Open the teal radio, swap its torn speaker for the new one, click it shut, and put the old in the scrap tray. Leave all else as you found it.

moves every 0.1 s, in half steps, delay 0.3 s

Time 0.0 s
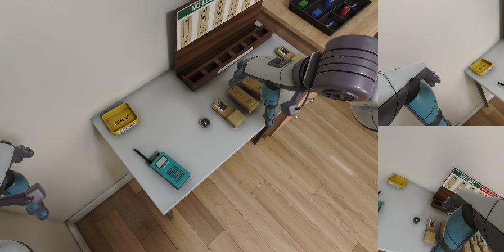C563 R547627334500600500450500587119t521486652i530630654m506630655e666615291 L423628281501600500551499414119t521513652i530370654m506370654e444663190

hold
B500499500
B500496501
B500492503
B499487505
B499482506
B499478506
B499475507
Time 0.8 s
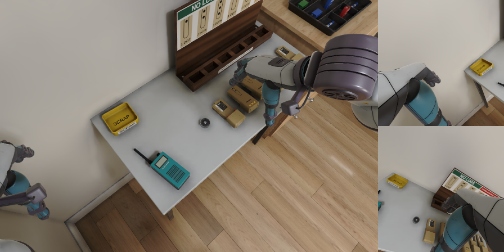C563 R547627334500600500450500586119t521486652i530630654m506630655e667615292 L424629281501600500551499414119t521513652i530370654m506370654e445663190

B499472509
B498469511
B498466511
B498463512
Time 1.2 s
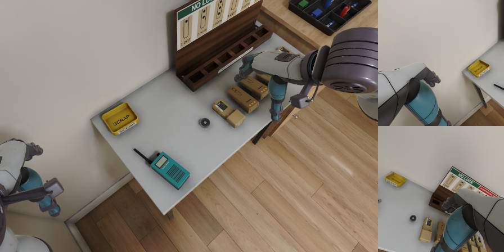C563 R552627338500600500448500585119t521486652i530630654m506630655e672615298 L429628283501600500553499415119t521513652i530370654m506370654e452663192

B499461512
B499460513
B498460513
B498460513
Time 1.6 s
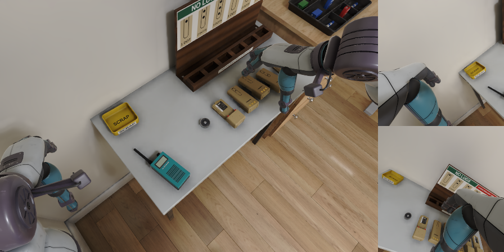C563 R558627344500600500445500584119t521486652i530630654m506630655e679615308 L437628285501600500555499417119t521513652i530370654m506370654e463663195

B498460513
B498460513
B498460513
B499462512
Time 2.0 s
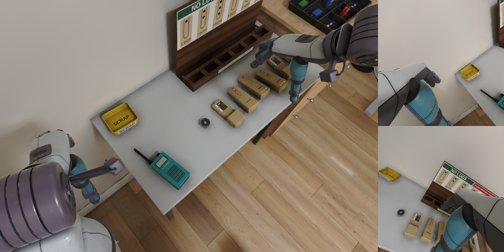C563 R566627352500600500442500582119t521486652i530630654m506630655e688615320 L447629288501600500559499419119t521513652i530370654m506370654e476663199

B499464511
B499467510
B498470510
B499473509
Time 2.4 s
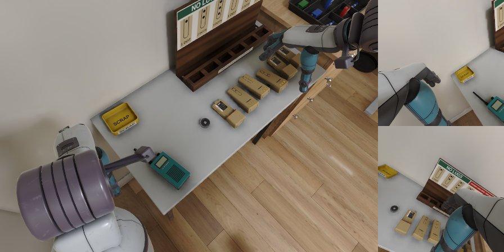C563 R573627359500600500439500580119t521486652i530630654m506630655e696615332 L457628291501600500561499421119t521513652i530370654m506370654e489663204

B499476508
B499480506
B499484505
B499489504
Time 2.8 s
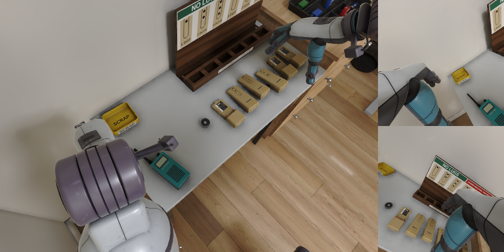C563 R579627365500600500437500578119t521486652i530630654m506630655e703615341 L465628294501600500564499423119t521513652i530370654m506370654e499663207

B500493502
hold
hold
hold
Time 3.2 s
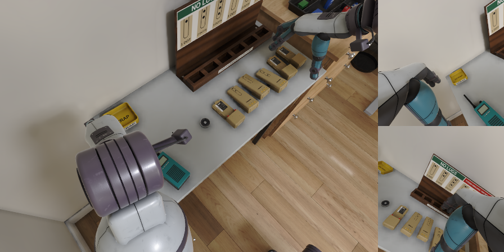C563 R582627369500600500436500577119t521486652i530630654m506630655e706615347 L469628296501600500565499424119t521513652i530370654m506370654e504663210

hold
hold
hold
hold
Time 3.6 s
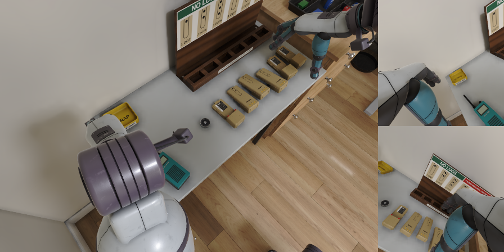C563 R582627369500600500436500577119t521486652i530630654m506630655e706615347 L469629296501600500565499424119t521513652i530370654m506370654e504663210

hold
hold
hold
R500502497
R495504493496498502500
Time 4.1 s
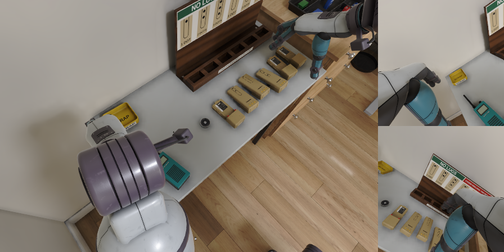C563 R582627369500600500436500577119t521486652i530630654m506630655e706615347 L469628296501600500565499424119t521513652i530370654m506370654e505663210

R492508488493496502500
R487510484492494503500e503498500
R487514478489492507500e510492498
R484514473486492507500e510494498
R482516469482490508500e507498498
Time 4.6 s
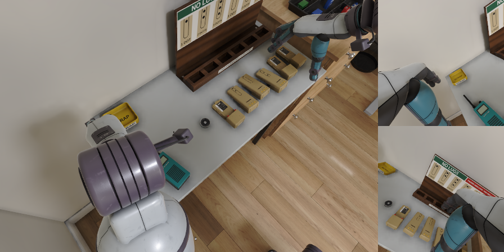C563 R581628368499600497435501576119t521486652i530630654m506630655e706616347 L469628296501600500565499424119t521513652i530370654m506370654e505663210

R479516463481490510500e507498498
R477518459477490512500e511498496
R476516454473490514500e512496495
R475514450471490515500e512496495
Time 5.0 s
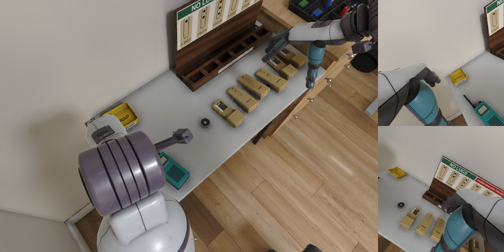C563 R577631361494599487430505571119t521486652i530630654m506630655e707615347 L469628296501600500565499424119t521513652i530370654m506370654e505662210

R476512445469490515500e512496495
R474508444466492518500e512496495
R473502443462494520500e515496495
R473498443458496522500e515496495
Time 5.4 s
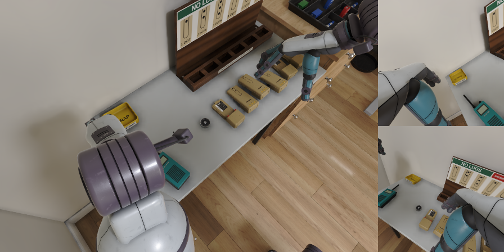C563 R571634351487594469424511564119t521486652i530630654m506630655e709614346 L469628296501600500565499424119t521513652i530370654m506370654e505663210

R475488447455498522500e516494493
R475484452452502522500e518494492
R475478458451506524500e518494492
R475474468448510524500e519494493
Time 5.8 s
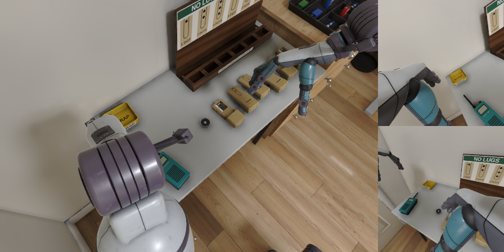C563 R565633338477580445419516557119t521486652i530630654m506630655e711614346 L469628296501600500565499424119t521513652i530370654m506370654e504663210

R474470478445514524500e518494492
R475464495444520523500e518492492
R475464510442524522500e519492493
R478468529441530520500e519492493
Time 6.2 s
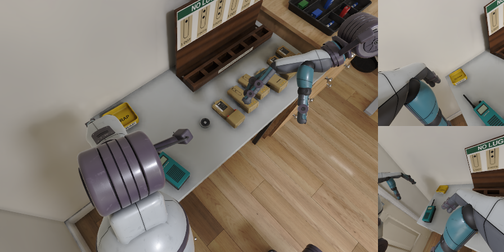C563 R560627329463553423419522554119t521486652i530630654m506630655e714612344 L469629296501600500565499424119t521513652i530370654m506370654e505663210

R481474547439536519500e519492490
R485484566440540515500e519492490
R490496583440544512500e518492492
R495504595437548509500e516492493
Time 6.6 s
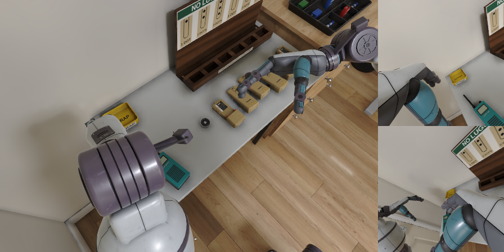C563 R554618332444513418424532557119t521486652i530630654m506630655e717611343 L469628296501600500565499424119t521513652i530370654m506370654e504663210

R493496591423550510500e511500493
R487478573406544512500e501510496
R483464551396534514500
R483464541395528515500
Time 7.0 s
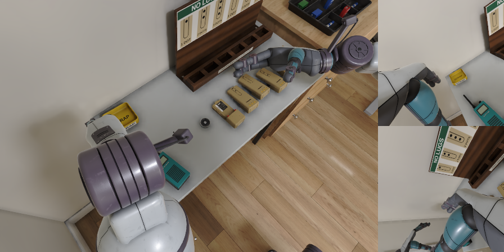C563 R551616350422476441439552560119t521486652i530630654m506630655e721609341 L469629296501600500565499424119t521513652i530370654m506370654e505663210

R486476535396526517500
R490490533396524517500e484524500
R494504529396522517500
R496514523398520515500
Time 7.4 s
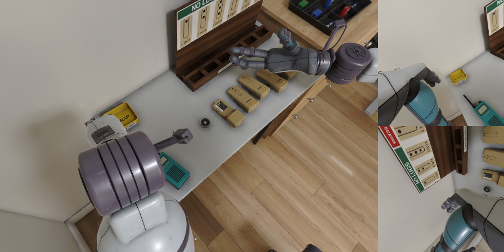C563 R548608363418443491443578525119t521486652i530630654m506630655e720612341 L469628296501600500565499424119t521513652i530370654m506370654e505662210

R497522513398518515500e483520501
R498506512402520516500e482512506
R500472513412522520500e478502513
R502434513422522523500e475490520
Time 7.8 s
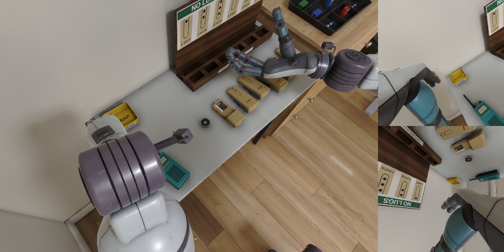C563 R547610371428448545434572478119t521486652i530630654m506630655e716617341 L469629296501600500565499424119t521513652i530370654m506370654e505662210

R506418508428522526500e472484523
R512424508427522524500e476482522
R521454510422520520500e487482515
R528486513423516516500e500486506
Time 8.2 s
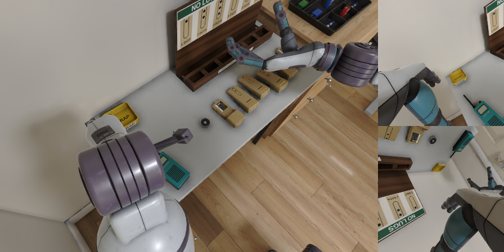C563 R548603375443476579420538454119t521486652i530630654m506630654e712618343 L469629296501600500565499424119t521513652i530370654m506370654e504663210

R532508512424514512500
R532512506426514510500
R531518500426518510500
R531530503427524506500
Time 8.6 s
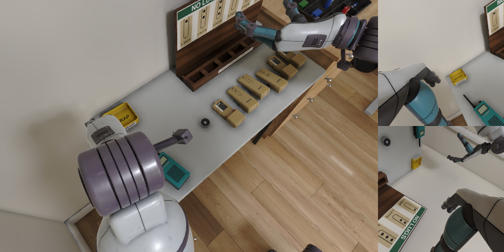C563 R553598378455515588411501455119t521486652i530630654m506630654e709615346 L469629296501600500565499424119t521513652i530370654m506370654e505663210

R535544506429530500500
R536550507434532497500
R536550504440534496500
R534546500444534497500
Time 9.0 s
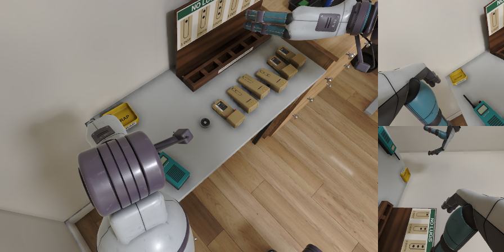C563 R560604378465556575406476474119t521486652i530630654m506630654e711613346 L469628296501600500565499424119t521513652i530370654m506370654e505663210

R534540495449534496500
R532536493454532495500
R531530492457530495500
R529526491461528493500
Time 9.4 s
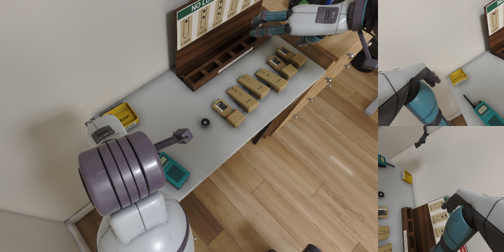C563 R568615377481584551404473508119t521486652i530630654m506630655e711615345 L469628296501600500565499424119t521513652i530370654m506370654e504663210

R526520491465526494500
R523518488470524495500
R522516490473522495500
R519514490475518495500
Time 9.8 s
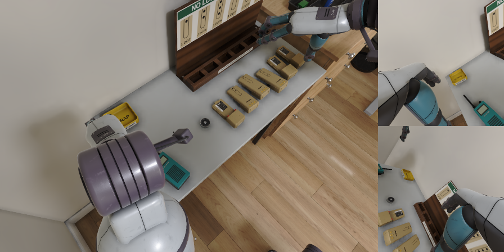C563 R575622374492596527408483534119t521486652i530630654m506630654e710616345 L469628296501600500565499424119t521513652i530370654m506370654e504663210

R515510492480516496500
R514508493485514495500
R511506493488512495500
R510506495490508497500
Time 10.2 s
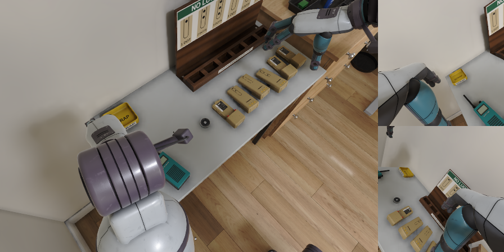C563 R580625371497600509413493549119t521486652i530630654m506630654e710616345 L469628296501600500565499424119t521513652i530370654m506370654e504663210

R505504497493506499500
hold
hold
hold
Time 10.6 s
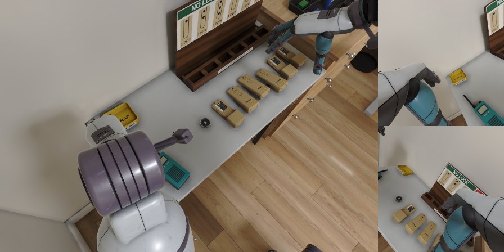C563 R582627369500600501417500556119t521486652i530630654m506630654e709616345 L469628296501600500565499424119t521513652i530370654m506370654e504663210

R491504495500496500500t500502501i500498501m500497500 L503504497500504500500t500498501i500502501m500503500
R479508487500490500500t500506501i500494501m500494500 L508510494500508503500t500494501i500506501m500506500
R460516473498482499500t500509501i500491501m500491500 L516520487500516503500t500491501i500509501m500509500
R440522462498474499500t500510501i500491500m500490500 L524528481499524504500t500490501i500509500m500510500
R427528453497466500500t500510500i500491500m500489500 L528536477499530504500t500490500i500509500m500511500
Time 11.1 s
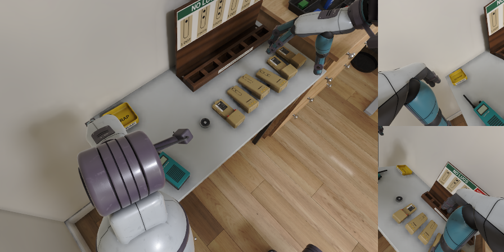C563 R581627369500600500417500556119t521487652i530629654m506630654e709617345 L469629296501600500564499423119t521513652i530371654m506371654e505663210

R419530450497464500500t500510500i500490500m500489500 L529538475500534506500t500490500i500510500m500511500e504516427
R418532448497464500500t500510500i500490500m500489500 L532538472500534506500t500490500i500510500m500511500e490508410
R416532447497462500500t500504500i500498500m500498500 L535540472500534506500t500496500i500503500m500502500e495508414
R416534444497462500500t500518500i500490500m500494500 L535542472502536504500t500482500i500510500m500506500
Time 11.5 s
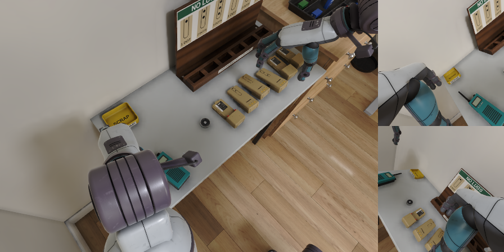C563 R571631362500600499409501541097t522499654i530616655m506617654e699623347 L474634293497600499552501414097t522501654i530384655m506383654e507667202

R416532447497462500500t500501500i500498500m500497500 L535540475502536504500t500499500i500502500m500503500
R418532448497462500500t500502500i500499500m500498500 L533540473499536504500t500499500i500502500m500502500
R418532448497462500500t500495500i500502500 L533540473499536504500t500505500i500498500
R416532447497464500500 L533540473499536504500
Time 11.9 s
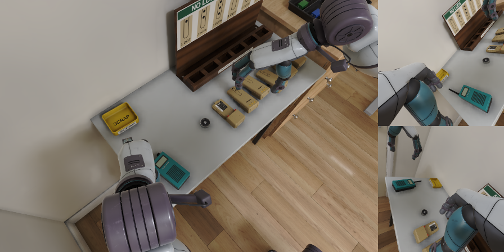C563 R554638351501600497401502516077t522511654i530607655m506608654e682630349 L480642287493600501529503404076t522489654i530393655m506392654e506669186

R416532447499464502500 L531540473500534506500
R416532447499462502500 L529538478500534506500
R416532447497462500500 L528536482500536506500
R416532447497464500500 L523532491499536504500e506500471
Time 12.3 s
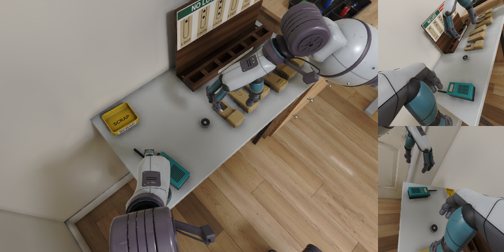C563 R537644341503600496401503489075t522511654i530606655m506606654e664635349 L487650282489599503504503400074t522489654i530395655m506394654e509671173

R415534449497464500500 L520530498499536504500
R416534447497462500500 L515524507499534504500
R416532447497462500500 L510520513500534506500
R416532447497464500500 L505516522500534506500
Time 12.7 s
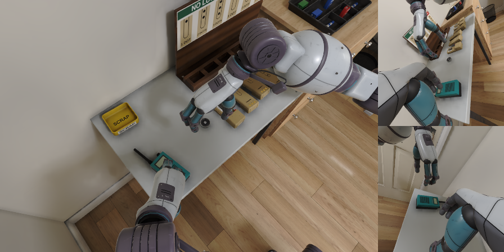C563 R520651330504600495407502463075t522511654i530606655m506606654e644638346 L492657278485599506479503402074t522489654i530395655m506394654e511671164

R418530448499464502500 L502512528500534506500
R422530452499466502500 L498508533500532503500
R431526457499470502500 L496506533500528503500
R449520467497478500500 L495502527500522503500
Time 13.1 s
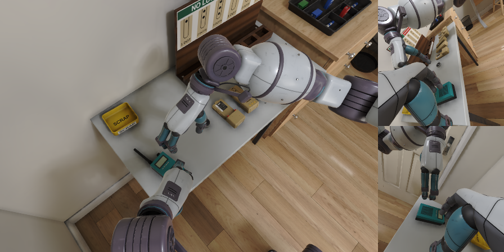C563 R503658319506600495420502440075t522511654i530606655m506606654e624638342 L495661281483598510456502410074t522489654i530395655m506394654e508669164

R469512478499486502500 L496500520500514503500
R487504491
hold
hold
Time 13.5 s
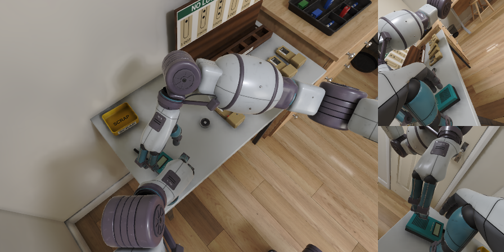C563 R489663310507600494435501424075t522511654i530606655m506606654e607637335 L494663288482598513439500421074t522489654i530395655m506394654e503666169

R500498500500500500500
hold
R498504499 L500502506
R498516496 L501506514e507506514
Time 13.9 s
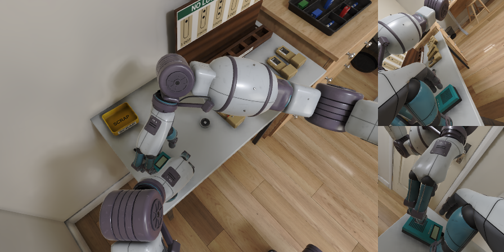C563 R487664309507600494437500423075t522511654i530606655m506606654e605636334 L494662289482597514437500422074t522489654i530395655m506394654e502666171

R497528495 L504512529e509510526
R498536496 L504522548500498500500
R497542497 L506532555
R498546499 L504540548
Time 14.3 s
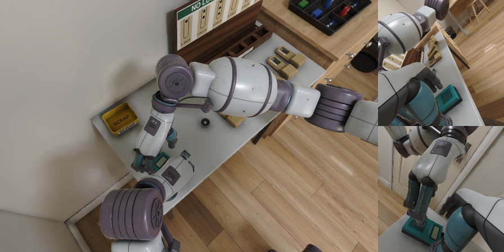C563 R487665309507600494437500422075t522511654i530606655m506606654e605637334 L494663290482597514437500422074t522489654i530395655m506394654e503666172

R498546499 L504544532
R500540497 L501542514
R500532497 L500536503
R501526498 L501528498
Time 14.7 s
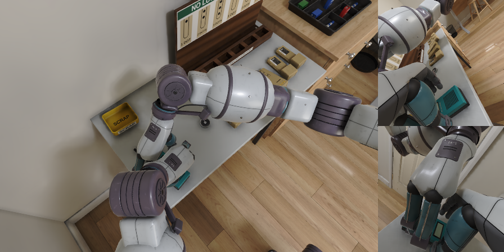C563 R486673308507600494437500422075t522511654i530606655m506606654e605640332 L495669300482598513438499422074t522489654i530395655m506394654e505668179

R502518501 L500518500
L500508500
hold
Rm500499500
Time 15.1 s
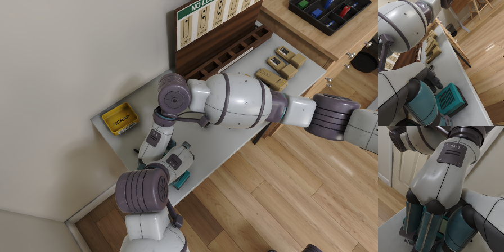C563 R486680308507600494437500422075t522511654i530606655m506606654e606642330 L495677301482597514438500422074t522489654i530395655m506394654e507669178

hold
Rt500501500m500498500 Li500501500m500502500
Rt500504500i500496500m500495500 Lt500496500i500504500m500505500
Rt500507500i500492500m500492500 Lt500493500i500507500m500508500
Rt500510500i500490500m500490500 Lt500490500i500510500m500510500
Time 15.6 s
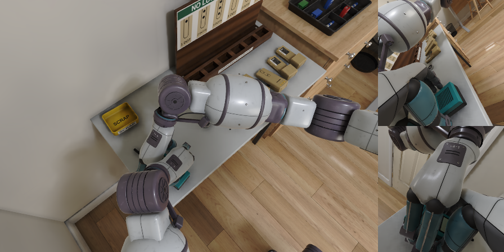C563 R486681308507600494437500422075t522511654i530606655m506606654e606643330 L495678301482597514438500422074t522489654i530395655m506394654e508670178

Rt500510500i500490500m500489500 Lt500490500i500511500m500511500
Rt500504500i500490500m500489500 Lt500502500i500511500m500511500
Rt500496500m499500500 Lt500502500i500501500m500503500
Rt501514497i500491498m500496498 Lt501485497i500509498m500503498
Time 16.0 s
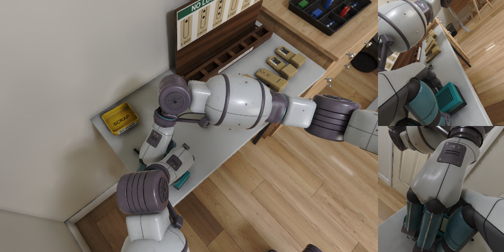C563 R486681308507600494437500422058t522518654i530597655m506597654e606643330 L495678301482597514438500422058t522482654i530404655m506404655e508670178

Rt502532493i500482495m500492497 L498500499500498500500t502466493i500517496m500507497
Rt503544488i500475493m501487496 L498500499t504457488i500526493m500513496
Rt503541489i500474493 Lt503459489
R498502499t503543488i499472493m500485497 L500496500t504457488i499529492m500516496
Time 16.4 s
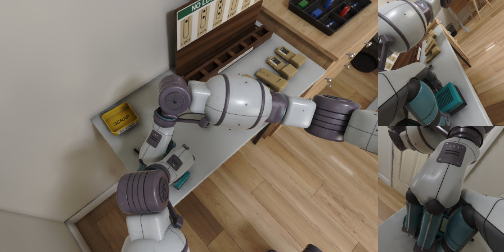C563 R486681308507600494437500422053t522519653i530592655m506593654e606643329 L495678301482597514438500422053t522481653i530408655m506407654e508670178

R498506499m500484496 L500492500
R500510500 L500486500
R500516500 L502480501
R502520501 L502476501e499498510
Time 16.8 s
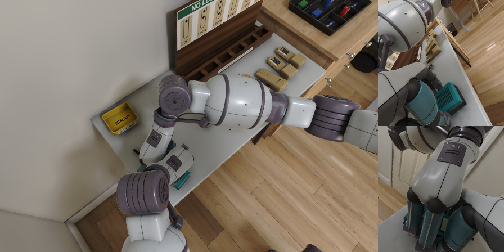C563 R486681308507600494437500422052t521521653i530592654m506593654e606643330 L495678301482597514438500421051t522480653i530408655m506408654e508670177

R502522501 L502472501e498498509
R502524501 L500480500e496498507
R500528503 L497482500
L496486502
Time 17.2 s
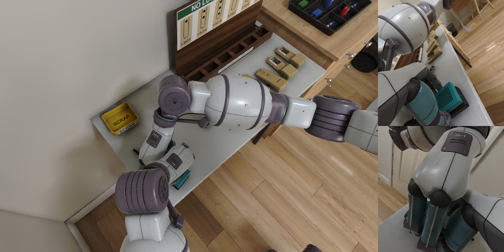C563 R486681308506600495437500422052t521521653i529592655m506592654e606643329 L495674301482597514438500421051t522480653i529408655m505408655e507669179

R502526501 L497486503
R502520501 L497490503
R502514501 L496494502
R502508501 L496498502
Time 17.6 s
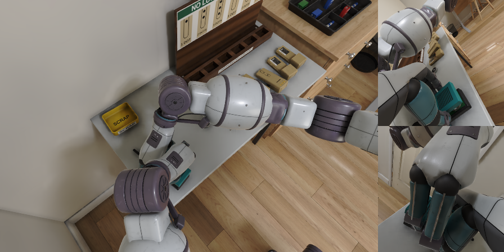C563 R486682308506600495437500422051t521520653i529592654m506592654e606643329 L496670301482597514438500421051t522480653i529408655m505408655e506668180

R502502501
R502500501
Rt504543488i500471492
hold
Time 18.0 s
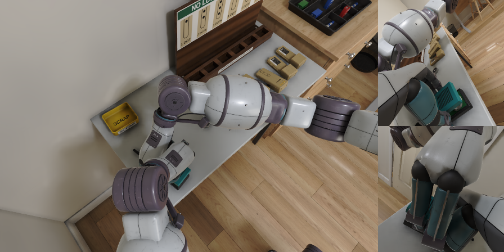C563 R486681308507600495437500422052t521521653i529592655m506592654e606643329 L495669301482597514438500421051t522480653i529408655m505408655e505668181

hold
hold
Rt502522496i500485497m500492498 L508500494t501477496i500515497m500508498
Rt500501500i500499500m500499500 L517500483t500499500i500501500m500501500
Rt500499500i500501500m500501500 L533502468t500501500i500499500m500499500
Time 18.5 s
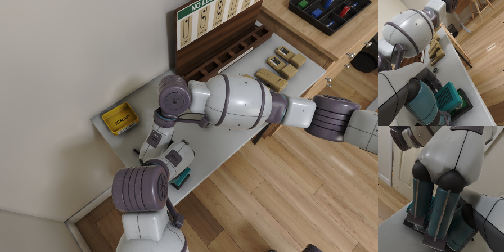C563 R486681308507600495437500422052t521520653i529592655m505593654e606643329 L495669301482597514438500421051t522480653i529408655m505408655e505668181

L545502454
Rt500501500i500501500m500501500 L554502446t500499500i500499500m500499500e526516448
R500500500t499500500i500501500m500501500 L558502442t500494499i500503499m501503499e528516445
R500490500t500496500i500505500m500505500 L561502441t500489499i500507499m501505499e530514444
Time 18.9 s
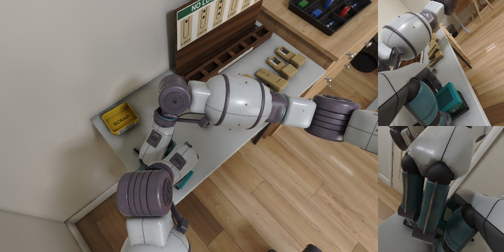C563 R486681308507600495437500422055t522518653i529593655m505593654e606643329 L498669298482597514438500421055t521482654i529407655m505407655e506669177

R500478500t500494500i500508500m500510500 L558500442t501483498i500511498m500507498e528510442
R501458498t500493500i500510500m500511500 L557502443500502500500t501478497i500513498m500508498e528508445
R508448494500502500500e506484518 L553504448t501480497m500507498
R521454484503510503500m500502500 L540502463t501481497i500511498
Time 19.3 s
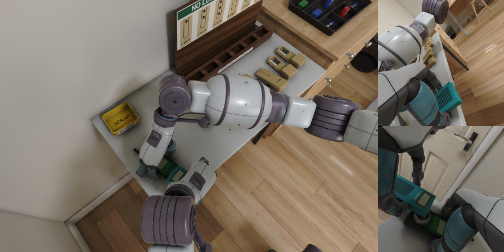C563 R486681308507600494437500423059t521517653i529596655m505596654e606643330 L510669287482597514438500421054t521481653i529407654m506407655e512672166

R534472476505520507500 L525500477t501483498m500506499
R544492470506526508500 L512500489t501484498i500510499
R546498468506524508500 Lt501485498i500509499
R535500475505518507500t500501500 Lt501486498i500508499m500505499
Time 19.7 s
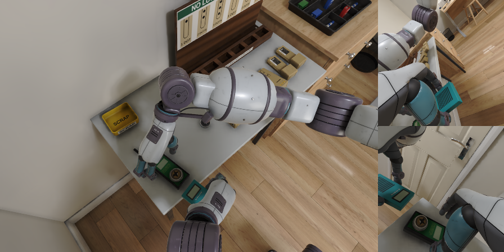C563 R488671306506600495435500424076t521510653i529605655m505606654e608640333 L520669276482597515438500422053t522480653i530408654m506407654e517673156

R523502483502512504500 Lt501488499
R509500492 Lt500489499i500507499m500504499
hold
Lt500489499i500506499
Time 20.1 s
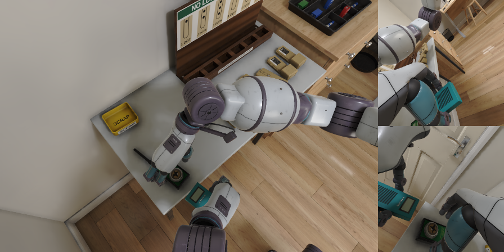C563 R496670301500600500423500436076t521510653i529605655m505606654e620647334 L522669275482597515438500422053t522481653i530407655m506407655e518673155

hold
hold
Rt500499500i500502500
Rt500494501i498508501m501487497
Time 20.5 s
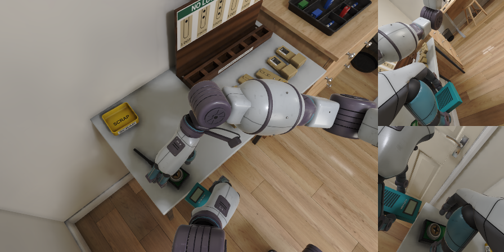C563 R497670300499600500422499438075t521510653i529605655m505606654e622648334 L521669275482597514438500422053t521481653i530407655m506407655e517673155

Rt500486500i495516500m501460475
Rt500480499i493518499m502453453
Rt500483498i494514497m503469449
Ri497508498m502489467
Rm501498487
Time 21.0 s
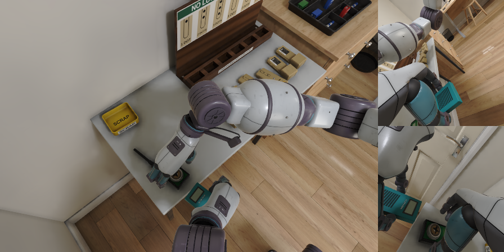C563 R497670300499600500422499438077t521503654i527615656m505586647e622647334 L521669275482597514438500422053t521481653i530407655m506407655e517673155

Rm500500495
Rm500500498
R500502500t500503501i500496501
R500506500t500506501i500493502
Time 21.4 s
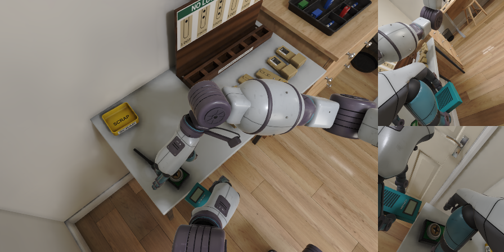C563 R497670300499600500422499438085t521487652i521630653m509554595e622647334 L521669275482597514438500422053t521481653i530407655m506407655e517673155

R500510500t500509501i500491501
R500512500t500510501i500490501
R500510500t500510500i500490500
R500510500t500510500i500491500
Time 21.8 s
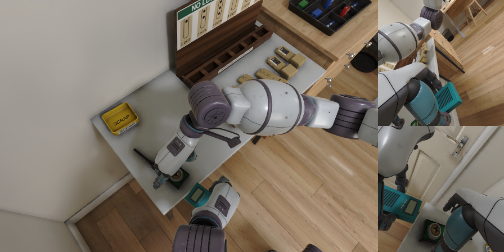C563 R497671300499600500422499438078t521492653i522624654m509554593e622648334 L521669275482597514438500422053t521481653i530407655m506407655e517673155

R500510500501500498500t500510500i500490500
R500512500t500509499i500490497
R499510502t500509494i500490491
R499510502t502510488i502490486
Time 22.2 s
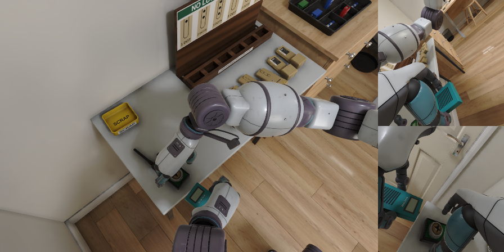C563 R497673300499600500422499438058t521505654i522611655m509554593e623648333 L521669275482597514438500422053t521481653i530407655m506407655e517673155

R500510500t502509484i503491484
R500512500t502505489i502497492
R500512500t501505492i500499498
R500512500t500503496i500499498
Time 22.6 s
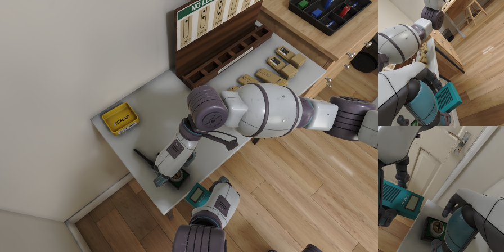C563 R497675300500600500422500438036t523518645i523595642m509554593e623649333 L521669275482597514438500422053t521481653i530407655m506407655e517673155

R500514500t500502497i500499498
R500514500t501500499
R500514500t500500499
R500512500
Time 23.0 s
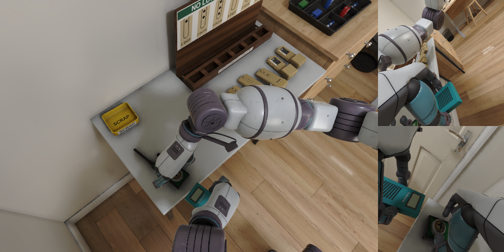C563 R497678300500600500422500438029t524524634i524592636m509554593e623650332 L521669275482597514438500422053t521481653i530407655m506407655e517673155

R500510500
hold
hold
hold
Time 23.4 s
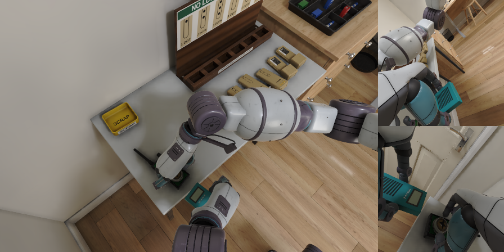C563 R497680300500600500422500438029t524525633i524592635m509554593e624651331 L521669275482597514438500422053t521481653i530407655m506407655e517673155

R500498500t500503500i500497500
Rt500506500i501493500
R500498500t500509500i501490500
Rt500510500i501490500
Rt500502501i501489500
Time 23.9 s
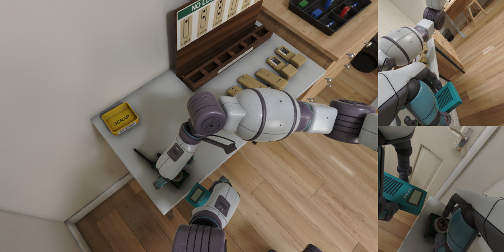C563 R497681300500600500422500438026t524526633i525591635m509554593e624651331 L521669275482597514438500422053t521481653i530407655m506407655e517673155

Rt500496500i500499499
Rt501500498i501497497m500500497
Rt501505497i501496497m500499496
Rm500499496
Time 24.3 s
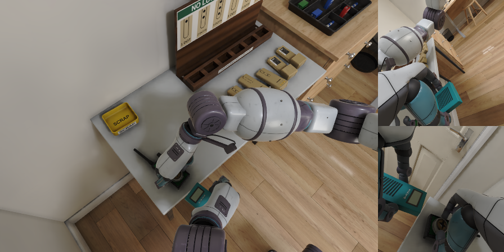C563 R497680300500600500422500438018t524530634i525582637m509554593e624651331 L522669275482597514438500422053t521481653i530407655m506407655e517673155

Rt500506499i501494499m500500496
Rt500506499i501493499m500500496
Rm500500496
Ri501493498m500500496 Lt501489499i500507499
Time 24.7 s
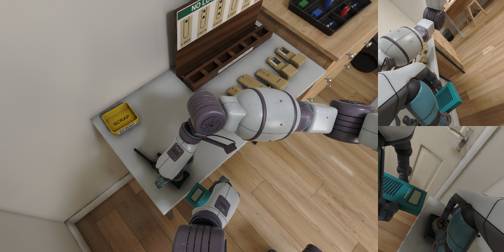C563 R497680300500600500422500438016t525532633i526582634m509554589e624651331 L522669275482597514438500422053t521481653i530407655m506407655e517673155

R500496500
R500484500m500500496
R500466503
R502450507
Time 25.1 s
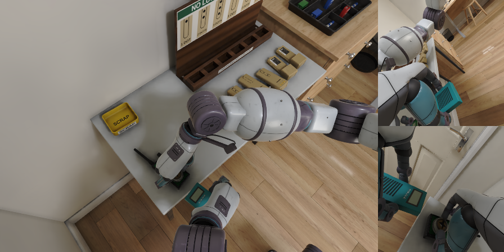C563 R497680300500600500422500438016t525532633i526582635m509554583e624651331 L521669275482597514438500422053t522481653i530407655m506407655e517673155

R505450525t500506497m500501498
R508460549
R513476577
R518490599
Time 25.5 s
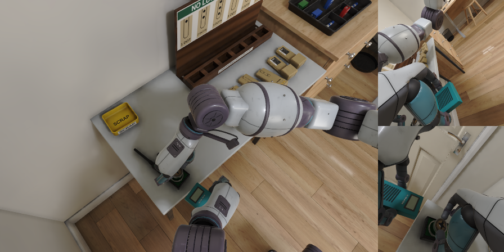C563 R497673301500600500422500438016t524532634i526581635m509554580e623649333 L521669275482597514438500422053t522481653i530407655m506407655e517673155

R520500612
R520500612500498500500
R520500612
R520500612
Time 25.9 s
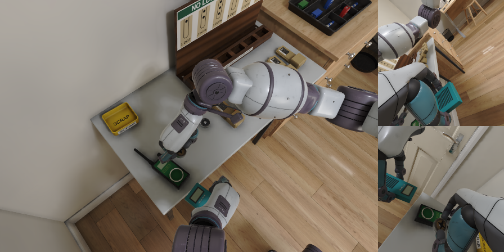C563 R500669317500600500422500438016t524532634i526582635m509555579e625644338 L521669275482597514438500422053t522481653i530407655m506407655e517673155

R520502612
R519500613500498500500
R518504608e503468521
R520510603
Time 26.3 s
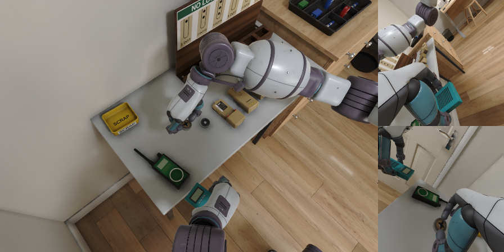C563 R505669340500600500422500437016t524532634i526582635m509555579e630639343 L521669275482597514438500422053t522481653i530407655m506407655e517673155

R515528581
R508554549
R502566520
R500560506
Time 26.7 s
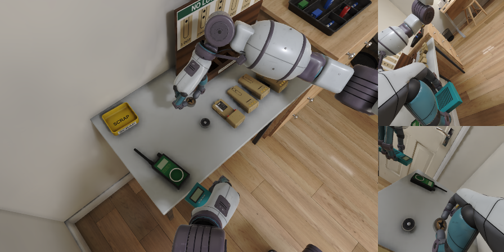C563 R509670362500600499423499436016t524532634i526582635m509555579e630633347 L521669275482597514438500422053t522481653i530407655m506407655e517673155

R500544500
R500532497
R500518497
hold
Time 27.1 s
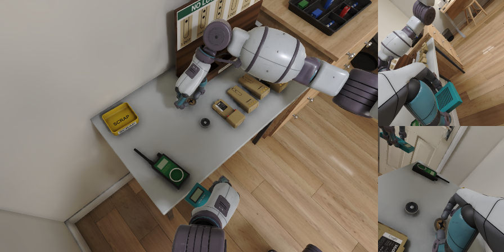C563 R509682366500600499423500436016t524532634i526582635m509555579e629636345 L521669275482597514438500422053t522481653i530407655m506407655e517673155

R500506500
R500506500
hold
Rt500503498i501494498m500501500
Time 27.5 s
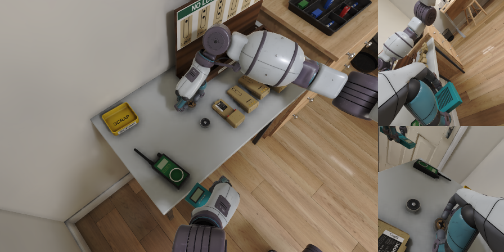C563 R509685366500600500423500436016t524533633i526582636m509555579e629637344 L522669275482597514438500422053t522481653i530407655m506407655e517673155

R500502500t500501499i500498499m500501500
R500498500t500499500i500501500m500499500
R500496500m500499500
Rt500499500i500501500
R501494498t500498500i500501500
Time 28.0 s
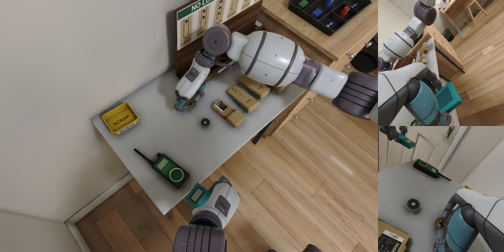C563 R509685366500600500423500436016t524533633i526582636m509556579e629637344 L522669275482597514438500422053t522481653i530407655m506407655e518673155

R501492498t500497500i500503500
R500484500t500493500i499507499m500499505
R500472500t500494500i499508499m500500507
R500452500i499505500m500500507
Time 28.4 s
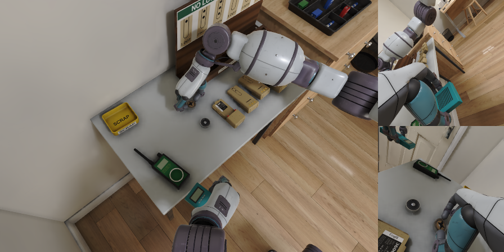C563 R509684366500600500423500436018t524531633i526584636m509555579e629637344 L521669275482597514438500422053t522481653i530407655m506407655e517673155

R503440497m500500508
R506444492500508500500m500500507
R510462485500516500500e531496510
R513480485500526500500
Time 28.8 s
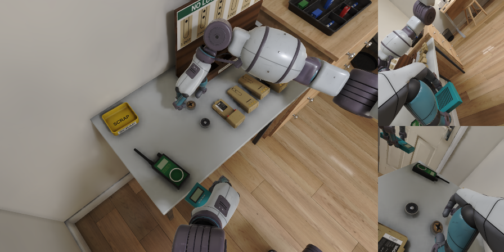C563 R509679366500600500423500436028t524524633i525592635m509554585e630635345 L521669275482597514438500422053t522481653i530407655m506407655e517673155

R512488486500534500500
R512494486499538502500
R511496483499538502500
R514498480499538502500
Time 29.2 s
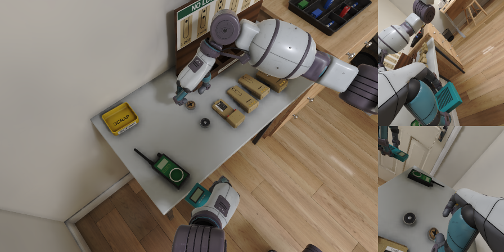C563 R511670364500600500417500444029t524524633i525592635m509554592e635634347 L521669275482597514438500422053t522481653i530407655m506407655e518673155

R514498480500538500500
R516500482500538500500
R514500480500536500500
R515502479500536500500
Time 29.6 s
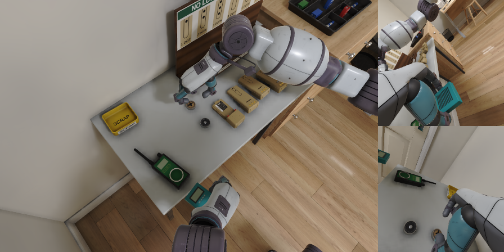C563 R513669361499600500405499469029t524524633i524592635m509554592e644638346 L521669275482597514438500422053t522481653i530407655m506407655e518673155

R515500479500538500500
R514500480500538500500
R514500480500538500500
R513502482500538500500
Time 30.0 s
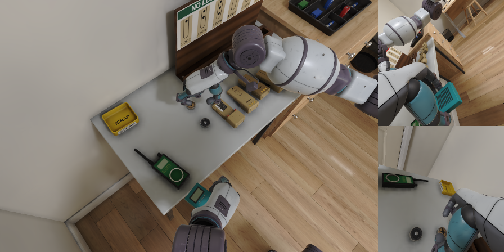C563 R516669357500600500400500495029t524524633i524592635m509554592e651642344 L521669275482597514438500422053t522481653i530407655m506407655e518673155

R513504482500538500500
R511506483500538500500
R510510485500536500500e503518484
R510518485501530498500
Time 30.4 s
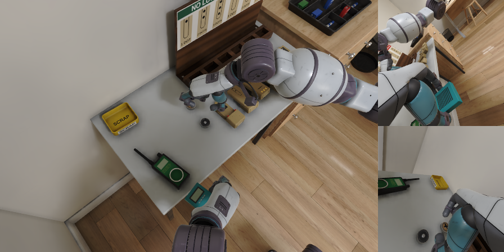C563 R519669353499600500402499522029t524524633i524592635m509554592e655646341 L521669275482597514438500422053t522481653i530407655m506407655e517673155

R512528486501522498500
R509534489
R505530494
R503518497
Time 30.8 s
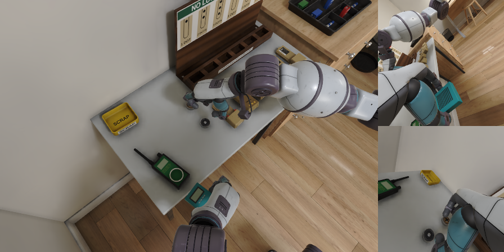C563 R522670350499600500411499545029t524524633i524592635m509554592e655650338 L521669275482597514438500422053t522481653i530407655m506407655e517673155

hold
hold
hold
R500512500
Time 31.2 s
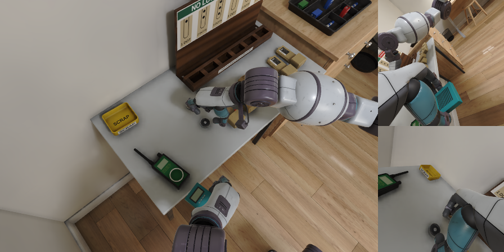C563 R523676348500600500413500550029t524524633i524592635m509554592e657653335 L522669275482597514438500422053t522481653i530407655m506407655e518673155

R500526500
R498538499
R500540500
R501536498
R501526498
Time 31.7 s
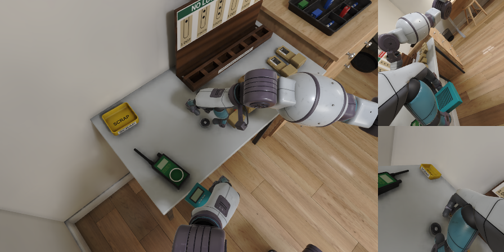C563 R523679348500600500413500549029t524524633i524592635m509554592e658654334 L521669275482597514438500422053t522481653i530407655m506407655e518673155

R498514499500502500500
hold
hold
hold
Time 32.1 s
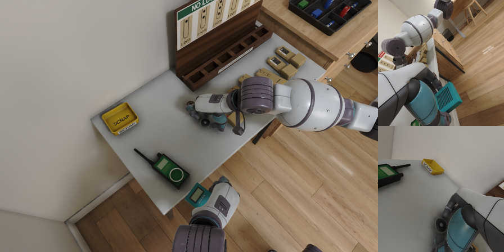C563 R523686348500600500413500549029t524524633i524592635m509554592e659656332 L521669275482597514438500422053t522481653i530407655m506407655e518673155

Rt500503500i501496500
Rt500506500i501493500
R502500501t500509500i501490500
Rt500511500i501490500
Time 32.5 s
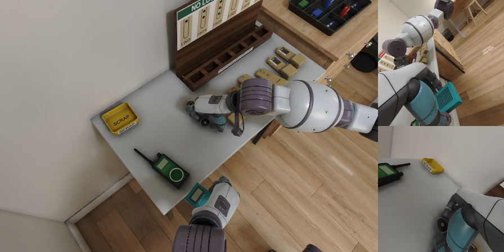C563 R523686348500600500414500550029t524524633i525592635m509554592e658656332 L521669275482597514438500422053t522481653i530407655m506407655e518673155

Rt500506500
Rt500498499i500499498
Rt501500498i501496497m500500496
Rt501503498i501494497
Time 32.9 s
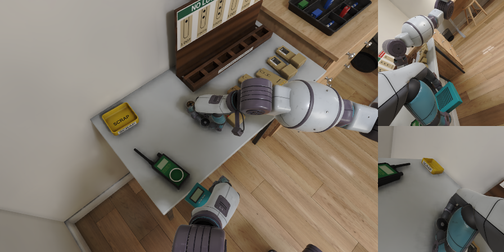C563 R523686348500600500413500550017t524532634i525583636m509554592e659656332 L521669275482597514438500422053t522481653i530407655m506407655e518673155

Ri501495498m500500496
Rt500506498i501493498m500500496
Ri501492498m500500496
Rm500500496
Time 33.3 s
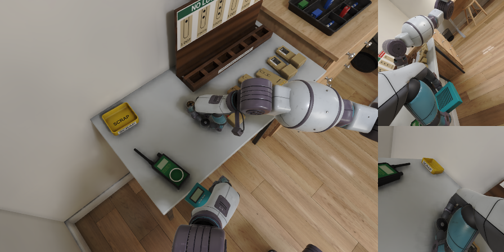C563 R523686348500600500414500550017t525531633i526582635m509554589e659656332 L521669275482597514438500422053t522481653i530407655m506407655e518673155

Rm500500496
hold
Rm500500496
hold
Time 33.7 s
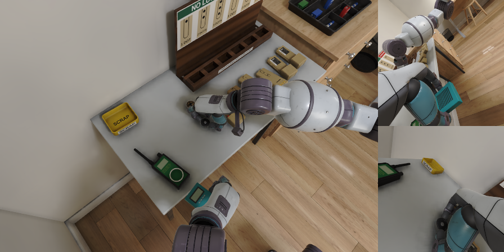C563 R523686348500600500413500550016t525532633i526583635m509554584e659656332 L521669275482597514438500422053t522481653i530407655m506407655e518673155

hold
R500488500m500501499
R500474500
R500452500
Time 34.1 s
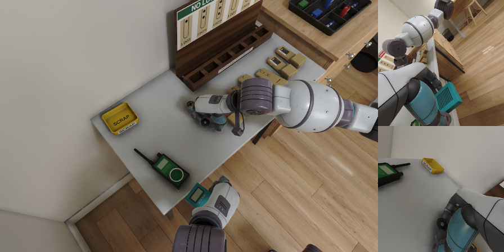C563 R523686348500600500413500550016t525532633i526583635m509555579e659656332 L521669275482597514438500422053t522481653i530407655m506407655e518673155

R500438497
R495432490500496500500
R490442484500492497500e479478522
R484462473500482497500e480480520
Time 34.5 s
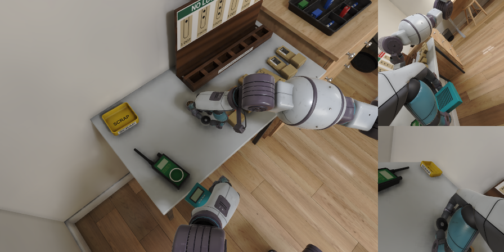C563 R523680348500600500414500550017t525532633i526583635m509555579e658655333 L521669275482597514438500422053t522481653i530407655m506407655e518673155

R480478465500470500500
R476494454500464500500
R473498451499462502500
R472502447497462500500
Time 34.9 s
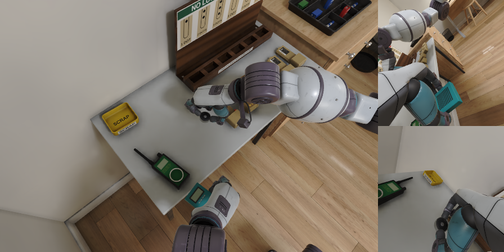C563 R521670344500600500409500542017t525532633i526583635m509555579e654651337 L521669275482597514438500422053t522481653i530407655m506407655e517673155

R470502448498462499500
R472502447500462500500
R472502447499462502500
R472502447499462502500
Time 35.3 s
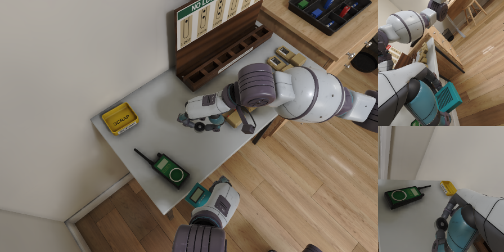C563 R515669334500600500401500517017t525532633i526583635m509555579e650650338 L522669275482597514438500422053t522481653i530407655m506407655e517673155

R472502447500462500500
R472502447500462500500
R472502447497462500500
R470500448497464500500
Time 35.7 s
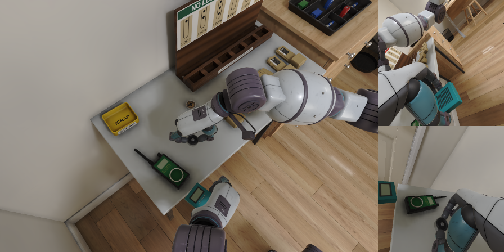C563 R509670323500600501400500490017t525532633i526583635m509555579e644648339 L522669275482597514438500422053t522481653i530407655m506407655e517673155

R472502450498464499500
R473500451500466500500
R477502456500468500500
R483502467499478502500
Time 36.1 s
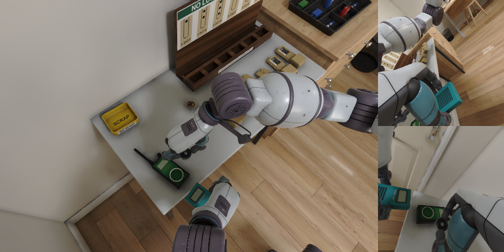C563 R503670312500600500407500464017t525532633i526583635m509555579e635647338 L521669275482597514438500422053t522481653i530407655m506407655e517673155

R490500481499486502500
R497500492498494499500
hold
hold
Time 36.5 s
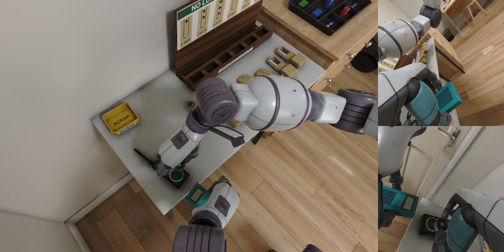C563 R499670304500600500415500447017t525532633i526583635m509555579e627646337 L521669275482597514438500422053t522481653i530407655m506407655e517673155

hold
R498508496
R497518492
R495530485501500498500
R493534484
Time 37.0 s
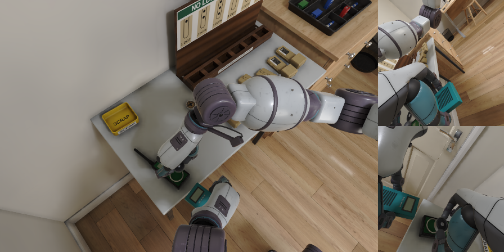C563 R499670304501600500416500445017t525532633i526583635m509555579e626645337 L521669275482597514438500422053t522481653i530407655m506407655e517673155

R493530486
R497520495
R498514499500500500500
R500514500
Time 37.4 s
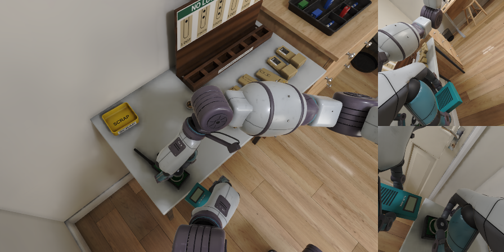C563 R498675301501600500416501445017t525532633i526583635m509555579e625647335 L521669275482597514438500422053t522481653i530407655m506407655e517673155

R500514500
R500512500
hold
R500504500
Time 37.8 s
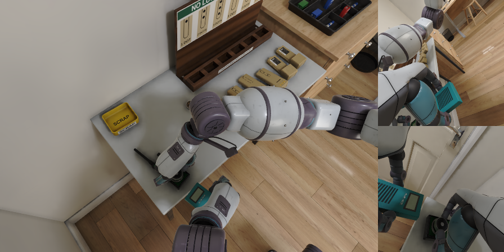C563 R497679300501600501416501445017t525532633i526583635m509555579e625649333 L522669275482597514438500422053t522481653i530407655m506407655e517673155

hold
hold
R500500500t499504498i501494498
Rt499501500i500498500
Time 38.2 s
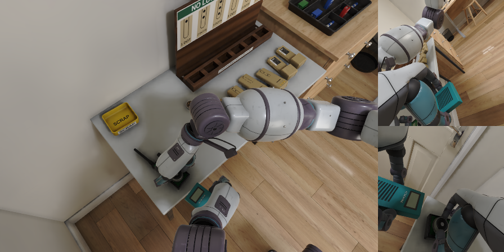C563 R497680300501600500416501445017t525532633i526582635m509555579e625649333 L522669275482597514438500422053t522481653i530407655m506407655e517673155

R500498500t500499500i500501500
R500498500
R500496500t500499500
R500492500t500499500i500500499
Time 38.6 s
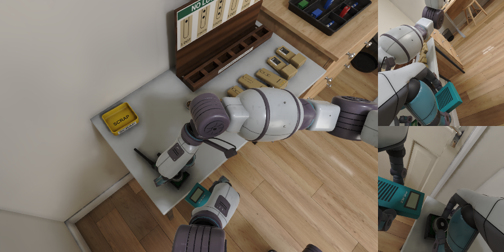C563 R497680300501600500416501445017t524532634i526583635m509555579e625649333 L521669275482597514438500422053t522481653i530407655m506407655e517673155

R500482500t501496500i500503500
R502472501t500492501i499508500m500499504
R502458513t500493500i499508500m500500507
R505448531500498500500t499498499i499504500m500500507e499468526
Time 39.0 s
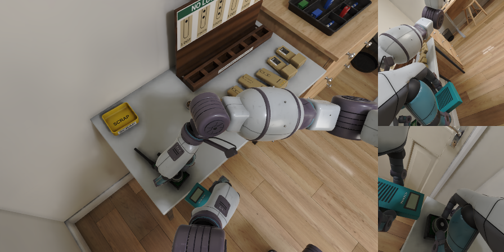C563 R497679300501600501416501445020t525530634i525585635m509555579e625649333 L521669275482597514438500422053t522481653i530407655m506407655e517673155

R511458562500496500500m500500508
R517478588500496500500m500500507
R520496603498494499500m500500505
R519498611500494500500 L499500502
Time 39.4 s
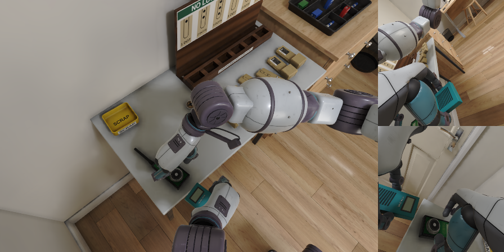C563 R498670304501600501417501445030t524523633i524592635m509555586e624645336 L521669275482597514438500422053t522481653i530407655m506407655e517673155

R519500611500494500500 L491498508
R520500612500494500500m500500501 L483496517
R519500611500494500500 L467494532
R520502612500494500500 L454492545
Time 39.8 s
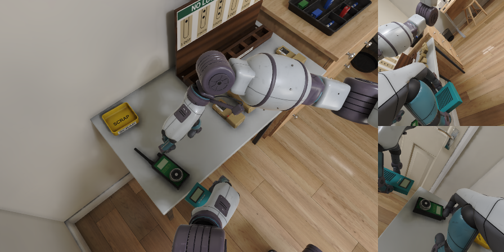C563 R502669325501600501419501441029t524524633i524592635m509555592e629640342 L521669275482597514438500422053t522481653i530407655m506407655e518673155

R519502611500496500500 L446490554502500501500e473494556
R518502608500496500500 L445488555e476494559
R517518591502496501500 L446488557503500503500e475492557
R513532571502496501500 L445486555e470486556
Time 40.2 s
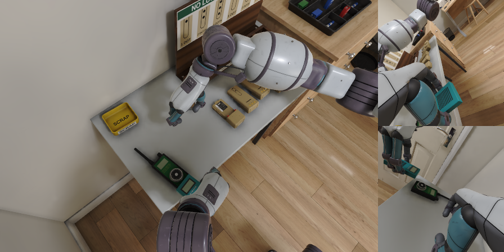C563 R506669348501600500422500438029t524524633i524592635m509555593e631635346 L514668282482597514438500422053t522481653i530407655m506407655e513672161

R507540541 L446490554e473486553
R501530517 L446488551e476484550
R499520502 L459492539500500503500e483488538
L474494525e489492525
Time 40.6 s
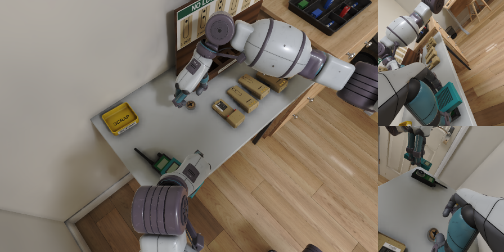C563 R510673365500600499423500436029t524524633i524592635m509555593e631632348 L503665294481597515438500422053t522481653i530407655m506407655e508670172

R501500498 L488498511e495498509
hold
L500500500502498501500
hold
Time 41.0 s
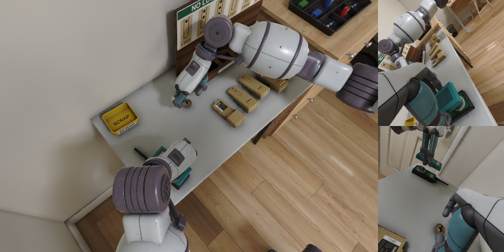C563 R509677366500600500423500436029t524524633i524592635m509555593e630632347 L495664301480597515437499422053t522481653i530407655m506407655e504667181

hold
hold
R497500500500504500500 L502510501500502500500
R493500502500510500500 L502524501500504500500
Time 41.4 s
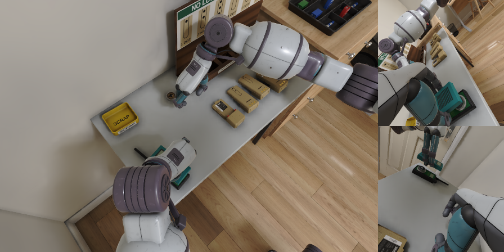C563 R510677366500600500423500436029t524524633i524592635m509555593e631633347 L495664301479597516438500421053t522481653i530407655m506407655e504667181

R488500505500520500500 L502540501498504499500
R484500510500528500500 L502548501498504499500
R480500512500534500500 L502544501
R477500512500536500500 L500534500
R475498510502538501500 L498526499
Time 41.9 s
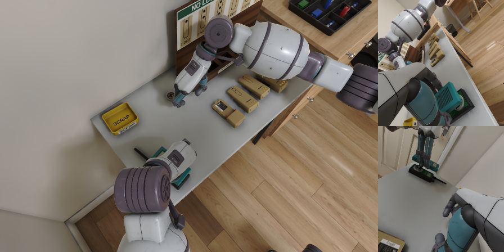C563 R508677366500600500419500441029t524524633i524592635m509555593e631633347 L495668301480597516437499423053t522481653i530407655m506407655e505668180

R477498512502540501500e508504499 L500522500
R477500512502540501500e508504499 L501518498
R477500512500538503500 L500514500
R477502509499538502500 L500508500t500488498
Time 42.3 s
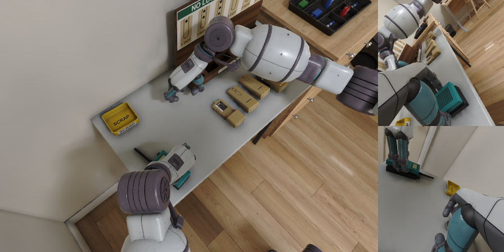C563 R504676369501600500407501463029t524524633i524592635m509555593e632634346 L495676302481597516436499423053t522481653i530407655m506407655e507669178

R477502512500538500500 L500504500
R474500512502538501500 Lt501487498
R476500513502538501500 Lt501485498i500508499
R477498512502538501500 Lm500504499
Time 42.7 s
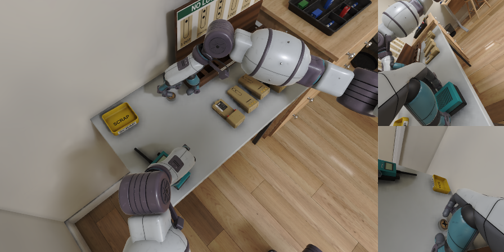C563 R499676371500600499400500490029t524524633i524592635m509555593e632636346 L496678302480597516436500423053t521481653i530408655m505407654e508670177

R481500510501534498500 Lt501485498
R486502507501524498500
R490502505503514500500
R496502505502506501500
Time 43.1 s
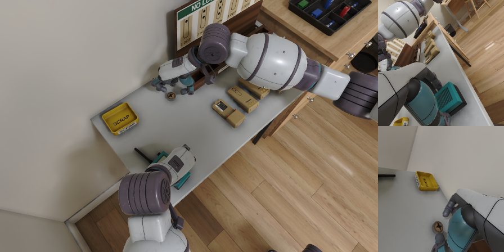C563 R494676374500600499401500517029t524524633i524592635m509555593e629637344 L496678302480597516436500423053t521481653i530408655m505407654e508670177

hold
hold
R500500500
R500502500
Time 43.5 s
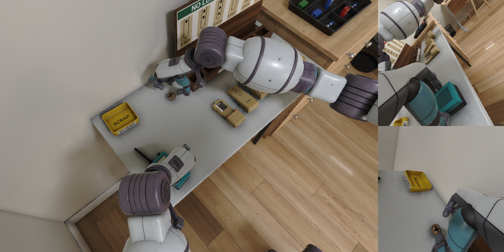C563 R492676375500600500404500529029t524524633i524592635m509555593e627638343 L496678302481597516436500423053t521481653i530408655m505407654e508670177

R500512500
R500526503
R500536503501500498500
R500538503
R499532502
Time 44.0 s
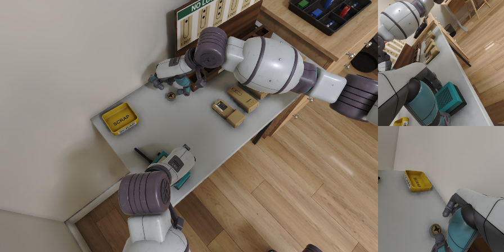C563 R492677375500600500404500529029t524524633i524592635m509555593e628638343 L496678302481597516436500423053t521481653i530408655m505407654e508670177

R500526503
R500516500
hold
hold
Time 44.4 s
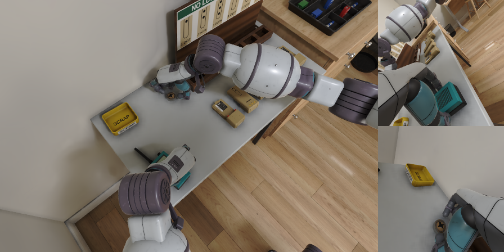C563 R492684375500600500404500529029t524524633i524592635m509555593e627640341 L496678302481597516436500423053t521481653i530408655m505407654e508670177

hold
hold
Rt500503500i500497500 Lt501493500i500504500m500502500
Rt500506500i501493500 Lt500499500i500501500m500501500
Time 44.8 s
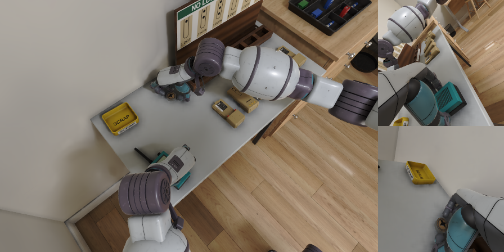C563 R492686375500600500404500529029t524524633i524592635m509555593e627641341 L496678302481597516436500423053t521481653i530408655m505407654e508670177

R500498503t500509500i501490500 Lt500501500i500499500m500499500
Rt500511500i501490500
R500500500i501490500 Lt500501500i500499500m500499500
Rt500497499i500499499 Li500499500m500498500
Rt501499498i501497497m500500497 Lt500505500i500494500m500495500
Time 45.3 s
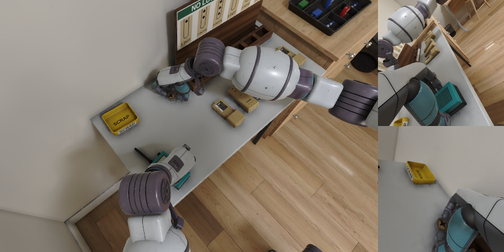C563 R493686375500600500404500529018t524531633i525584635m509555593e628641341 L496678302481597516436500423056t521483653i530406655m505406655e508670177

R500502500t501503497i501495496m500499496 Lt500506500i500492500m500493500
Rm500500496 Lt500503500
Rt500506499i501493499m500500496 Lt501500500
Rm500500496
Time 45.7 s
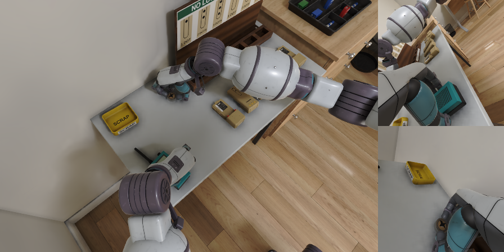C563 R493686375500600500404500529018t524530633i526582634m509555591e628641341 L496678301481597516436499423063t521486653i530402655m505402655e508670177

Rm500500496
Rt500505498m500500496 L500498500t500499500
hold
Ri501493497m500500496 L500490500
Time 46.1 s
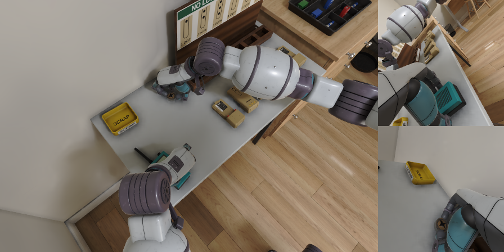C563 R492686375500600500404500529016t524532633i526582635m509554586e628641341 L496678302480597516436499423068t521487653i530398655m505398655e508670177

L500482500
L503470505
Rm500501498 L510466516e495496530
L518468534e501498545
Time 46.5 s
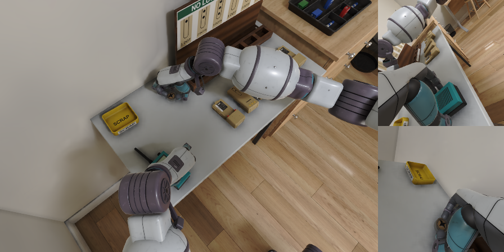C563 R492686375500600500404500529016t524532633i526582635m509555581e628641341 L496677302480597516436499423068t522486653i530398655m505398655e507670177

L528484547e504502554
L528504545e509504542
L518520528
R500494500 L505526512
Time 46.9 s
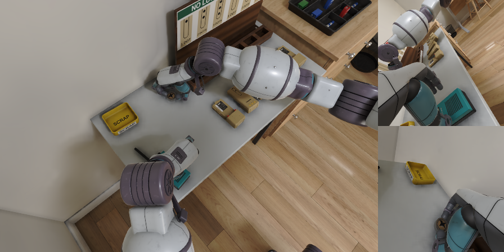C563 R492686375500600500404500529017t524532633i526582635m509556579e628641341 L498671306481597516436500423068t522486653i530398655m505398655e506669182

R500484500 L499534502
R499464502e502484513 L497540500
R497448503e500478518 L497546500t502499501
R489438501e491474516 L493546502
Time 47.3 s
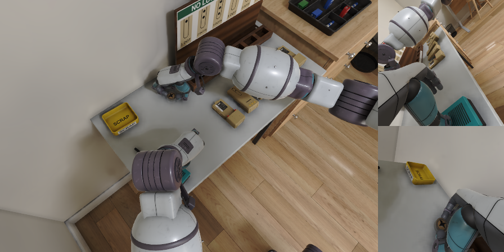C563 R493685375500600500404500529016t525532633i526582635m509556579e628641341 L502673311480597515436499423069t520487653i530398655m505398655e508669188

R474440494498498499500e478476510 Lt505498502
R449456480498496499500e456476502 L489540504t507497502
R422480465498492499500 L487532502t508497502
R404498452500488500500 L487518502t510496501
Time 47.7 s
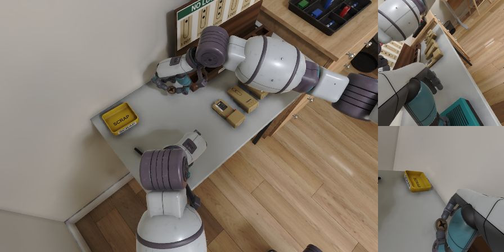C563 R493673374500600501404500529016t525532634i526582635m509556579e627637343 L503674311476596513437495423070t516488652i530398655m505398655e508669188

R398504450500486500500 L489500501t510496501
R399506448500488500500 L492488501t509497501
R399500448502488501500 L497482500t507498501
R406500446502488501500 L501484498t503499500
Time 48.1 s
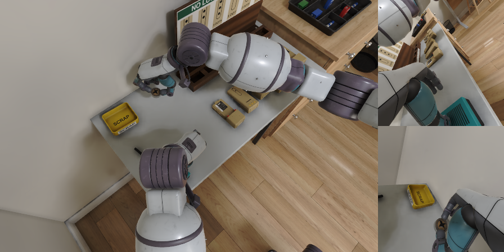C563 R477669367500600500403500523016t525532634i526582635m509556579e615633342 L502674311476596512437494423068t519486653i530398655m505398655e507669189

R415500451502490501500 Lt497502499
R432504460502492501500 Lt495502499
R451502474502494501500
R474504488
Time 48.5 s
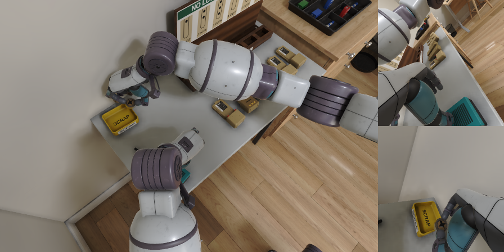C563 R457670356500600499401501514016t525532634i526582635m509556579e596629334 L501671311480597515436499423065t527484654i530398655m505398655e507669189

hold
R500500500
L500500500
hold
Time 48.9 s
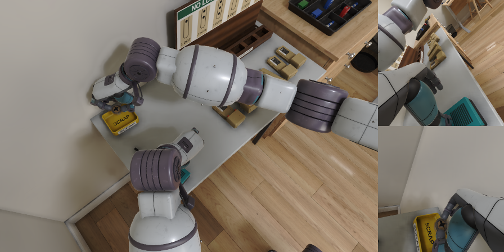C563 R449670351501600500401501511016t525532634i526582635m509556579e585625328 L501671311481597516436499423067t522486653i530398655m505398655e507669188

R498504499 L498498499
R500514497 L498488499
R500526494499498502500e501506498 L498476496
R500536494 L496460480
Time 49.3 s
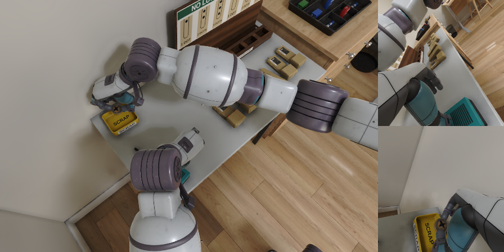C563 R449670351500600500401500511016t525532634i526582635m509556579e585625328 L501671311481597516436499423067t522486653i530398655m505398655e507669188

R500538494 L490448462e485490487
R500536494 L482444438e480488467
R498532496 L478446421e479486451
R498528499 L475452415e477484444
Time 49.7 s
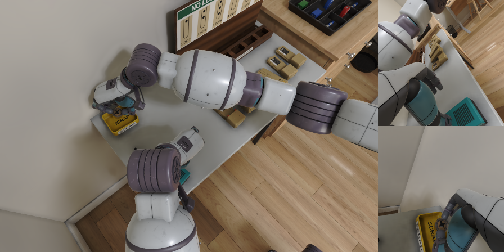C563 R449675351500600500400500510016t525532634i526582635m509556579e586626327 L500664309480597516436499423067t522486653i530398655m505398655e505667189

R498522499 L479458427
R502514501 L484470447
R502506501 L489482467
L495492485
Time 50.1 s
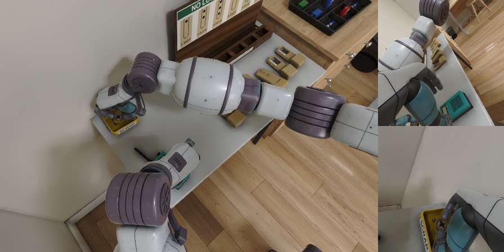C563 R448682350499600500400499510016t525532634i526582635m509556579e585628326 L496654293480597516436500423067t522486653i530398655m505398655e501665180

R500502500
hold
hold
R500500500t500504498i501495498
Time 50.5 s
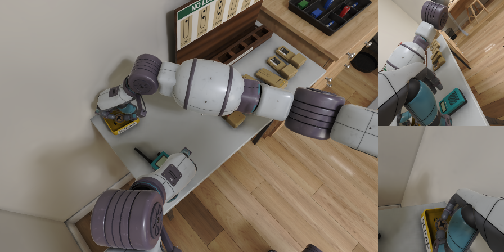C563 R448683350499600500400500510016t524532634i526582635m509556579e585629325 L494650287481597516436500423067t522486653i530398655m505398655e499663174

R500498500t500501499i500498499
Rt500499500i500501500
R500496500
R500496500t500499500i500501500
R500492500t500498500i500501500
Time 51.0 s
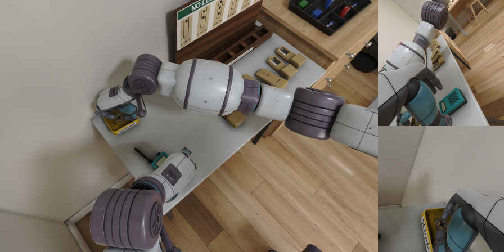C563 R448683350499600500400500510016t524532634i526582635m509556579e585629325 L494650287481597516436500423067t522486653i530398655m505398655e499663174

R500484500t500496500i499504500m500500501
R500472500t500496500i499506500m500499506
R503452500m500498509
R508436499m500498509
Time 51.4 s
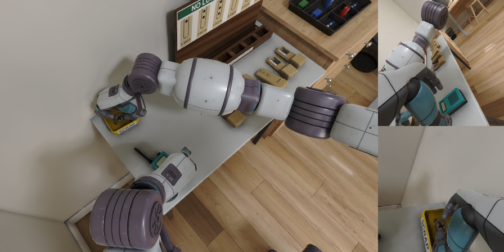C563 R448681350499600500400499510019t524530634i526584635m509556579e586629325 L494650287481597516436500423067t522486653i530398655m505398655e499663174

R526428501m500500507
R547430503m500501505
R563434504
R567440502e559500542
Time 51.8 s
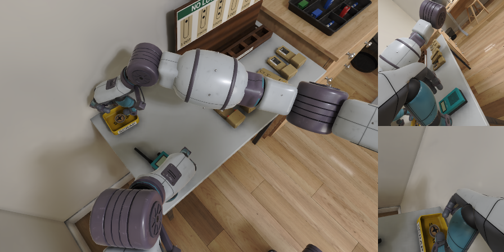C563 R449671350499600500400499510024t524527634i525589635m509553589e587627328 L494650287481597516436500423067t522486653i530398655m505398655e499663174

R554458501m500500501
R536472501
R516490500
hold
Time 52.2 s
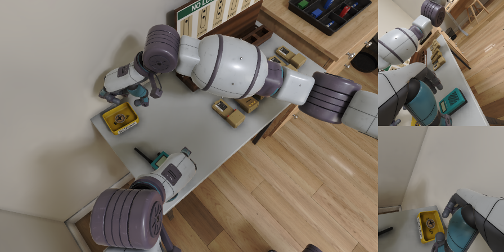C563 R461658350499600500401499510025t524527634i525589635m509554592e597627336 L494650288481597516436500423067t522486653i530398655m505398655e499663174

L500500500
hold
hold
hold
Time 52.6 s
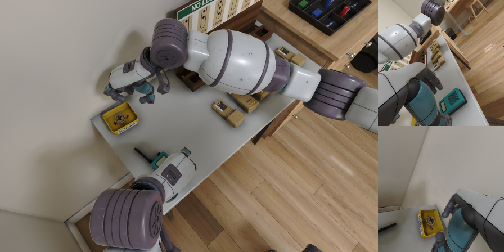C563 R464655350499600500401499510025t524527634i525589635m509554593e601627338 L494650287481597516436500423067t522486653i530398655m505398655e499663174

hold
hold
hold
hold
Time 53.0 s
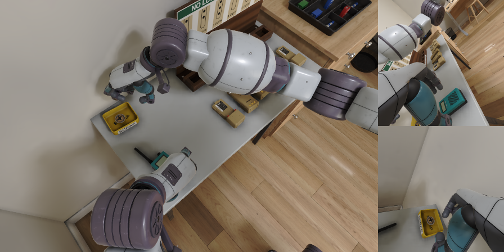C563 R464655350499600500401499510025t524527634i525589635m509554593e601627338 L494650287481597516436500423067t522486653i530398655m505398655e499663174

hold
hold
hold
hold
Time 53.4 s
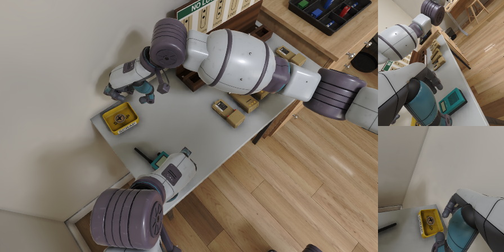C563 R464655350499600500401499510025t524527634i525589635m509554593e601627338 L494650287481597516436500423067t522486653i530398655m505398655e499663174

done
